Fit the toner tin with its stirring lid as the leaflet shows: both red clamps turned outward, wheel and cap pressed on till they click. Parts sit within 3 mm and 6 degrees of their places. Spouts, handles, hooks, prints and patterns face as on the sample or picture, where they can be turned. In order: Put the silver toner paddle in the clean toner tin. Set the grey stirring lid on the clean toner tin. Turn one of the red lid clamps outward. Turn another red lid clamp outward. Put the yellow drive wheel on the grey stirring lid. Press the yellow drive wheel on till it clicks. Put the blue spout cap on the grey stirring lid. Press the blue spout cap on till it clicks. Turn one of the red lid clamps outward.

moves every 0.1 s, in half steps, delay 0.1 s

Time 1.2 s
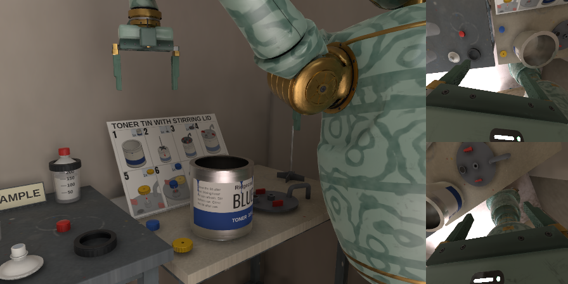C511 R570534470500600501595500532110e637467496 L464506430500600500595500531110e488447361

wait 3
Re500498500 Le496496499
Re498496500 Le492492499
Re498494500 Le490488499
R502502498e500494500 L502502498e490488499
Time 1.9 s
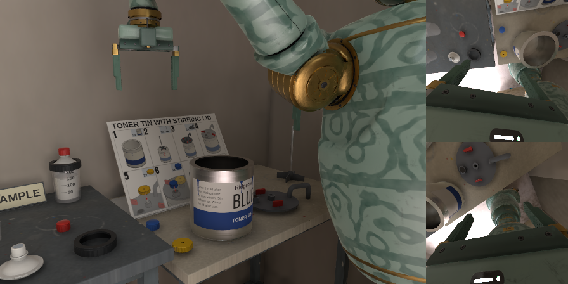C511 R570534470500600501595500532110e637467496 L464506430500600500595500531110e487446361

Re500492500 Le490486499
Re498490498 Le488484498
Re498490498 Le486482498
Re498490498 Le484480498
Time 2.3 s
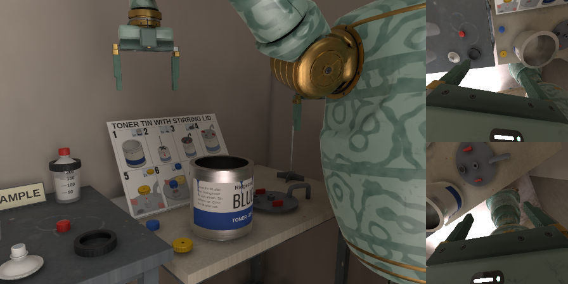C511 R570534470500600501595500532110e637465496 L464506430500600500595500531110e485443361

Re498488498 Le484480500
Re498488498 Le484480500
Re499488496 L500500500e484478500
Re499486496 Le484478500
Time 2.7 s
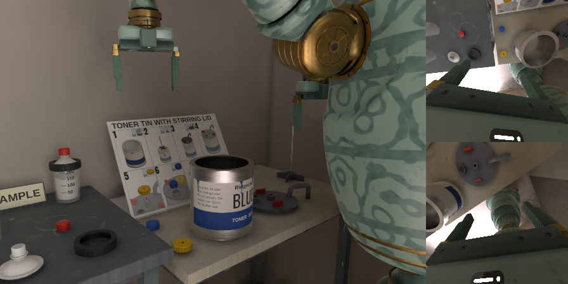C511 R570534470500600501595500532110e637462495 L464506430500600500595500531110e482438361

R500500498e497486496 Le484478502
Re497488496 Le484480502
Re499488496 Le484480502
Re499488496 Le484480502
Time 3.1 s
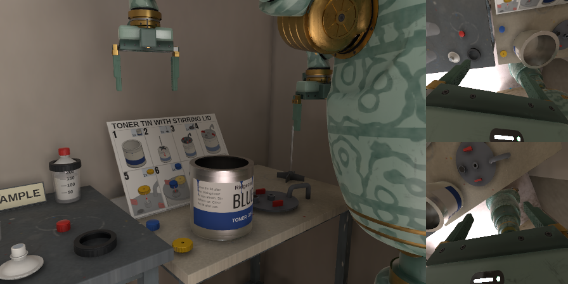C511 R570534470500600501595500532110e636459494 L464506430500600500595499531110e479434361

Re499486496 L502500498e484480502
R502500498e499486494 Le485480504
Re499486494 Le485480504
Re499488494 Le485482504
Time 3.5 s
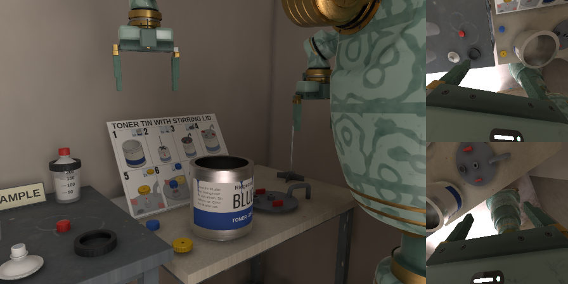C511 R570534469500600501595500532110e636457493 L464507430501600500595499531110e475429361

Re499488494 Le485482504
Re499486494 Le485484504
Re497486494 Le487484504
Re499488494 Le489486505
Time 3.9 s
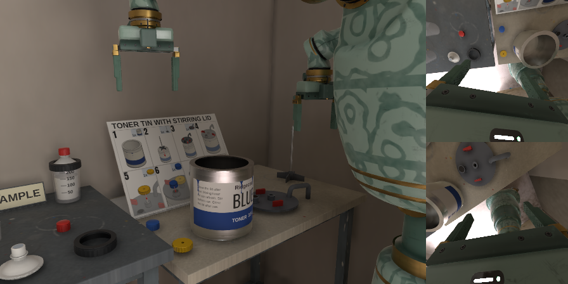C511 R570534470500600501595500532110e635454492 L464506430501600500595499531110e472425362

R500498498e499488494 Le490488503
Re499488494 Le490488503
Re499490494 L500498498e492490503
Re501494496 Le494492501
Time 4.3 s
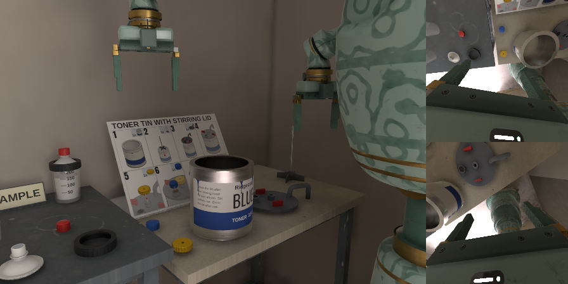C511 R570534470500600501595500532110e634451490 L464506430501600500595499531110e470422363

hold
R502496500e500494498 Le498494502
Re500494498
hold
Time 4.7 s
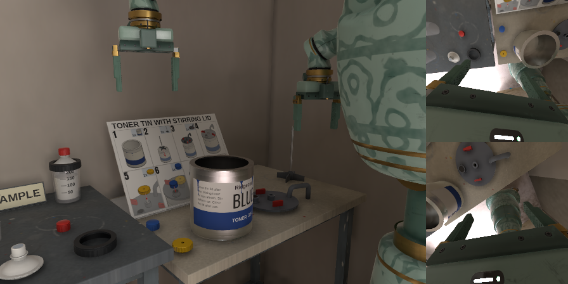C511 R570534470500600501595500532110e634450489 L464506430500600501595499531110e469421364

L502498498
hold
hold
R500498500
hold
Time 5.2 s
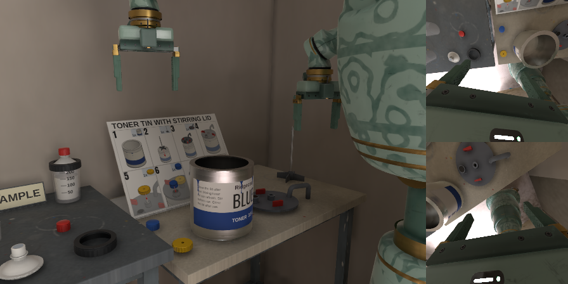C511 R570534470500600501595500532110e634450489 L464506430500600501595499531110e469421364

hold
L506504501500502500500e496512498
L522516505502506500500e493528495
L543532512506512501500e487556490
L560540520512516502500e486582484
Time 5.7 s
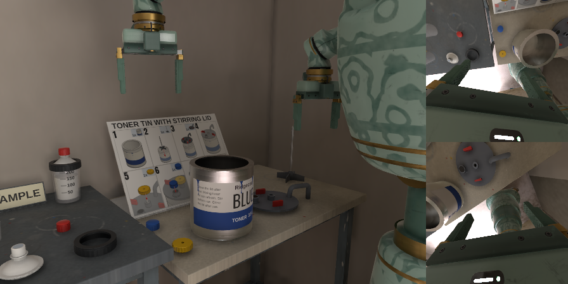C511 R570534470500600501595500532110e634450489 L467509430500600502596499528110e468423363

L569536529518516504500e488602480
L570526537523512507500e499610478
L563512540529506508500e505606480
L551500541530502506500e510590485
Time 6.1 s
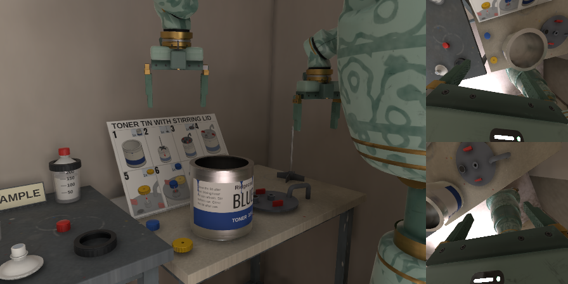C511 R570534470500600501595500532110e634450489 L481516436497599516598500518110e466444359

L536494531526498505500e512570485
L520494519516498502500e509542493
L507498507
L502498502
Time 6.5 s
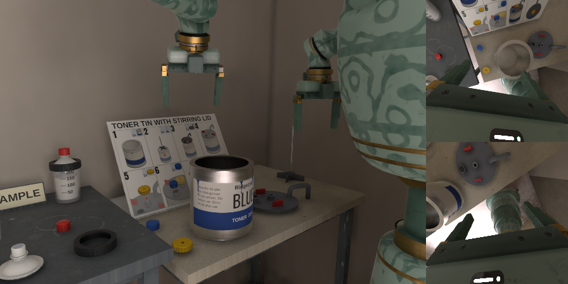C511 R570534470500600501595500532110e634450489 L487515442494595530598500519110e468458357

hold
hold
hold
hold
B501502505
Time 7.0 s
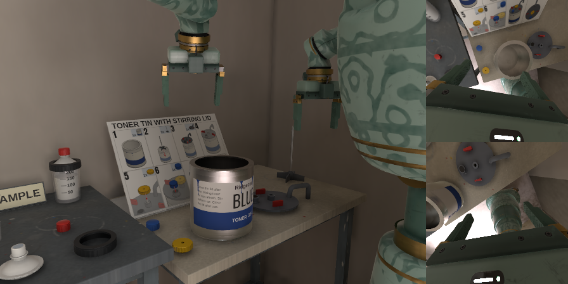C511 R570534470500600501595500532110e634450489 L487515442495595530598500519110e468458357

B505506519
B509512536
B512518552
L494502499500500500500 B514522561
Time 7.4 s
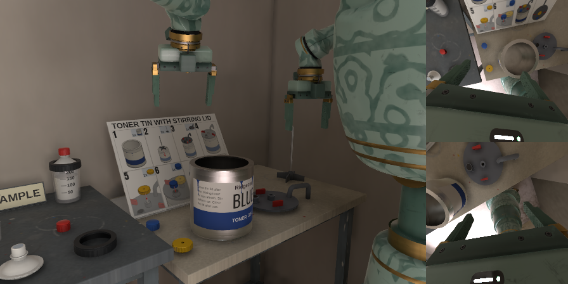C511 R561534469499600501592500538110e626450492 L480514435492595530597500526110e467458351

B516523566
B515522563
L504498501 B513519555
B510514541
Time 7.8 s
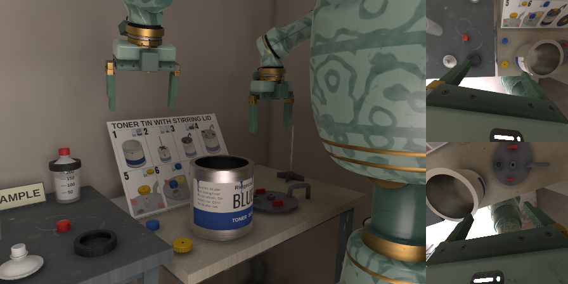C511 R535534462499600501583500555110e595450497 L461515414487595528590500544110e465458329

B506508524
hold
hold
hold
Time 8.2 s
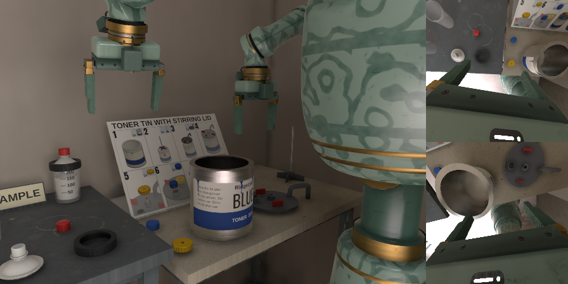C511 R527534459500600501580500560110e581450498 L456515406485595527587500549110e465458319

hold
hold
hold
hold
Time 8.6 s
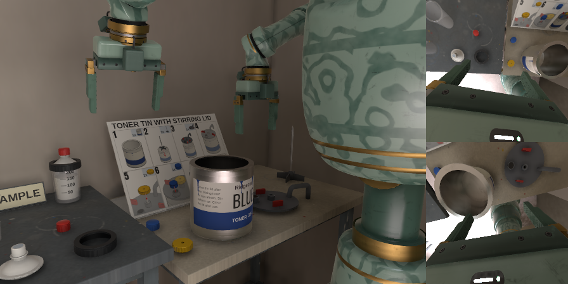C511 R527534459499600501580500560110e582450498 L457515406485595527587500549110e465458319

hold
R508500515502506500496 L502504514498506500491
R516502532506512501487 L500510530496512499472
R527504556510520501500 L503514555496520499500
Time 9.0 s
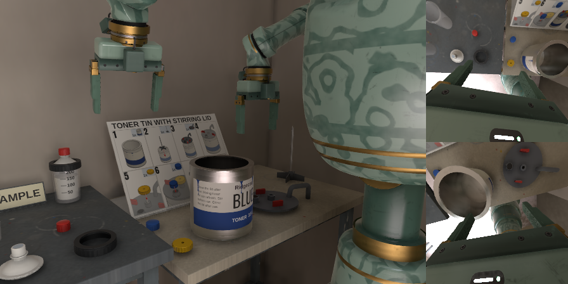C511 R528534461499600502582500558097e582450498 L457515408486595526588500547087e465459320

R539506575512528500490 L507520573494528499478
R543506586514532500500 L507522588492534499500
R545506588514532500490 L507522590492534499479
R545506588516534500500 L507526588492534499500
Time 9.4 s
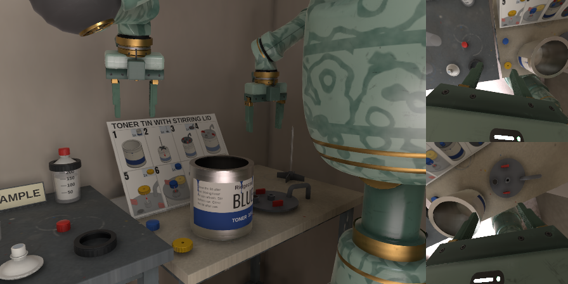C511 R536535477500599511592496540077e590447503 L458520424492597524596501527046e464478336

R545506586516534500490 L506532583492534499491
R545504586516532500500 L505544573492534499500
R547506589516532500490 L504558561492532499500
R547506587516532500500 L503570541492530501500e530540552
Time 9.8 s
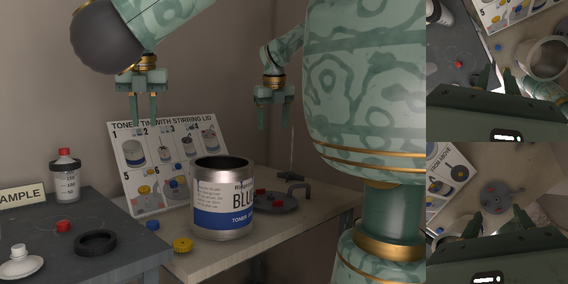C511 R547537498504597523599493513057e602445508 L459530442500598518600500499030e466490362

R547504589516534500490 L503572525494530501500e530538536
R545504586516534500500 L501560508496522499500
R546504584516532500500e535510509 L500540500498514500500
R545506586516532500500e537518507 L501522496
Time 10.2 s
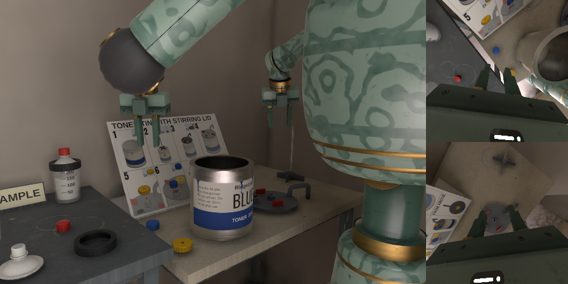C511 R557538517511594532599493487047e610445510 L459542446503599514598500482030e471496367

R547506587514532500500e539526507
R547506587516534500500e536524505 L500500498500500500500
R548506585516534500500e524516503
R544502582516532500500
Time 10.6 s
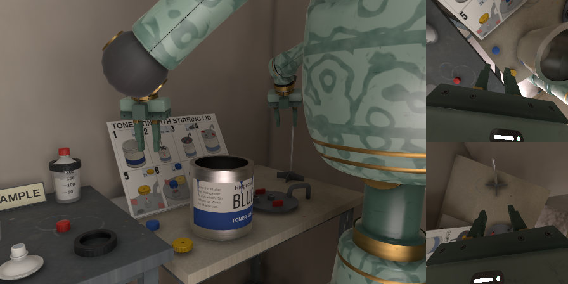C511 R566539533518591537594495465047e616449511 L459543445503599513598500481030e471496367

R543504576514528500500
R533502559512522500500
R521502539508514501500
R510500517504506501500
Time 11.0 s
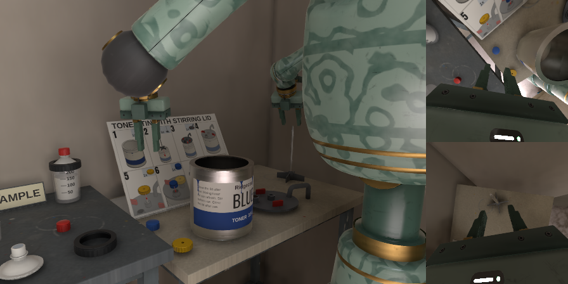C511 R573540548526587541585499448047e618451511 L459543445503599513598500481030e471496367

R503498504
hold
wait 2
R503512506 L508496487500490500500
R506528515 L514494472500480500500
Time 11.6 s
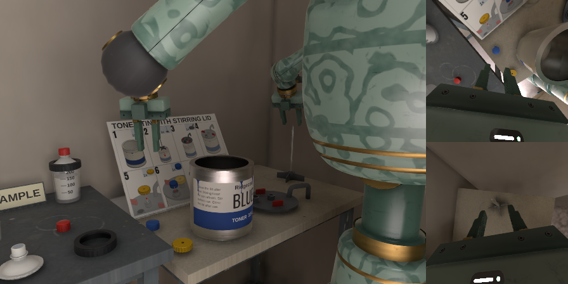C511 R574540549526587542585500447047e618451511 L459543445503599513598500481030e471496367

R511548526 L521494460500472500500
R514562534 L526494453500466500500
R514564532 L526492451500464500500
R511554528 L526492451500464500500
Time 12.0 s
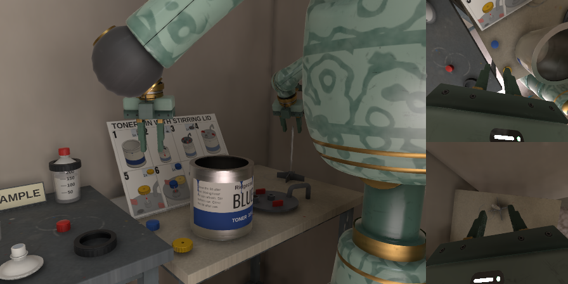C511 R576549555526587541584500446047e616459510 L463542438500599514600500501030e470495359

R509542521 L527492449500464500500
R508530515 L527492449500464500500e504492450
R507524511 L527492449500464500500
R507520509502500500460 L526494451500466500500
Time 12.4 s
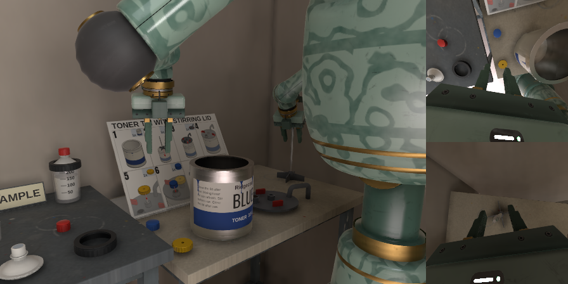C511 R578559560526587541585500447047e613466508 L469540427496599513596501527030e470493348

R505512505500500500460 L521496458500472498500
R502504502500500500461 L516496468500478498500
L508496481500486500500
hold
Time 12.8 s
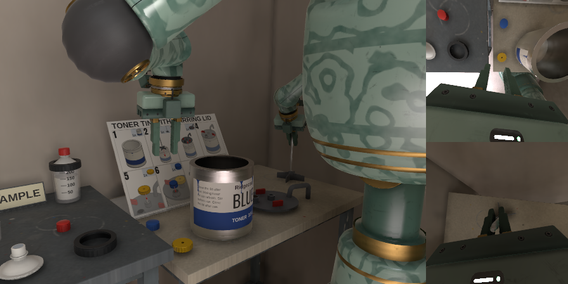C511 R579562561526587542584500446010e612469507 L473539418493599513588500547030e471490339

hold
R500498500
R500486500
R498468498
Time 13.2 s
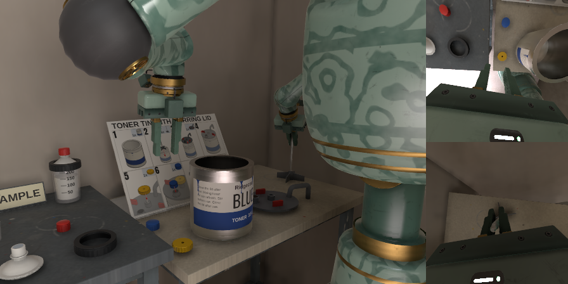C511 R579562561526587542584500446009e612469507 L474539417493599512587500549030e470490339

R497444496500496500500e520452517
R492426487500490500500
R479416471500486500500
R466412453500482500500
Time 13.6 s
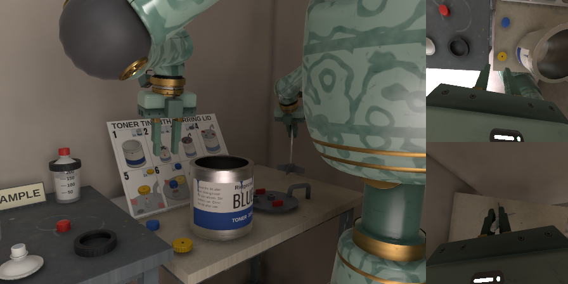C511 R578551560525587543586500450010e616460510 L474539417493599512587500549030e470490339

R452422435500478500500
R443440422500478500500e494454503
R438452416498478500500e478460499
R437456411498478500500
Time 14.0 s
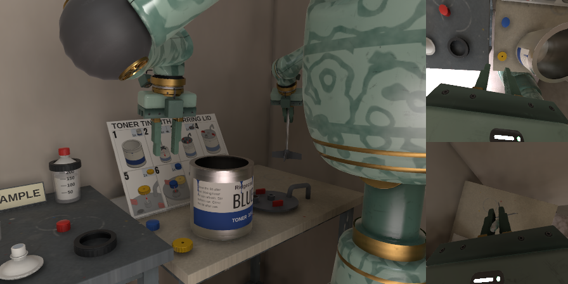C511 R569536547518587546593500463009e619449512 L474539417493599512587500549030e470490339

R437460411500478500500
R437460411500478500500
R436458413500480500500
R437460411500480500500
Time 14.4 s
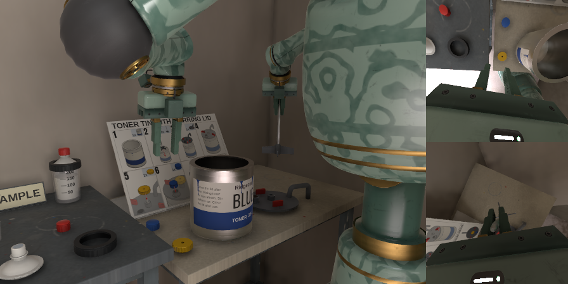C511 R556527529511587549598500479009e612443511 L474539417493599512587500549030e471490339

R439460412500478500500
R439460412498478500500
R438460414498478500500
R438460414500478502500
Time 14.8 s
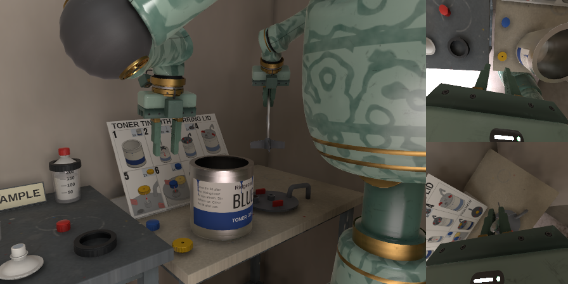C511 R542519509503587549600500494009e600437507 L474539417493599512587500549030e471490339

R437458411500478502500
R437460411500478500500
R437460411500478500500
R439460412500478500500
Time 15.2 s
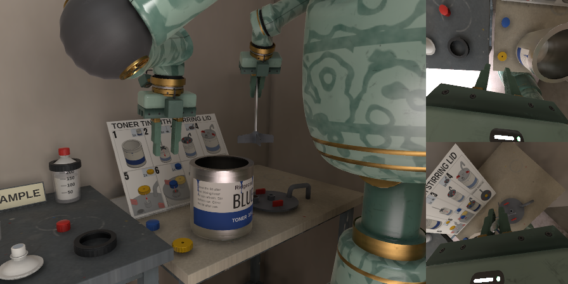C511 R529510491495587549599500510009e587431500 L474539417493599512587500549030e471490339

R438460414500480502500
R438460414500478502500
R442466418500480500500
R447480425500482500500
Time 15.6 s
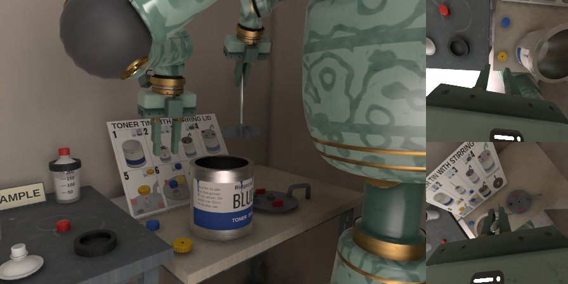C511 R514501470486587548596500528009e571426486 L474539417493599512587500549030e471490339

R454502434500484502500
R462528447500484502500
R476558465500482500500
R487584478500480500500e484576496
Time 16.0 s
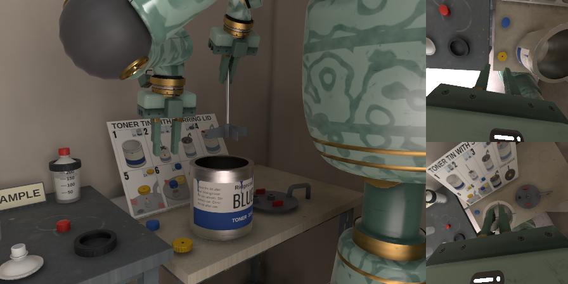C511 R505503457481587546593500538009e565429479 L474539417493599512587500549030e471490339

R493602489498480502500e493588505
R498610498498480500500e503586508
R502612500500478500500e509586507
R502614498500478500500e517604506
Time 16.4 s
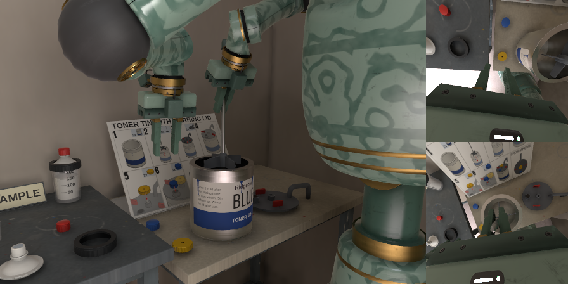C511 R502523454475587543586500551009e563445479 L474539417493599512587500549030e470490339

R502606498498480500500e520598503
R504594501498482500500e522588499
R504582501500484500500e525578497
R504568499500486500500
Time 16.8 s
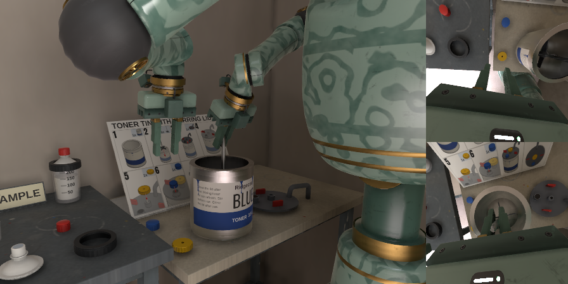C511 R502545454469587538578500563009e566465479 L474539417493599512587500549030e470490339

R504552499500490500500
R504536501500494500500
R502518500500496500500
hold
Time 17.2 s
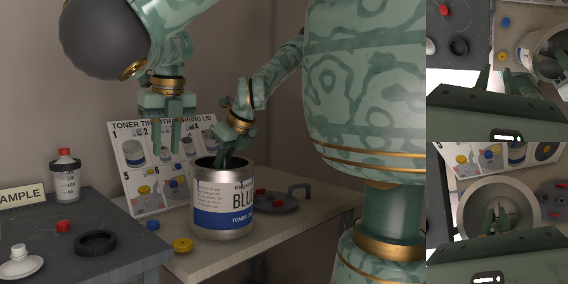C511 R502556454466587536573500568009e569474477 L474539417493599512587500549030e470490339

R502500500
hold
hold
R498506498
R494514497e505522491
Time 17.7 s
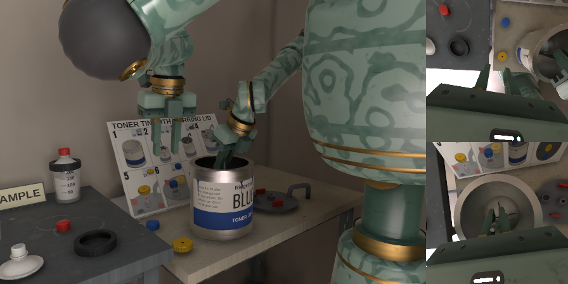C511 R502557454466587536572500569009e569475477 L474539417493599512587500549030e470490339

R496516498e509528491
R498514500500500500526e509522493
R500508500e506512497
hold
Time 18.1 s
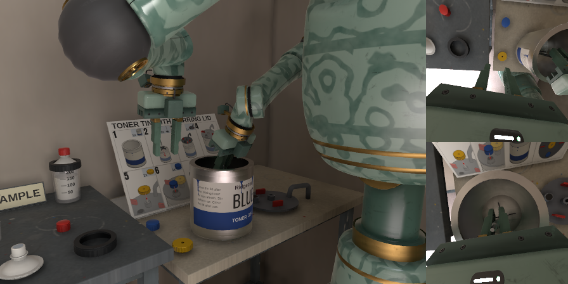C511 R501561454466587536572500569027e570480475 L474539417493599512587500549030e470490339

hold
R502496500
R502482498
R502462496498502500500
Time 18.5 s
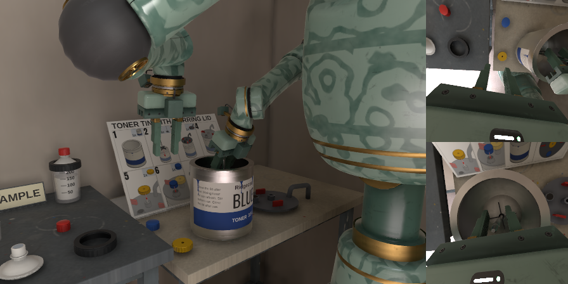C511 R501561454466587536572500569035e571480475 L474539417493599512587500549030e470490339

R504436497496508499500
R508416497494516499503e496454528
R518408504490524499500e498446532
R530408516486530496500
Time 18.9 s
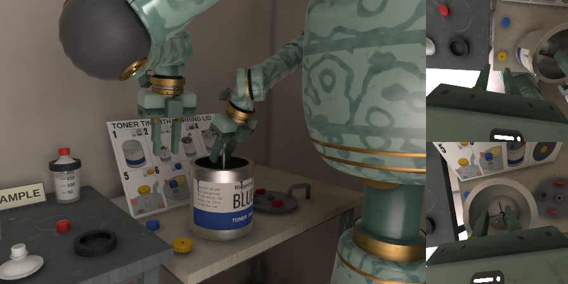C511 R503546453469588535578502563039e570471481 L474539417493599512587500549030e470490339

R548432536486534496500
R561456556486536498500
R570486567484534498500
R575504574484536496503
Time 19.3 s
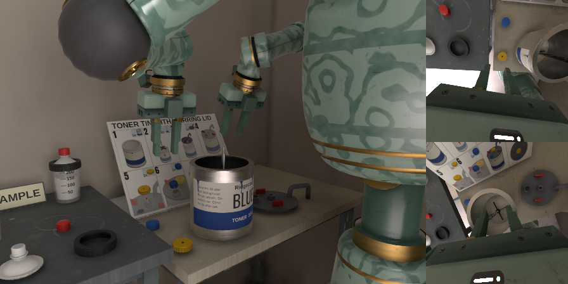C511 R512534460477592533589506545038e576464490 L474539417493599512587500549030e470490339

R575516576484536496500
R573516574486536496500
R574518572486534496500
R572522570484534498500
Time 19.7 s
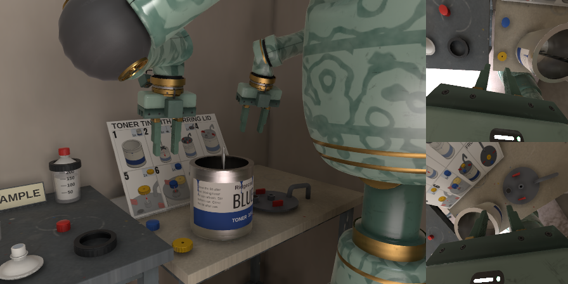C511 R527536476486595527598509520041e592464501 L474539417493599512587500549030e470490339

R566536565484536498500
R559552558486534498503
R545574544486534496500
R531590526484534496500
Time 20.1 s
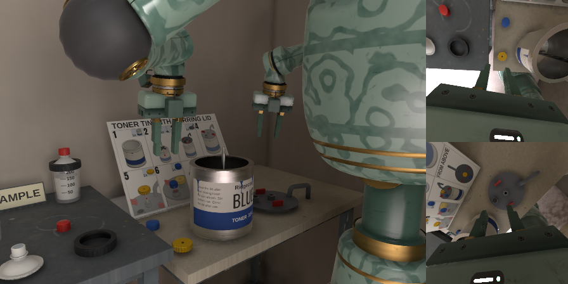C511 R541544490493598518599508494045e609467507 L474539417493599512587500549030e470490339

R517598510486534498500
R508600501486534498500
R502598496486534498500
R501590494488530498500
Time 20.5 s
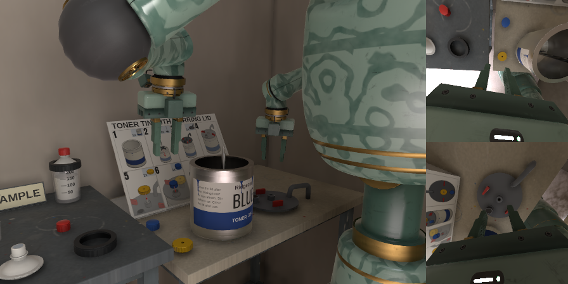C511 R545564493498600508595504468044e611478503 L474539417493599512587500549030e470490339

R501568494492524501500
R499544496494516501500
R498522498
hold
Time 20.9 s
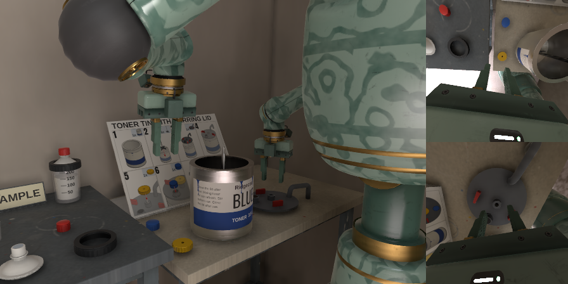C511 R546579492500600500587500452044e608487497 L474539417493599512587500549030e470490339

R500500500500500500500
hold
hold
hold
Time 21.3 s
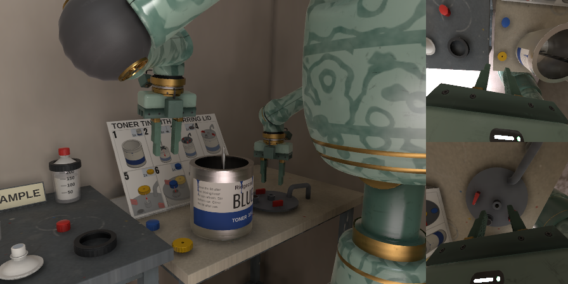C511 R545580493500600500587500451044e608488496 L474539417493599512587500549030e470490339

hold
R500516498
R498534498e486514486
R498546498e480520479
R498546500
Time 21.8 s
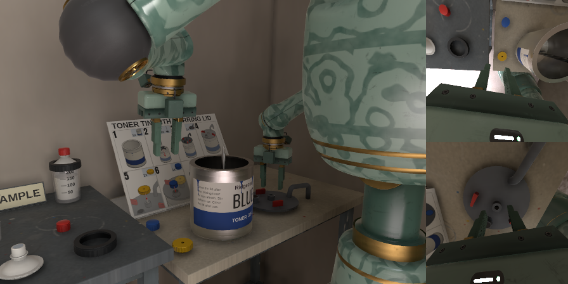C511 R545585492500600500587500451044e606489495 L474539417493599512587500549030e470490339

R500540498
R500530498
R502516500
hold
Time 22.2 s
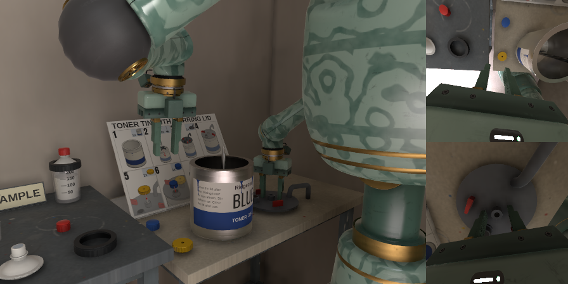C511 R545593492500600500587500451044e603494490 L474539417493599512587500549030e470490339

hold
R500498500500500500460
R500498500500500500460
R500498500500500500467
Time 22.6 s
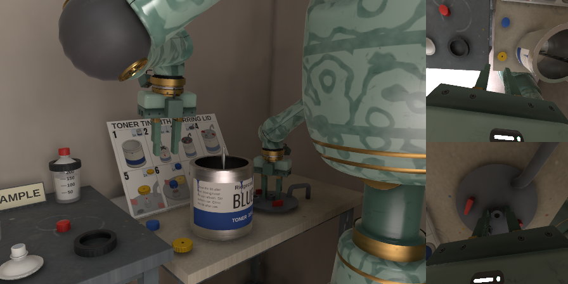C511 R545593492500600500587500451023e603494490 L474539417493599512587500549030e470490339

hold
R500496500
R500482500
R500464500500498500500
R500446500500488500500
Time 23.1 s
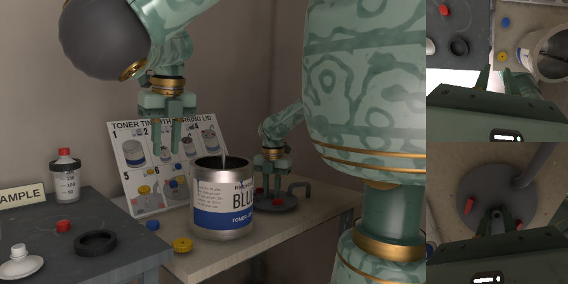C511 R545591492500600500587500451023e604493490 L474539417493599512587500549030e470490339

R500434500500476500500
R500430500500466500500
R500432498500464500500
R500434498498464500500e509458527
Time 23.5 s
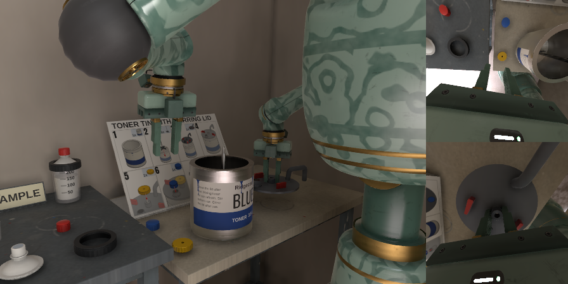C511 R545577492500600500595500468023e608487497 L474539417493599512587500549030e470490339

R500432500498462500500
R498432498500462500500
R499434496500462500500
R495434495500462498500
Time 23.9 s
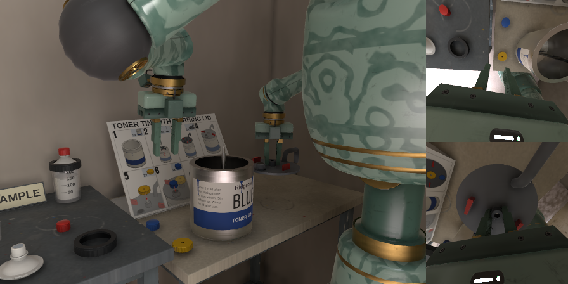C511 R545563492499600500600501496023e610478502 L474539417493599512587500549030e470490339

R493434493500462498500
R487434488500464500500
R486436486498464500500
R480438481498462500500
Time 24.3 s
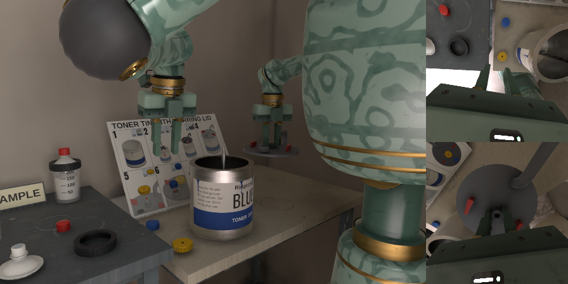C511 R543549490500600500597500523023e610471506 L474539417493599512587500549030e470490339

R477444477500462500500
R472448470500462500500
R468454466500464500500
R462458463500464500500
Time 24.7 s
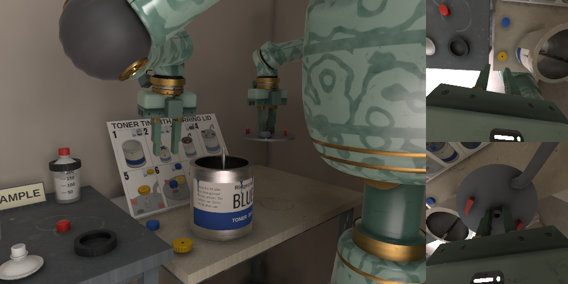C511 R538538485500600500587500550023e606465506 L474539417493599512587500549030e470490339

R461466461500462500500
R457474458500462500500
R455480456500464500500
R453486456500464502500
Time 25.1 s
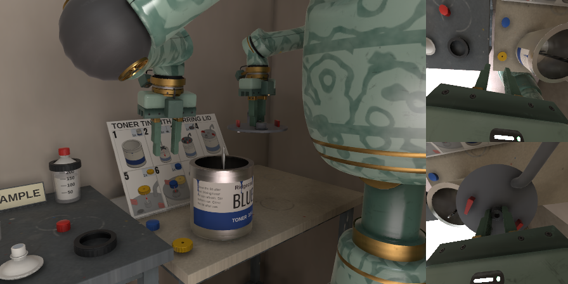C511 R529532476500600500570500572023e596462504 L474539417493599512587500549030e470490339

R453492454500464502500
R454496452500462502500
R455498454500462500500
R455502454500464500500
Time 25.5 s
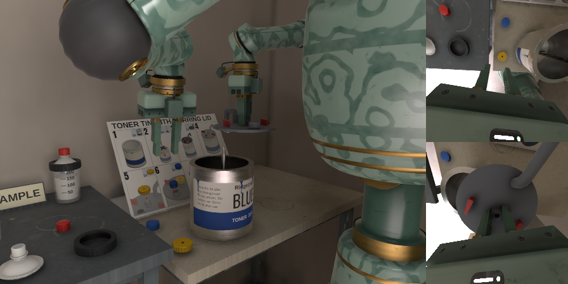C511 R519530466500600500547500588023e585462498 L474539417493599512587500549030e470490339

R453504454500464502500
R453506454500462502500
R457506456500464502500
R463504461500470502500
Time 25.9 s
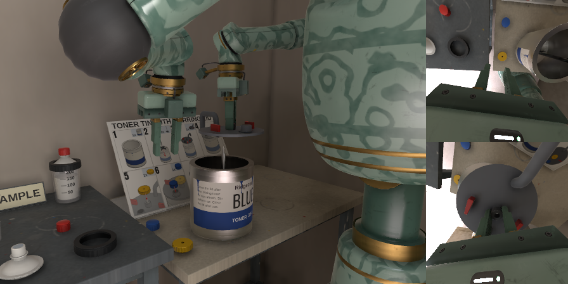C511 R509532456500600500521500598023e575465489 L474539417493599512587500549030e470490339

R471502472502478502500
R486500484502488500500
R497498496500496500500
hold
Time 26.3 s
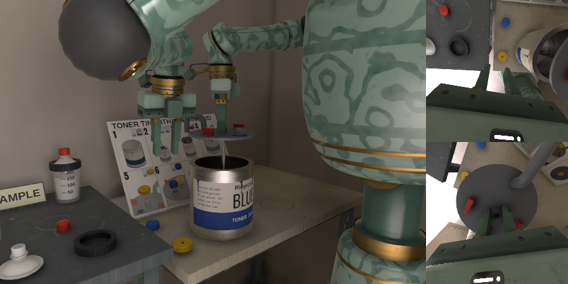C511 R504532451500600500507500600023e569466482 L474539417493599512587500549030e470490339

hold
R513500510 L517500510504502501503
R525498523 L533498522510506503509
R545498542 L559498540515510508500
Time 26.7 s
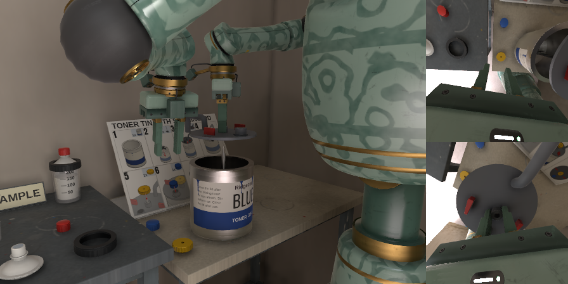C511 R506533453500600500507500600023e572466485 L477539420492598516588499547039e471492340

R559498556 L578498554521512511507
R570498565 L589496562525514511500e547560530
R576498572 L595496564527514511500
R577498574 L591496562527514511500
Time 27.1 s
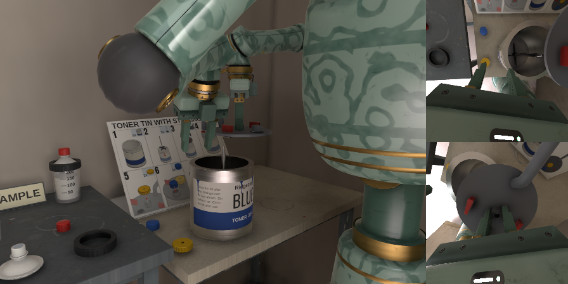C511 R520533467499600500507500600023e586466497 L495539432487594533592499539046e481504347

R574498572 L582496555525514511500
R570498567 L565496543519510508500
R563498558 L541496527514506504500
R547498544 L521498513
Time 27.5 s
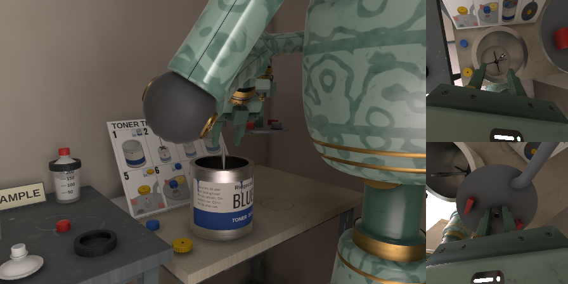C511 R533533480499600500507500600023e599465504 L507538441484588546595500532046e488510352

R530498530 L506500503502502500500
R514498514
hold
R500498500 L500498498
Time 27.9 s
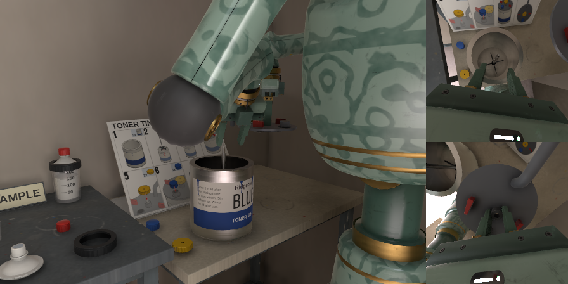C511 R539533485500600500507500600023e607464507 L509538442485587547595500531046e489511352

hold
L500502500
L497514506
L494528513
L491548525
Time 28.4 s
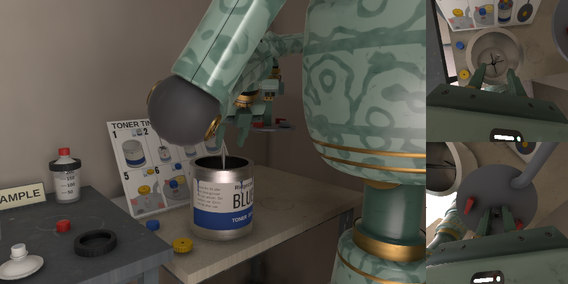C511 R539533485500600500507500600023e607464507 L508541443484587547595500531046e489511353

L490564533
L490564533
L490556529
L493540521
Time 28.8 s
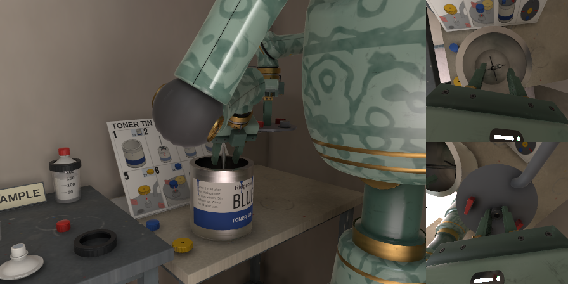C511 R539533485500600500507500600023e607464507 L506553450484587547595500531046e490512355

L496530516
L497524512
L497520510
L499512506
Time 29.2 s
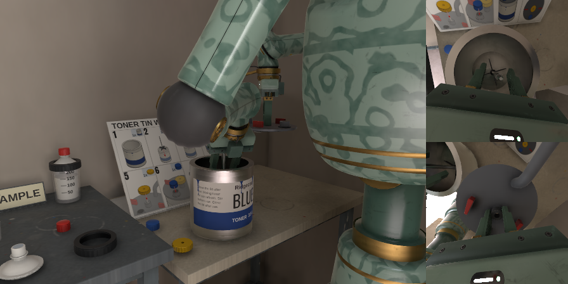C511 R539533485500600500507500600023e607464507 L505560453484587547595500531046e491513358

L500504502
hold
L500498500500500500460
L500498500500500500460
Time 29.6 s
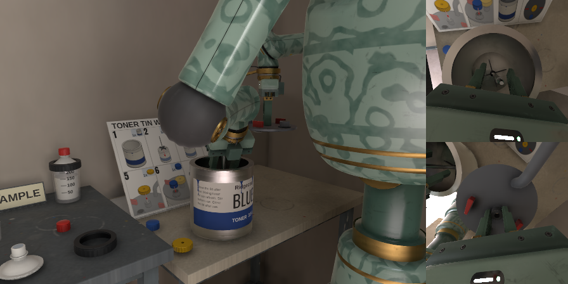C511 R539533485500600500507500600023e607464507 L505561454485587547595500531046e492513359

L500500500500500500460
L500500498
hold
L500498500
L498496502
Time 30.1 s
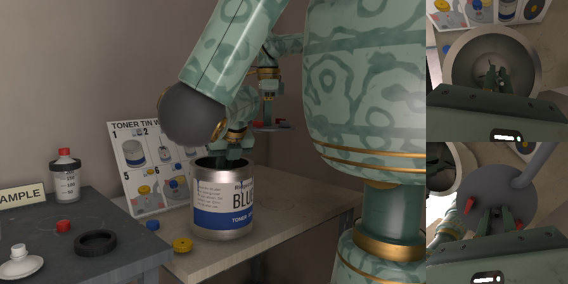C511 R539533485500600500507500600023e607464507 L505561454485587548595499531010e491513359

L496496503
L496498503
L498500504
L498502502500500500527
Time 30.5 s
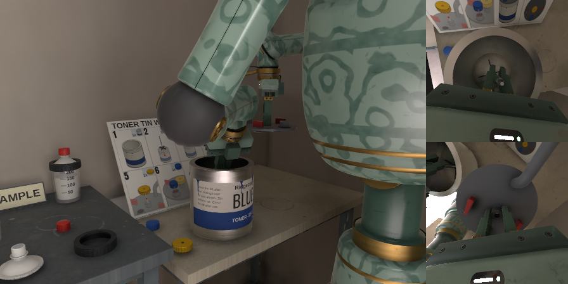C511 R539533485500600500507500600023e607464507 L504561454485587547595500531010e491513359

hold
L500500498
hold
R498498498 L502496498
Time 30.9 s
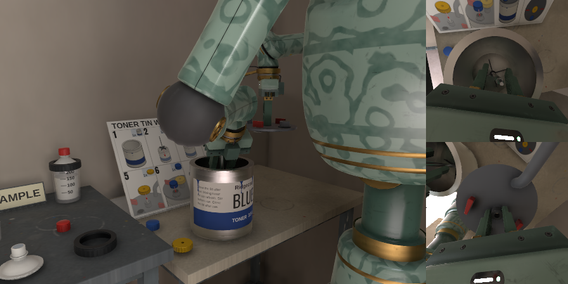C511 R539533485500600500507500600023e607464507 L504561455485587547595500531037e491513359

R489498489 L503484494
R477498475 L502468486
R459498458 L499454462496498499500e483488476
R443498444 L498446437492496497497
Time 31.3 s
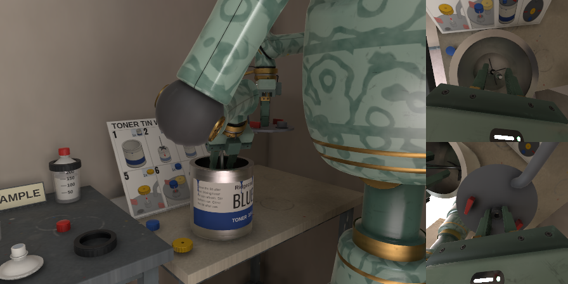C511 R535533482500600500507500600023e604464506 L504556452485587547595500531037e491512358

R432496433e424508464 L495452415487492494500
R427496426e419510455 L489464400481490492500
R427498426 L470472399479488491500
R426498428 L451474409477488491497
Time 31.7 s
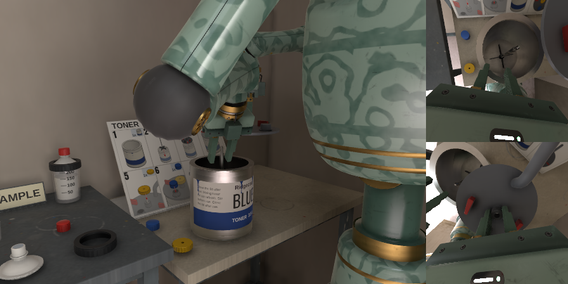C511 R521533468500600500507500600023e588466499 L502547434486592537593499537034e486508348

R430498433 L428476428477488491500
R437498438 L412478446477488491500
R455498454 L408480464479488491500
R472498470 L412482477483490492500
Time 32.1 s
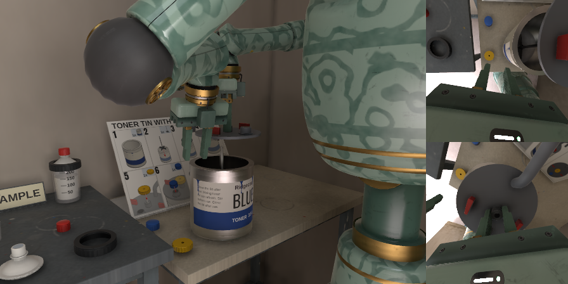C511 R507533454500600500507500600023e573466486 L486542420490597521590499544031e476497339

R488498486 L435486486487492494500
L459490491490494497500
R500498500 L478494495
hold
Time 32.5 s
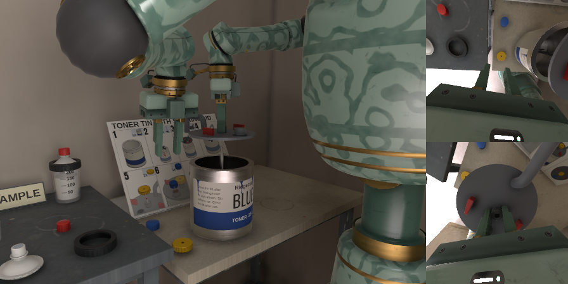C511 R504532451500600500507500600023e569467482 L474539418493599513587500549031e470489339

hold
R502498500
hold
hold
hold
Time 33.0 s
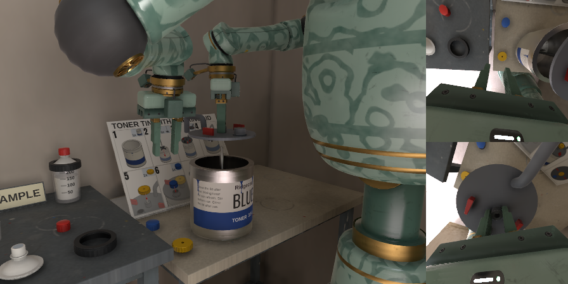C511 R504533451500600500507500600023e569467482 L474539417493599512587500549031e469489339

hold
R502498500
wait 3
R500512500
R500526500500498500500
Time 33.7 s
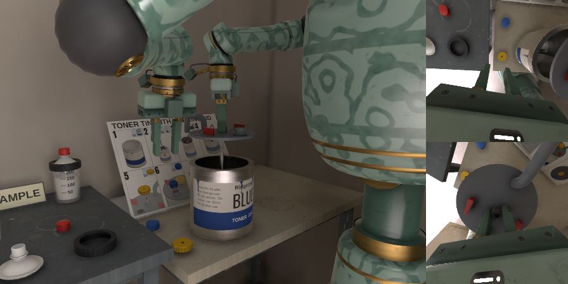C511 R504533451500600500507500600023e569467482 L474539417493599512587500549031e469489339

R500532498
R502532498 L502498500
R502536500
R502538500
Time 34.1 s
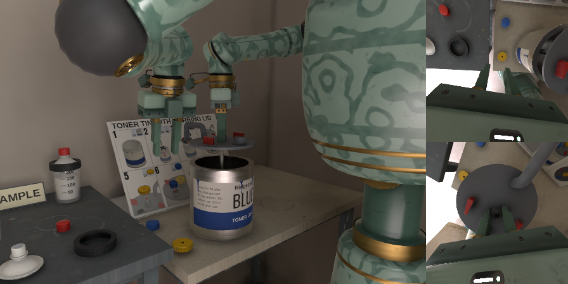C511 R504539451500600500506500600023e569471480 L474539417493599512587500549031e469489339

R500538500
R500534498
R500526498
R502522500502500500511
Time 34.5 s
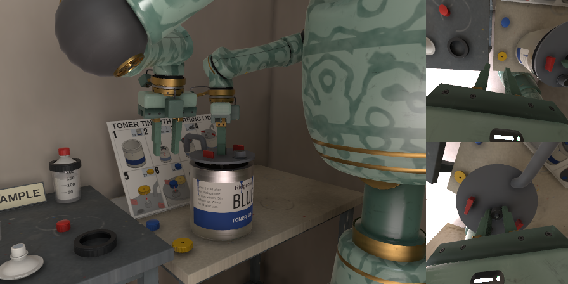C511 R504547451500600500506500600023e570475478 L474539418493599512587500549031e469489339

R502512500
hold
hold
R500496500
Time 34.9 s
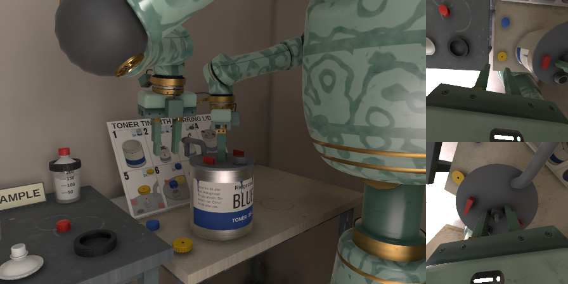C511 R504550451500600501506499600034e570477476 L474539417493599512587500549031e469489339

R500484500
R500468500500502500497
R502456500498514500500
R502448502498526500500 L504500501
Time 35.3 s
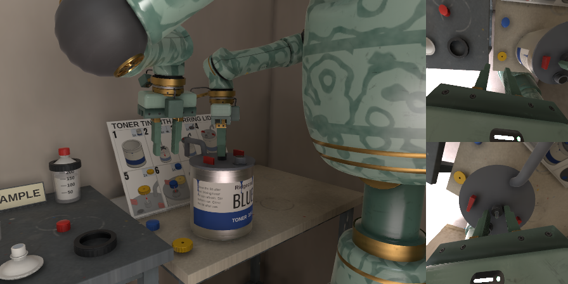C511 R504546451500600500508500600031e570475478 L474539417493599512587500549031e469489339

R505448505498532502500 L515502512498496498500
R513450508498536502500 L527504528497490496500
R524462517496536499500 L546506550495484493500
R533476526496534499497 L562508566493478489500
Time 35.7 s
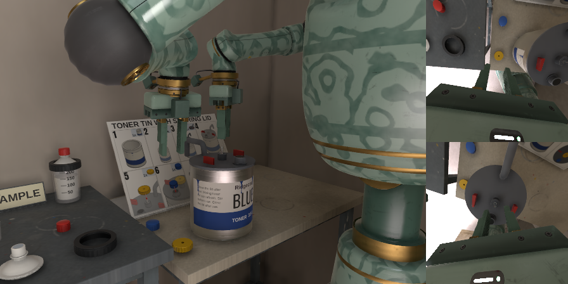C511 R506535452498600499532502595031e571469483 L478540421495599510585499553031e470491343

R539492529498534500500 L569508573493476489500
R539508529498536500500 L568508569493476489500
R535524525498536500500 L554506553495482491500
R528536518498534502500 L536504535497488494500
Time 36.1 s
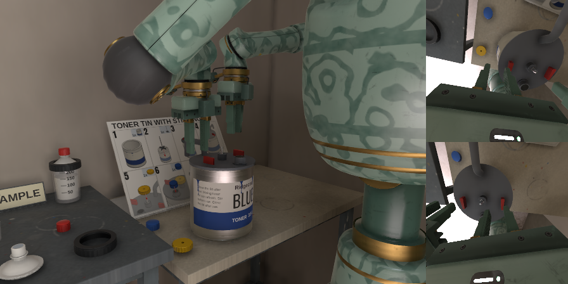C511 R513535459498600497555504583028e578467491 L492542436502600505574495567031e473498362

R515538510498530502500 L516502516e511510522
R505532505498522500500 L505500505500498498500
R502518500498512500500
R500504498500504500500
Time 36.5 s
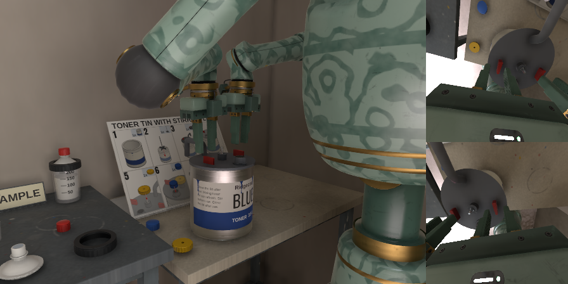C511 R516543461496600496571506570028e583471493 L495543439504600504571495570031e475500368

hold
hold
R498510498 L506508503
R497520496 L509518505
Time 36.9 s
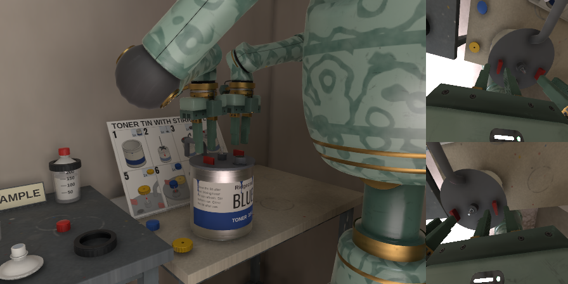C511 R516543461496600496571505570028e583471492 L495543440504600504571495570031e476501369

R497526496 L511524507
R498526498 L507526505
R498524500 L504524501
R500520498 L502518500
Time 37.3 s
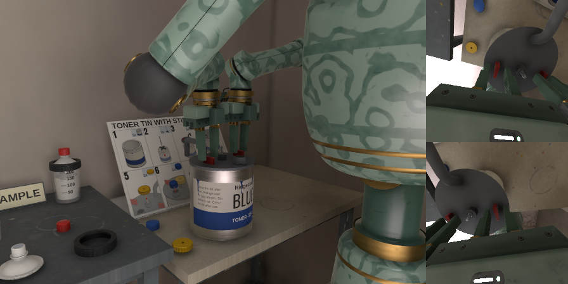C511 R516548460497600496571505570028e582474491 L496548441504600503571495570031e478503369

L500510500
R500502498
hold
R500500500500500500472 L500500498500500502470
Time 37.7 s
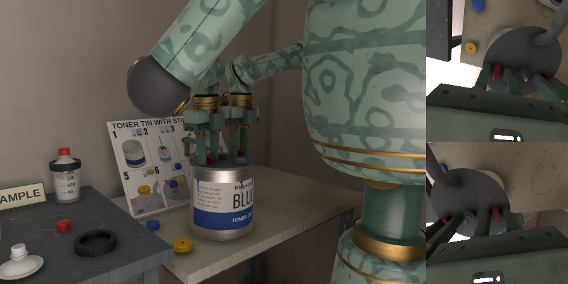C511 R515550460496600496571505570028e582476490 L496550441504600504571495570031e479504369

hold
hold
hold
R502498500500498502500 L500498500500504498500
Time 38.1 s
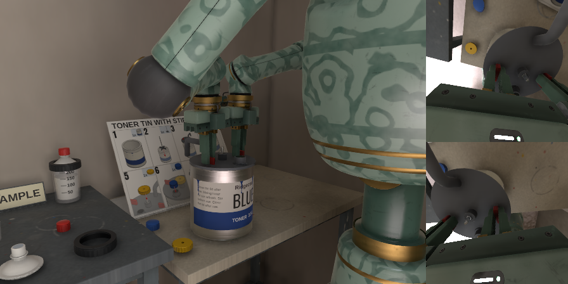C511 R515550460497600497571504570009e582476490 L496550441503600503571496570009e479504369

R502498500500486502500 L500498500500514498500
R502500500498472502500 L500498500500528498500
R502500502498456504500 L498498498502544498500
R502500502498442504500 L496498499502556498500e501500496
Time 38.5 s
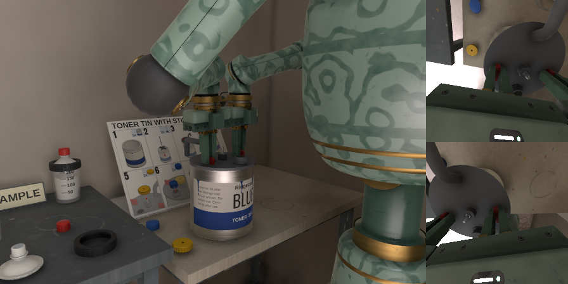C511 R516550460498600496562504578009e581476489 L496550440504600502580496560009e479503369

R504500502499432504500 L496498499502564498500
R504498502500430502500 L496498499502566500500
R504500502500430502500 L494498499500568500500
R502500502500428502500 L494498501500570502500
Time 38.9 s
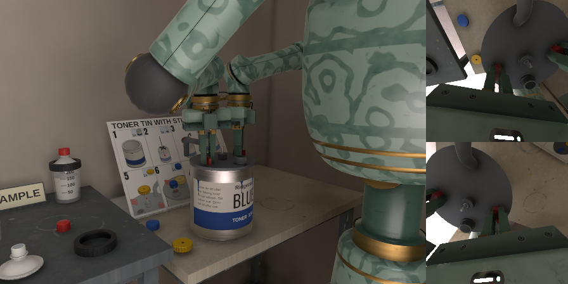C511 R516550461500600497516503599009e581476489 L496550440504600500599496512009e478502370

R502500502502428502500 L494498501502570502500e500500502
R502498502502430502500 L494498499502568502500
R502500502502428502500 L494498501502568502500
R502500502500428502500 L494498501502568502500
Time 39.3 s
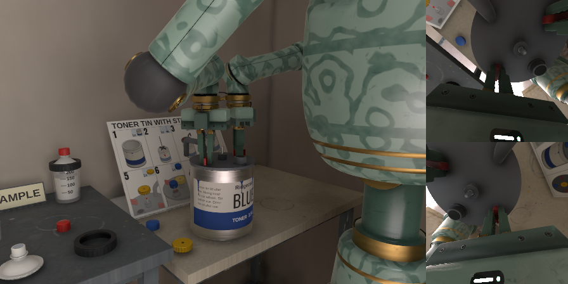C511 R516550462501600499473501596009e581477488 L495550440502600499595498469009e478502371

R502500502500432502500 L494498503502566502500
R500500502499434504500 L494498503502562502500e502502498
R500500502500440502500 L494498503502556500500
R500500502500448502500 L496500501502550500500
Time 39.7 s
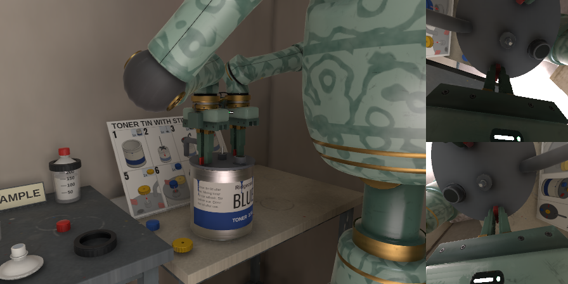C511 R515550463500600500433500574009e581477488 L494550441500600499572499430009e477502371

R502500500498466502500 L496498501502532500500
R502500500498486502500 L500498498500514500500
R502500500500506500500 L500498498500494500500
R502500500500518500500 L500500498502482500500
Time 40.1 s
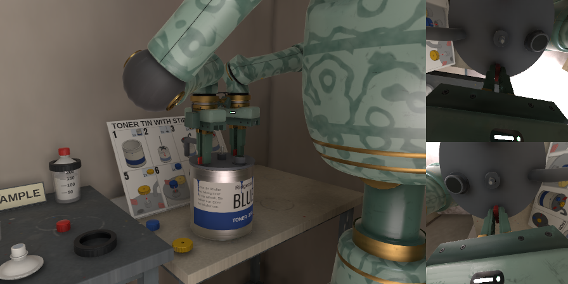C511 R515550463500600500423500564009e581478488 L494550441500600500563500422010e477502371

R502500500500514500500 L500498498500486500500
hold
L502498500
R502500500
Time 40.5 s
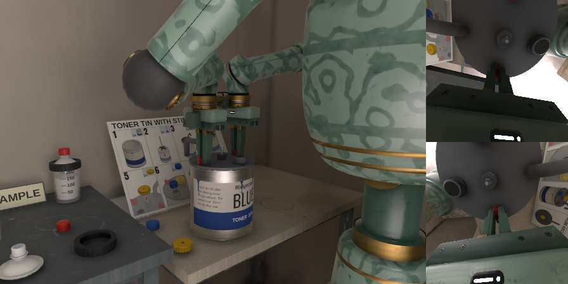C511 R515550463500600500427500569008e581478488 L494550441500600500567500426009e477502371

R502500500500500500516 L500500500500500500516
hold
hold
L502498500
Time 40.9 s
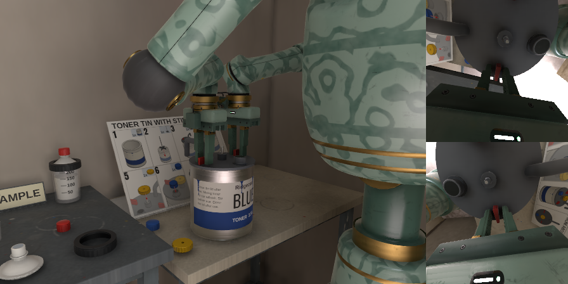C511 R515551463500600500427500569024e582478488 L494550441500600500567500426025e477502371

R500496498 L502496498
R502482500 L502482498
R502466500500502500500 L502468496500500500505
R505458505500514502500 L506460485500494500500
R509460505500526502500 L512466469500488500510
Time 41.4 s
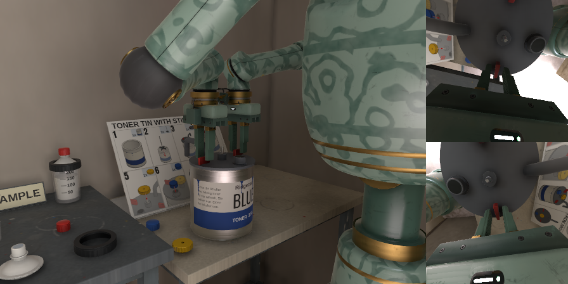C511 R516546463499600500428500570024e582475491 L494546440500600500568500426030e474499371

R513466510499534504500 L520492450500482500500
R517472512499536504503 L524524439500476500512e507512444
R520476515499538504500 L515550433500472500500e519520430
R522482515500538502500 L496566439500470500513e521516426
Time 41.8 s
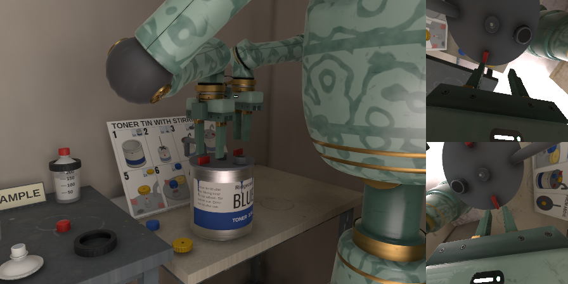C511 R518540465497600500445498584028e585471495 L498545431500600500576500435052e474499364

R524486517500536502500 L465572455500470500500e516508438
R526490519499536504500 L439574472500470500505
R527494522498538504500 L431580487500468500500
R527496522498538504503 L438586494500468500500
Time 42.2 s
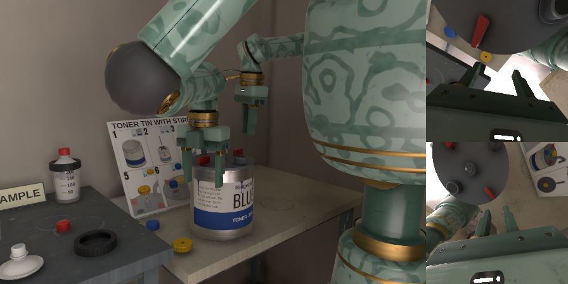C511 R523536468494600501470497595027e591468499 L492560421500600500589500454070e477501351

R527498522499536504500 L458588499500470502500
R528500520499536504500 L476584499500474502500
R528502520499538504500 L490568499502480500500
R528504520500538502500 L498544500502486500500
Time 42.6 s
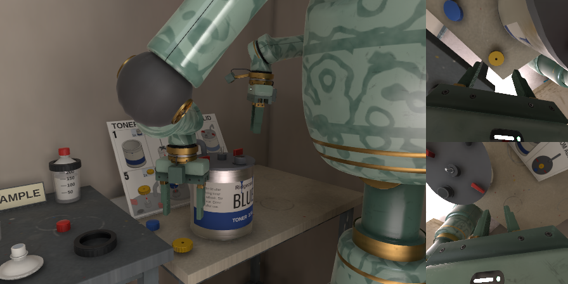C511 R529536473491600502497498600030e599468503 L482578421500600499597500474070e481505351

R527504522500536502500 L500522502
R528504520499536504500
R528506520499536504500
R528508520499536504500
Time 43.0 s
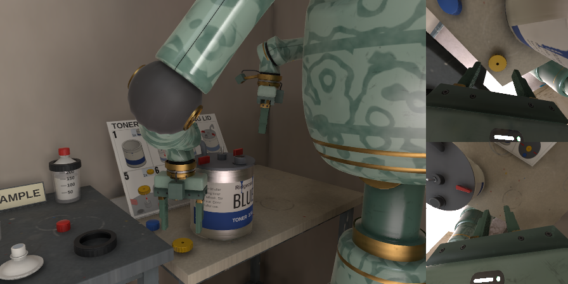C511 R535537478489599505528499596030e607467506 L481585421500600500598500481070e484507352

R524506519499534504500
R522506517500530502500
R515504510500518502500
hold
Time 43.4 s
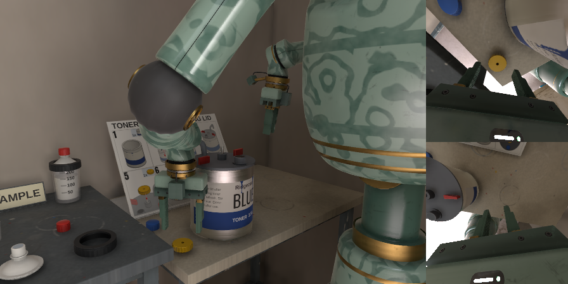C511 R540539482488599507548500588030e612468507 L481585421500600500598500480070e484507352

hold
hold
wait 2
R498498500
hold
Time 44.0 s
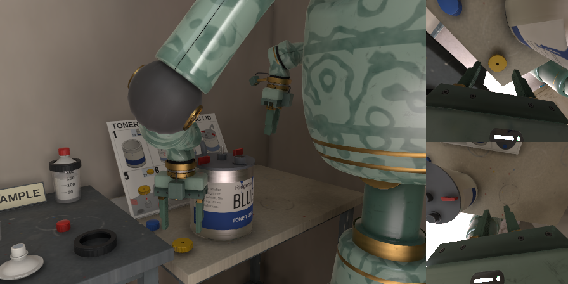C511 R541539482487599507550500586030e613468507 L481585421500600500598500480070e484507352

R500500498
hold
hold
L502514498
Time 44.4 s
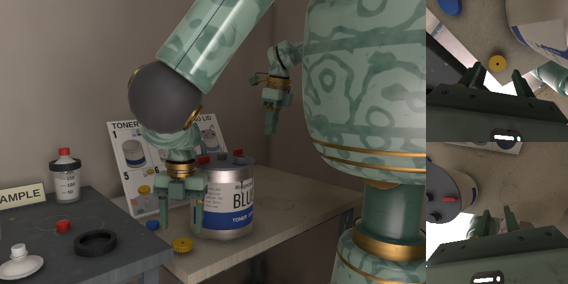C511 R540539482487599507550500586030e612468507 L481585421500600500598500480070e484507352

L502530498
L502540498
L504538501
L502534500
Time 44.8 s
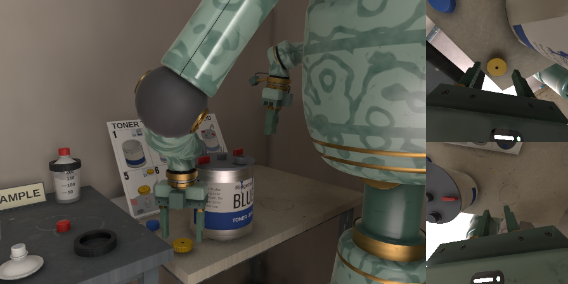C511 R540539482487599507550500586030e612468507 L481591421500600500598500480070e485508354

L502526500
L500514498
hold
hold
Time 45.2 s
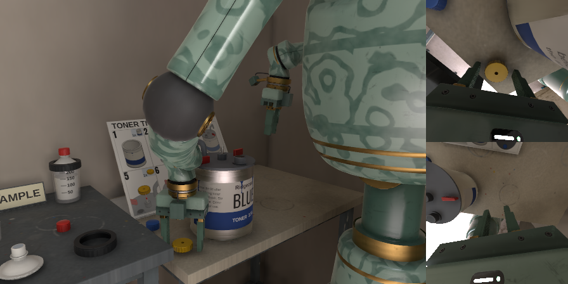C511 R540539482487599507550500586030e612468507 L482596421500600500598500480070e487510356

L500498500500500500460
L500498500500500500460
L500500500500500500460
L500500500500500500490
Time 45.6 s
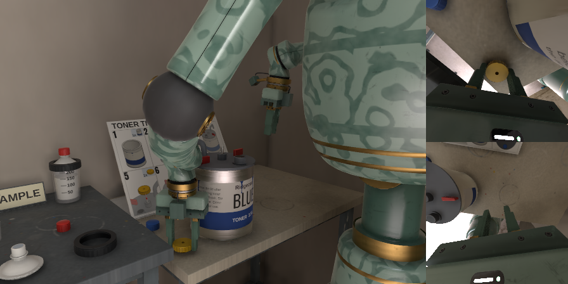C511 R540539482487599507550500586030e612468507 L482596421500600500598500480045e487510356

L500496500500500500490
L500482500500500500490
L500462500
L500436498500498500500
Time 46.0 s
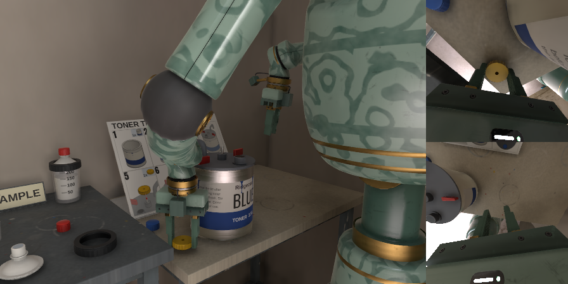C511 R540539482487599507550500586030e612468507 L482593421500600500598500480045e487509355

L500412500
L500398500
L500390502498498500500
L501386504
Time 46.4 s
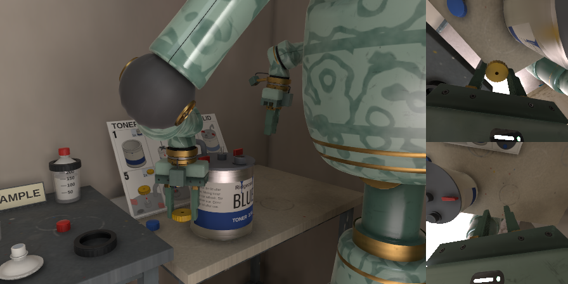C511 R540539482487599507550500586030e612468507 L482574421500600500598500481045e482505350

L505388509500498500500
L514394518
R500498500 L523396529
L535406545498498500500
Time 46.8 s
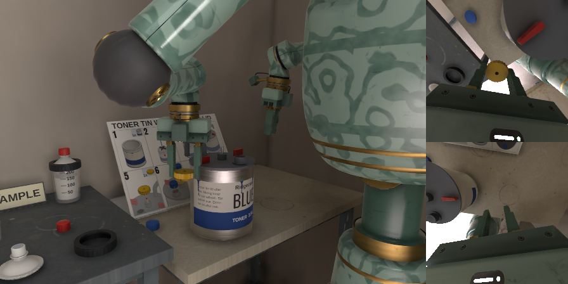C511 R540539482487599507550500586030e612468507 L484551423499600501598501482045e474498351

L545420560
L555444576e498498598
L562466582500498500500e515504605
L564488581e528510596
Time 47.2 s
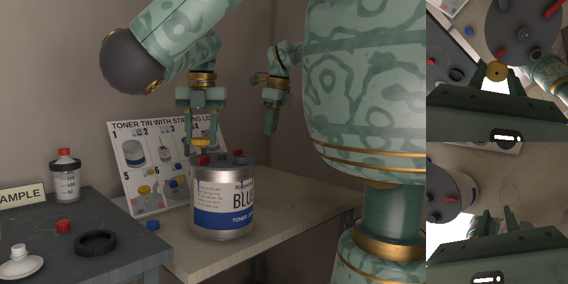C511 R540539482488599507550500586030e612468507 L494537436500600500599500483045e470495367

L561502576
L545508556
L530508536
L514504516
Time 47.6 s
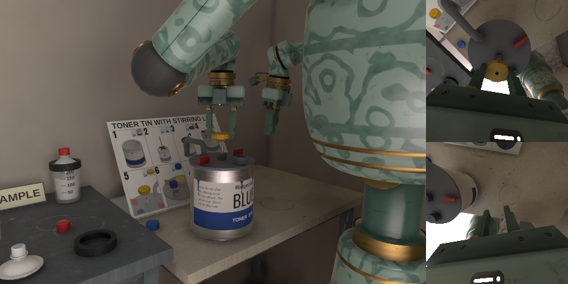C511 R540539482487599507550500586030e612468507 L505537451499600499599500484045e477497385

hold
hold
L500500500
L500502500
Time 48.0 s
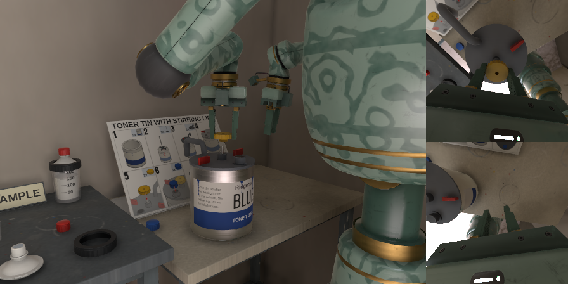C511 R540539482487599507550500586030e612468507 L506537452500600500599500484045e478497387

L500508500
L498514500
L498518500
L500520500
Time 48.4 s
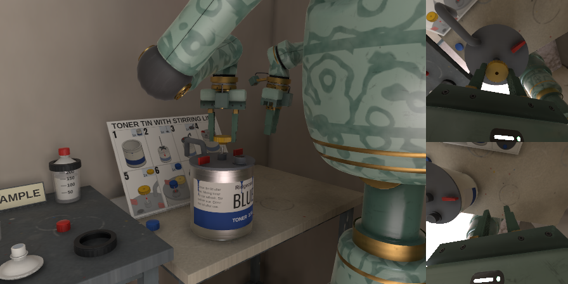C511 R540539482487599507550500586030e612468507 L506540452500600500599500484045e479498387

L502520500
L502520500
L502520500e515516492
L502518500
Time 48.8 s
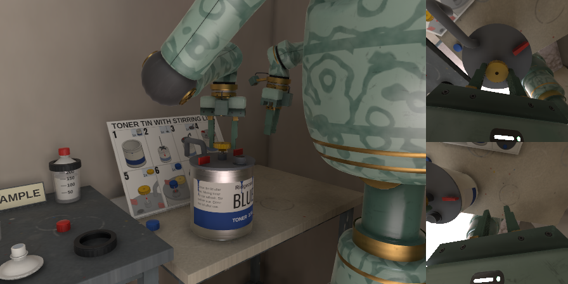C511 R540539482487599507550500586030e612468507 L506545452500600500599500484045e482501385

L500518500
L502522500
L500528500
L500532500
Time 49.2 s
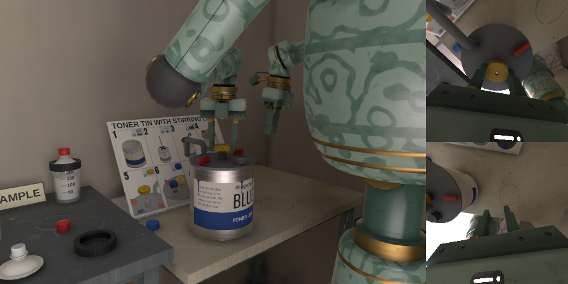C511 R541539482487599507550500586030e612468507 L506545452499600500599501484046e482502385

L502530498
hold
hold
hold
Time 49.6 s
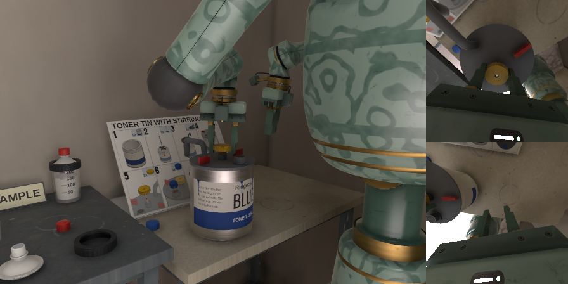C511 R540539482487599507550500586030e612468507 L506547452499600501599501484045e483503385

L500510498
L500502498498500498512
L500500498
L502500498500500500500
L502498498
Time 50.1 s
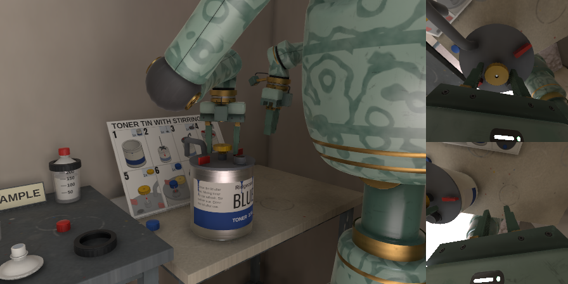C511 R540539482487599507550500586030e612468507 L506547452500600500599500484057e483503385

L500496498
L500484500
L500474500
L500470500
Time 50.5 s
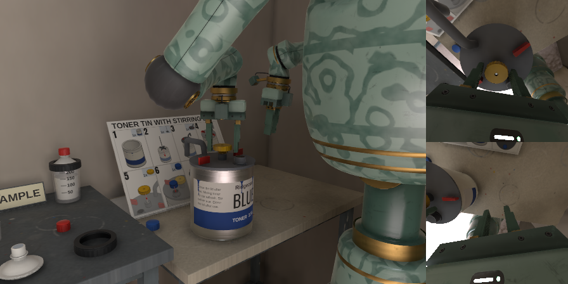C511 R540539482487599507550500586030e612468507 L506545452500600500599500484057e482502385

L500474498
L502484500
L502494500
hold
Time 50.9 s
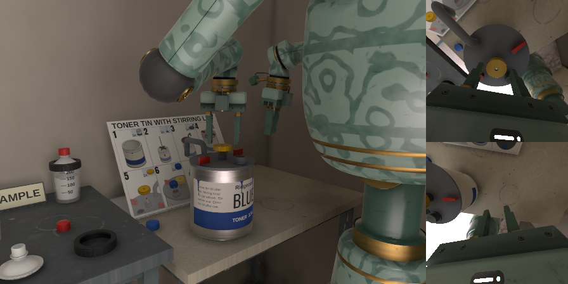C511 R540539482487599507550500586030e612468507 L506541452500600500599500484057e480499386

L500500500500500500460
L500500500500500500460
L500500498500500500463
hold
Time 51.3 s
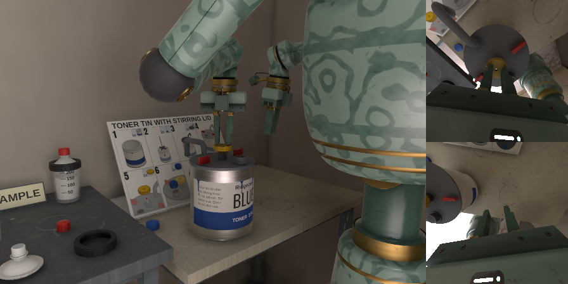C511 R540539482487599507550500586030e612468507 L506541452500600500599500484012e480499386

hold
L500506500
L500512500
L502514500e513514496
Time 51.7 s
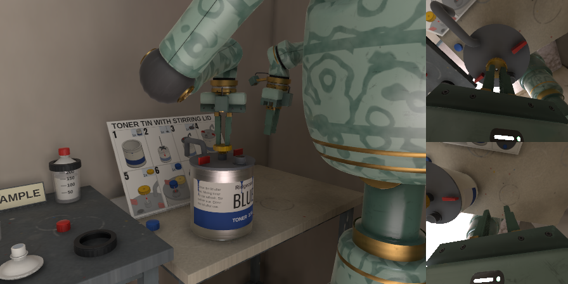C511 R540539482487599507550500586030e612468507 L506541452500600500599500484012e480499386

L502518500
L500524500
L500528500
L500530500
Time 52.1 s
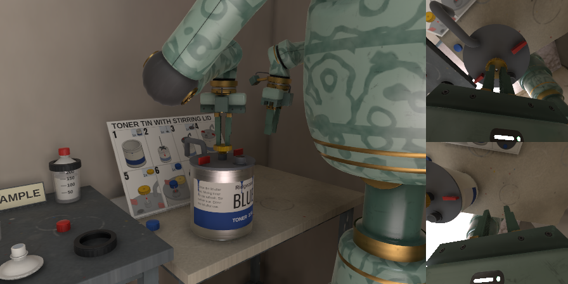C511 R541538482487599507550500586030e612468507 L506541452501600501599500484012e481501386

hold
hold
L496514499
L488500498500498502505
L462490495502494502500
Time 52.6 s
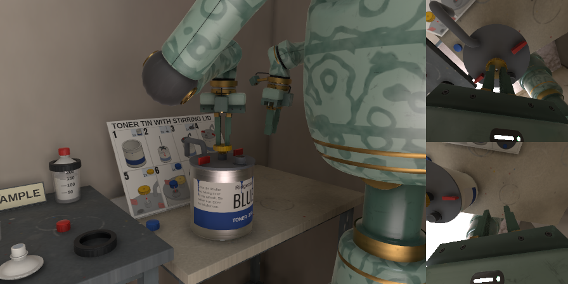C511 R541539482487599507550500586030e612468507 L506541452501600500599499484014e481500386

L438482492504488501510
L415488489506482501500e476490465
L403502488506476503511e483496460
L401518489508472503500e489500458
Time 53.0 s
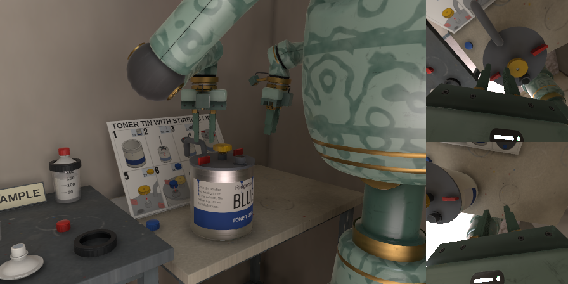C511 R540539482487599507550500586030e612468507 L491539451500600503600500494038e476498381

L402528492508472503510e493504463
L412546491508472503500e502510468
L423564490508472503510e509516473
L438580492510472503500
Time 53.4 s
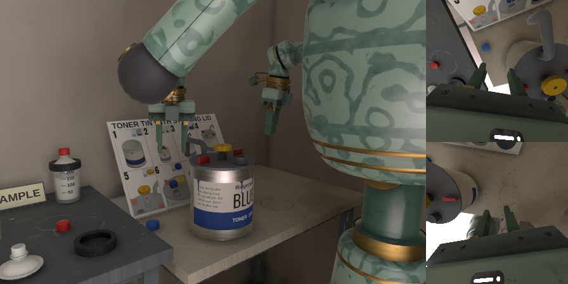C511 R540539482487599507550500586030e612468507 L471547449497600508599501515058e475499373

L452592496510472503500
L468598498508472503500
L478600499508472503500
L490596499510474503500
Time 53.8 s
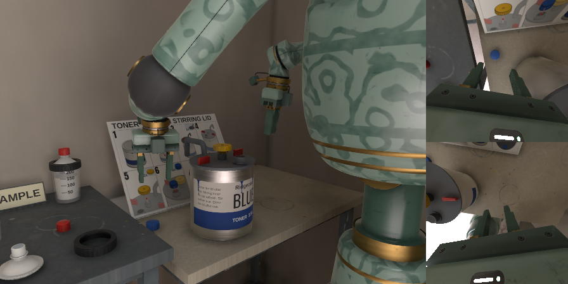C511 R540539482487599507550500586030e612468507 L461567448494599512593501536058e479503371

L496586499508478503500
L500566500506482501500
L502542502504488501500
L504520501
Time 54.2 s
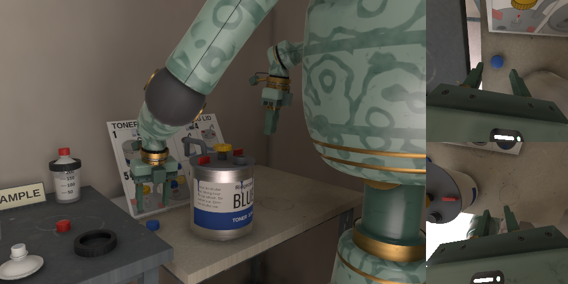C511 R540539482487599507550500586030e612468507 L459583448491598515587500550058e484507373

hold
L502500500502500500500
hold
hold
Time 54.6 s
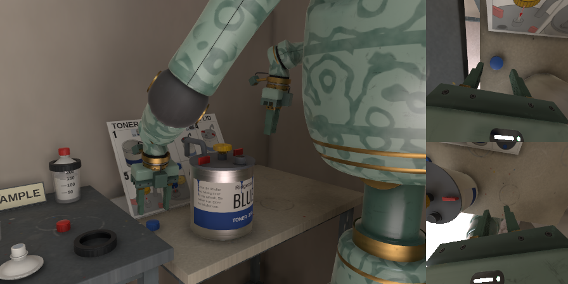C511 R540539482487599507550500586030e612468507 L460585448490598516586500551058e485508374

L500514502
L498530504
L497538506
L497538506
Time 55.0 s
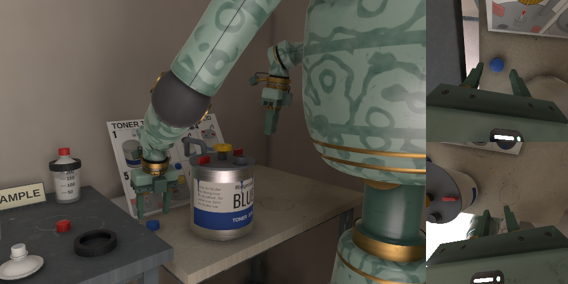C511 R540539482487599507550500586030e612468507 L459589449491598516586500551058e486508376

L498532504
L498524504
L498514502
hold
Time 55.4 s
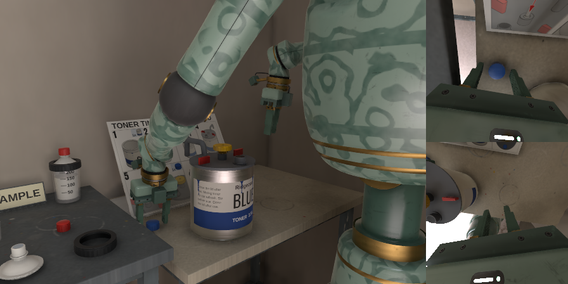C511 R540539482487599507550500586030e612468507 L459596450491598516586500551058e488508381

hold
L500498498500500500460
L500500498500500500460
L500500500500500500460
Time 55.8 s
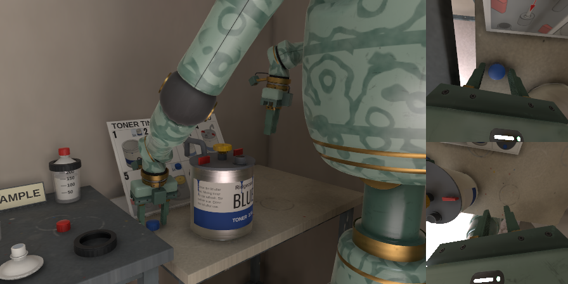C511 R540539482487599507550500586030e612468507 L459596450491598516586500551036e489508382

L500500500500500500490
L500496500500500500490
L500482500500500502490
L502464500
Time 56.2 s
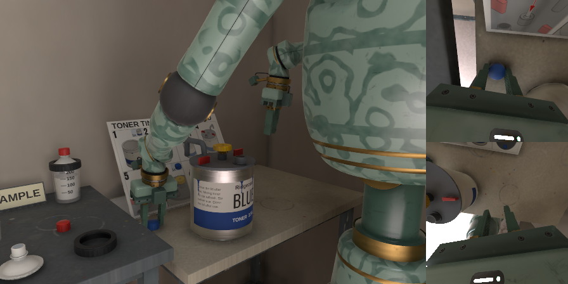C511 R540539482487599507550500586030e612468507 L459595450490598516586500551034e489508381

L504438499500506500500
L506416499500512498500
L508402499500516498500
L514396498498518500500
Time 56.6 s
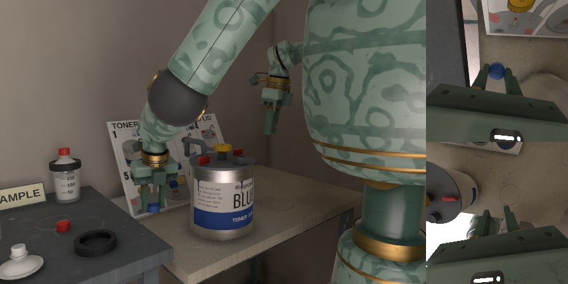C511 R540539482487599507550500586030e612468507 L460578450491598518590500544034e484507372

L525394497498518500500
L533398496500518498500
L545400496500520498500
L555406493498520498500
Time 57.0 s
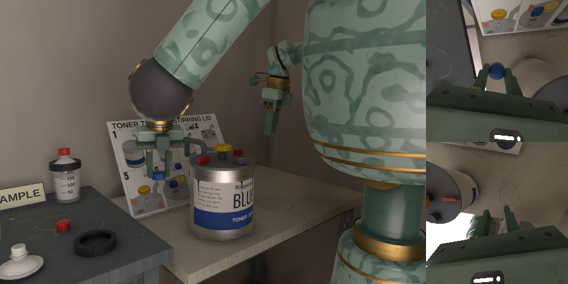C511 R540539482487599507550500586030e612468507 L465558449493598519594500533034e480505368

L566416490498520500500
L578424490498520500500
L586436489498520498500
L594446488500520498500
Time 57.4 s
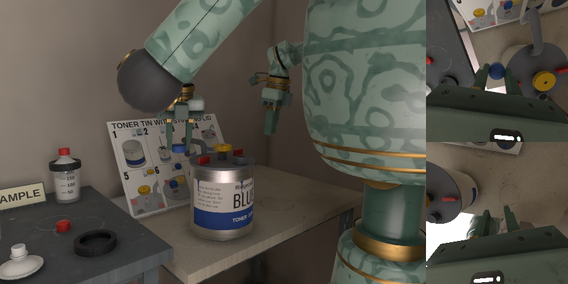C511 R540539482487599507550500586030e612468507 L482540446496598519598501518034e476501366

L600456487500520498500
L602466487498520498500
L604480487498520498500
L599498486500520500500
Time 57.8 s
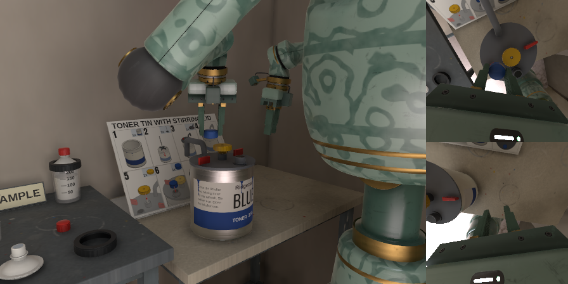C511 R540539482487599507550500586030e612468507 L501533444499598519600500505034e476501369

L580522488500518500500
L560544491500516498500
L533548494500512498500
L512538498500508500500
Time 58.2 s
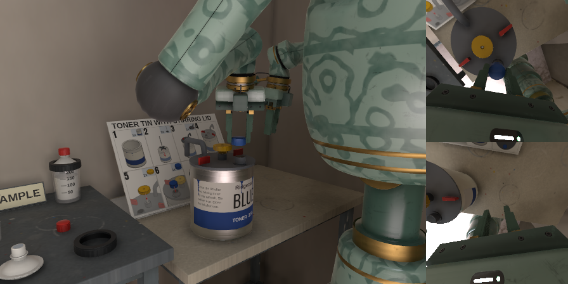C511 R540539482487599507550500586030e612468507 L516539442501598519600500493034e482506371

L502520498
hold
L500500500
hold
L500500500
L500506500
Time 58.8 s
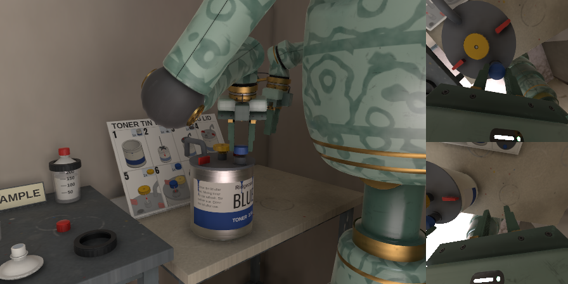C511 R540539482487599507550500586030e612468507 L516542441502598519600500490034e484508369

L500514502
L500520502
L500520500
L500522498
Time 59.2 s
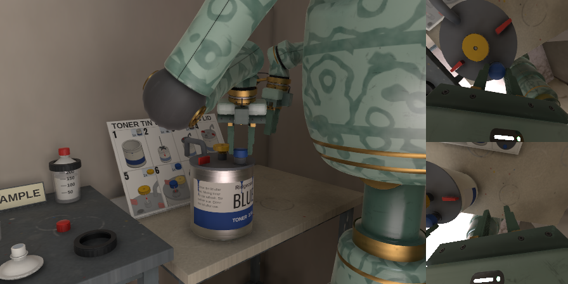C511 R540539482487599507550500586030e612468507 L516545442501598519600500490034e485508368

L501528496
L500520498
hold
hold
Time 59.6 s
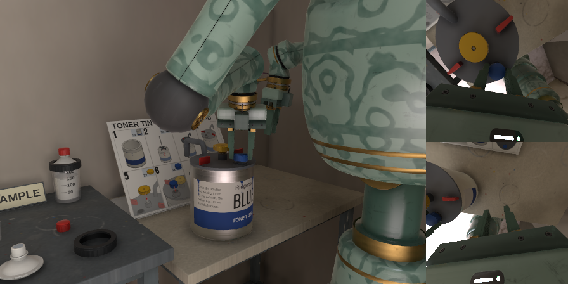C511 R540539482487599507550500586030e612468507 L516547442502598520600500490034e485509367

L500504500e508504499
L500500500498500500510
L500500500498500500509
hold
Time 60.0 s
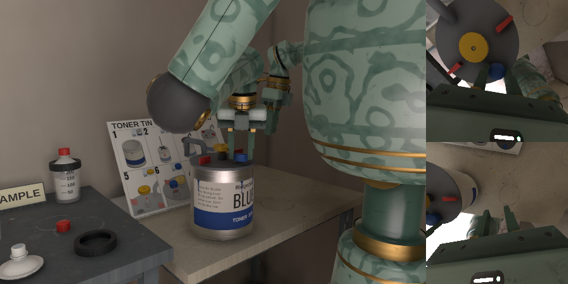C511 R540539482487599507550500586030e612468507 L516548442502598520600500490034e486509367

hold
L500496500
L502490502
L501482504
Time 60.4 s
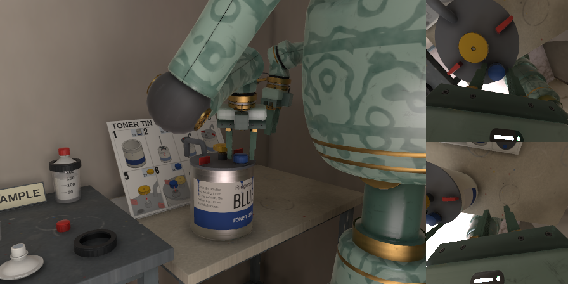C511 R540539482487599507550500586030e612468507 L516547442502598519600500490043e486509367

L503480506
L501482506
L501488504
hold
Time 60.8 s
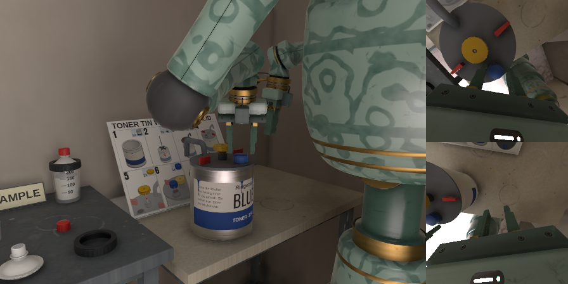C511 R540539482487599507550500586030e612468507 L517544443502598519600500490043e486508370

hold
L500500500500500500469
hold
hold
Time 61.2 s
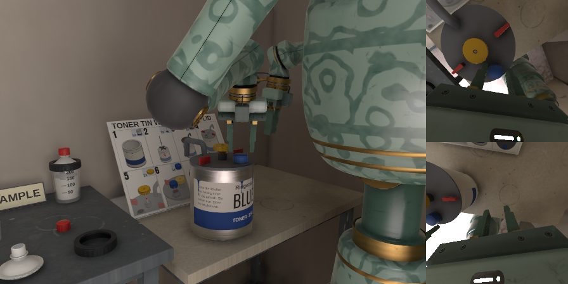C511 R540539482487599507550500586030e612468507 L517543443502598519600500490026e485508370

hold
hold
L502506498
L502512500
L500514500
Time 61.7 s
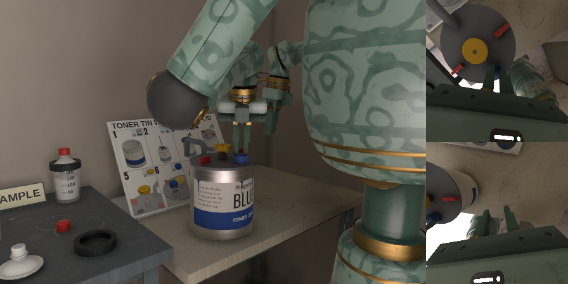C511 R540539482487599507550500586030e612468507 L517544443502598519600500490012e486508370

L500514500
L500520500
L500524500
hold
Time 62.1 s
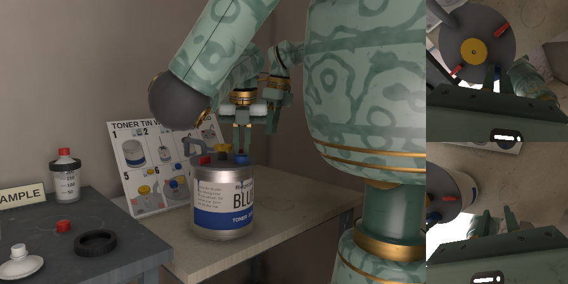C511 R541539482487599507550500586030e612468507 L517545443502598519600500490012e486509370

hold
L500526500
L500528500
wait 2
L500514502
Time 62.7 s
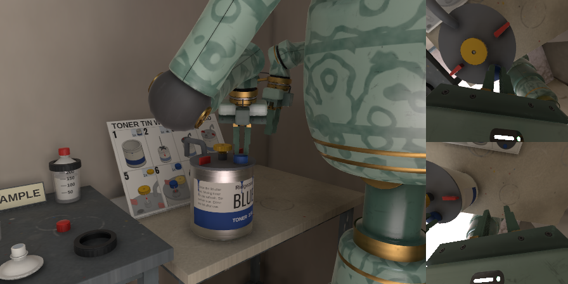C511 R541539482487599507550500586030e612468507 L517545443502598519600500490012e486509370

L500496502498500500523
L498466502
L492436499502500500540
L465434488502500500530
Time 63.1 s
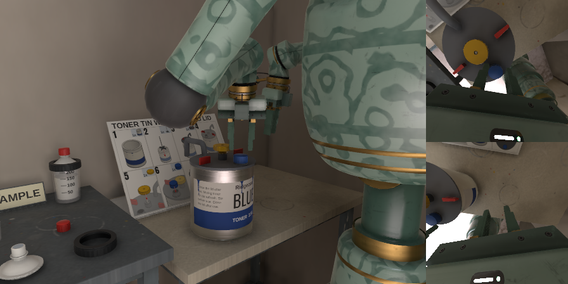C511 R540539482487599507550500586030e612468507 L516540444502598518600500490049e485508371

R500500498500500500530 L434448480500500500535e455466476
L412466475e457468456
R500500500500500498540 L409478474500500500517e462468449
R502500500500500500529 L414482475e468470452
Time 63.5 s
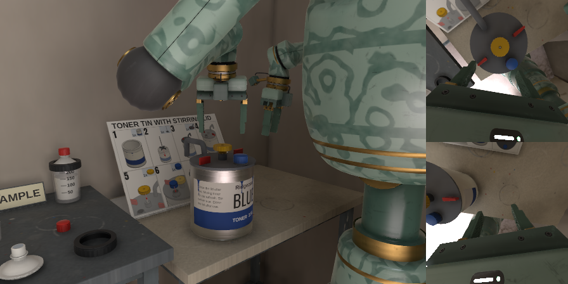C511 R540539482488599507550500586072e612468507 L502531440502598519599500490101e476501368

R502500498500500500538 L426484477500500500506e475474459
R500500498 L446488483e484480470
L463492489e490486483
L481496494e495494491
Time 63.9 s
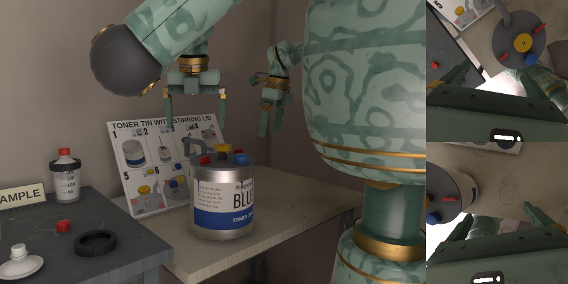C511 R540539482488599507550500586110e612468507 L488527435502598519599500490110e470495358

L496500498
hold
hold
L506508503496512501486
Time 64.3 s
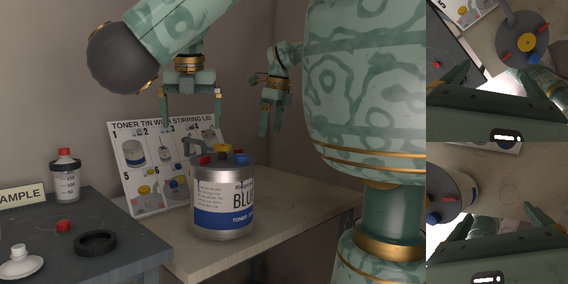C511 R540539482488599507550500586110e612468507 L487527435502598519599500490110e470495357

L511516507492526503471
L515520510491534505500
L515520512491536505485
L517520510492536503500
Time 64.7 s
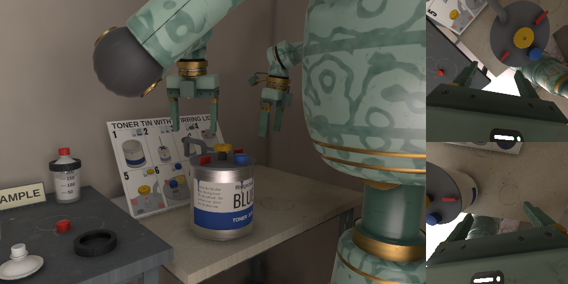C511 R540539482488599507550500586110e612468507 L489531437503599514596502471068e470496361

L515520508491534505484e515512526
L515522510491534505500
L515522510491536505485
L511520507491536505500
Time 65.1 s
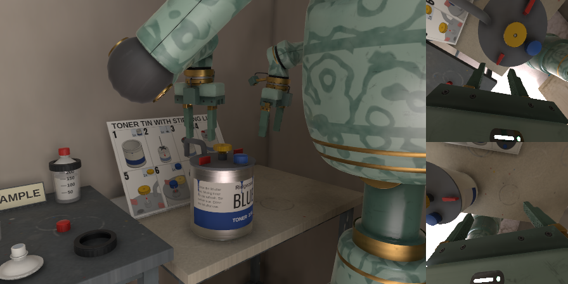C511 R540539482488599507550500586110e612468507 L492536439502600506585502447037e473498367

L511520507492534503493
L509524507494526503500
L509530505496518501500
L506538503498508502500e526526501
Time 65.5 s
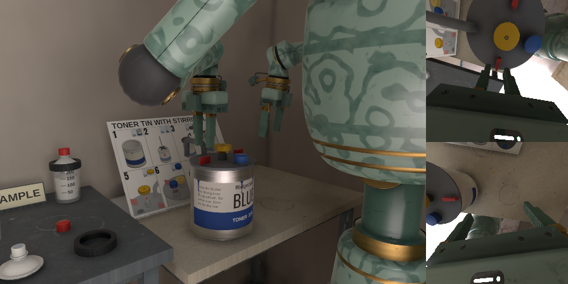C511 R540539482488599507550500586110e612468507 L494541441500600500571500430028e475500372

L504542501
L502538498
L500528498
L500514500
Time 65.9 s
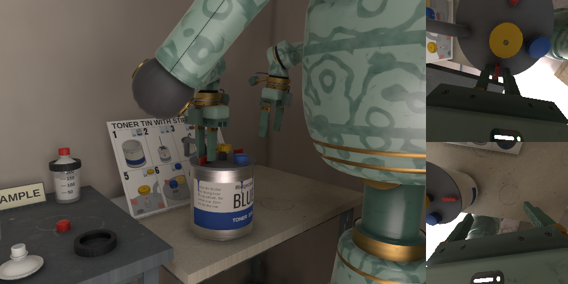C511 R540539482488599507550500586110e612468507 L495549441500600500570500428028e480504371

L500504500
hold
L500500498500500500472
hold
hold
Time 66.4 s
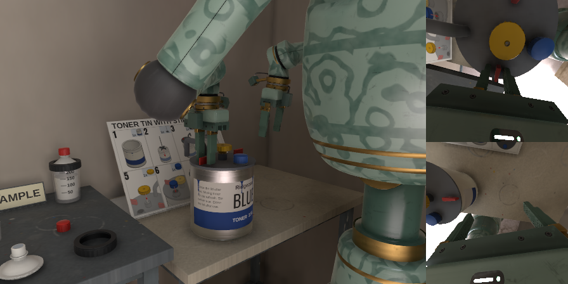C511 R540539482488599507550500586110e612468507 L495550441500600500570500428026e481505371

hold
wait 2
L498498498
hold
hold
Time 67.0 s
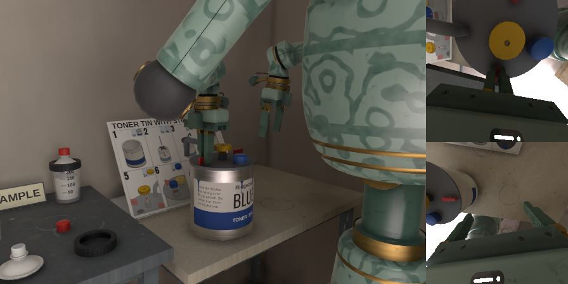C511 R540539482488599507550500586110e612468507 L495550441500600500570500428009e481505371

hold
hold
hold
L498498498
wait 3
L500498500500500500517
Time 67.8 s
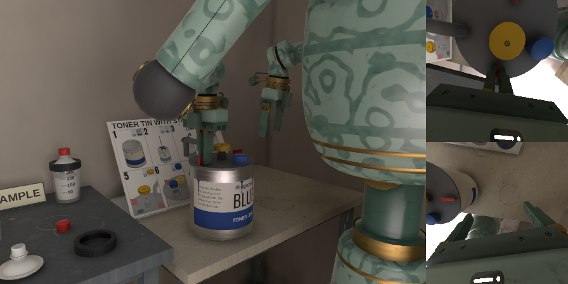C511 R540539482488599507550500586110e612468507 L494550440500600500570500428009e481505370

hold
hold
hold
L500492498
L500476498
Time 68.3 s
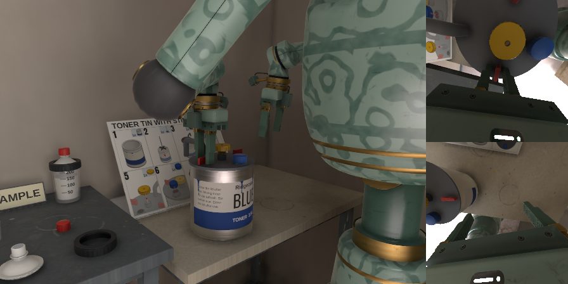C511 R540539482488599507550500586110e612468507 L494550440500600500570500428026e481505370

L500456500500500500518
L500434498
L492424483500500500540
L478428455e454454468
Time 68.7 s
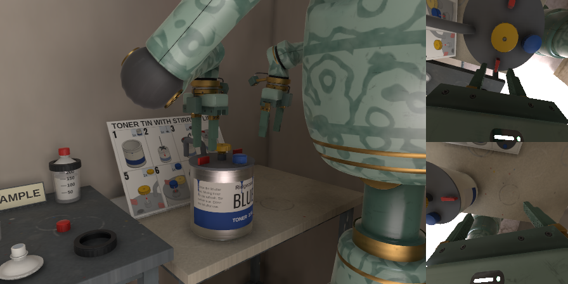C511 R540539482488599507550500586110e612468507 L493537439499600500570501428073e473498371

L468442435500500498528
L465452429
L471466440498500500508
L481476459
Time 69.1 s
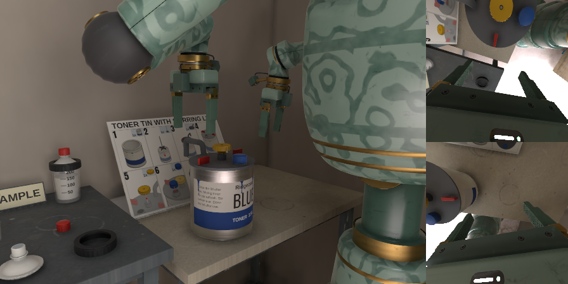C511 R540539482488599507550500586110e612468507 L487527427500600501570501428110e467491362

L489486476
L495494489
hold
hold
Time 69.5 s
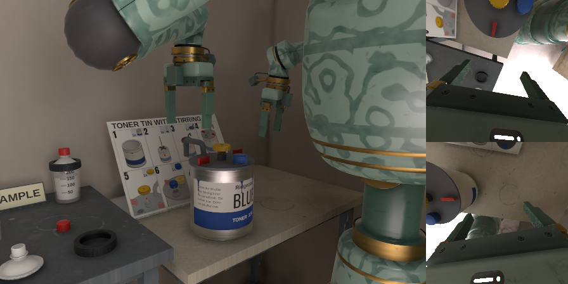C511 R540539482488599507550500586110e612468507 L486525423500600500570500428110e464487356

hold
hold
hold
hold
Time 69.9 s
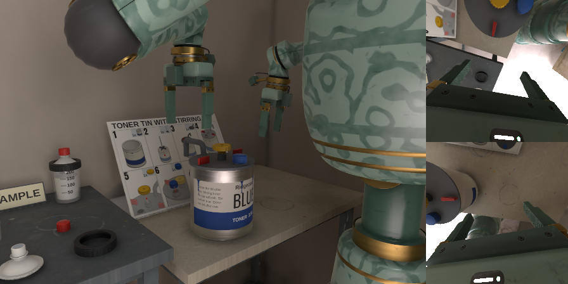C511 R540539482488599507550500586110e612468507 L485525423500600500570500428110e464487356

hold
hold
hold
hold
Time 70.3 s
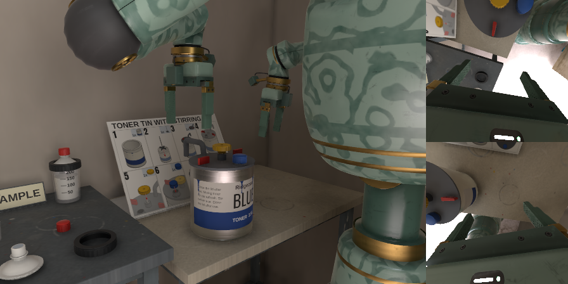C511 R540539482488599507550500586110e612468507 L485525423500600500570500428110e464487356

done
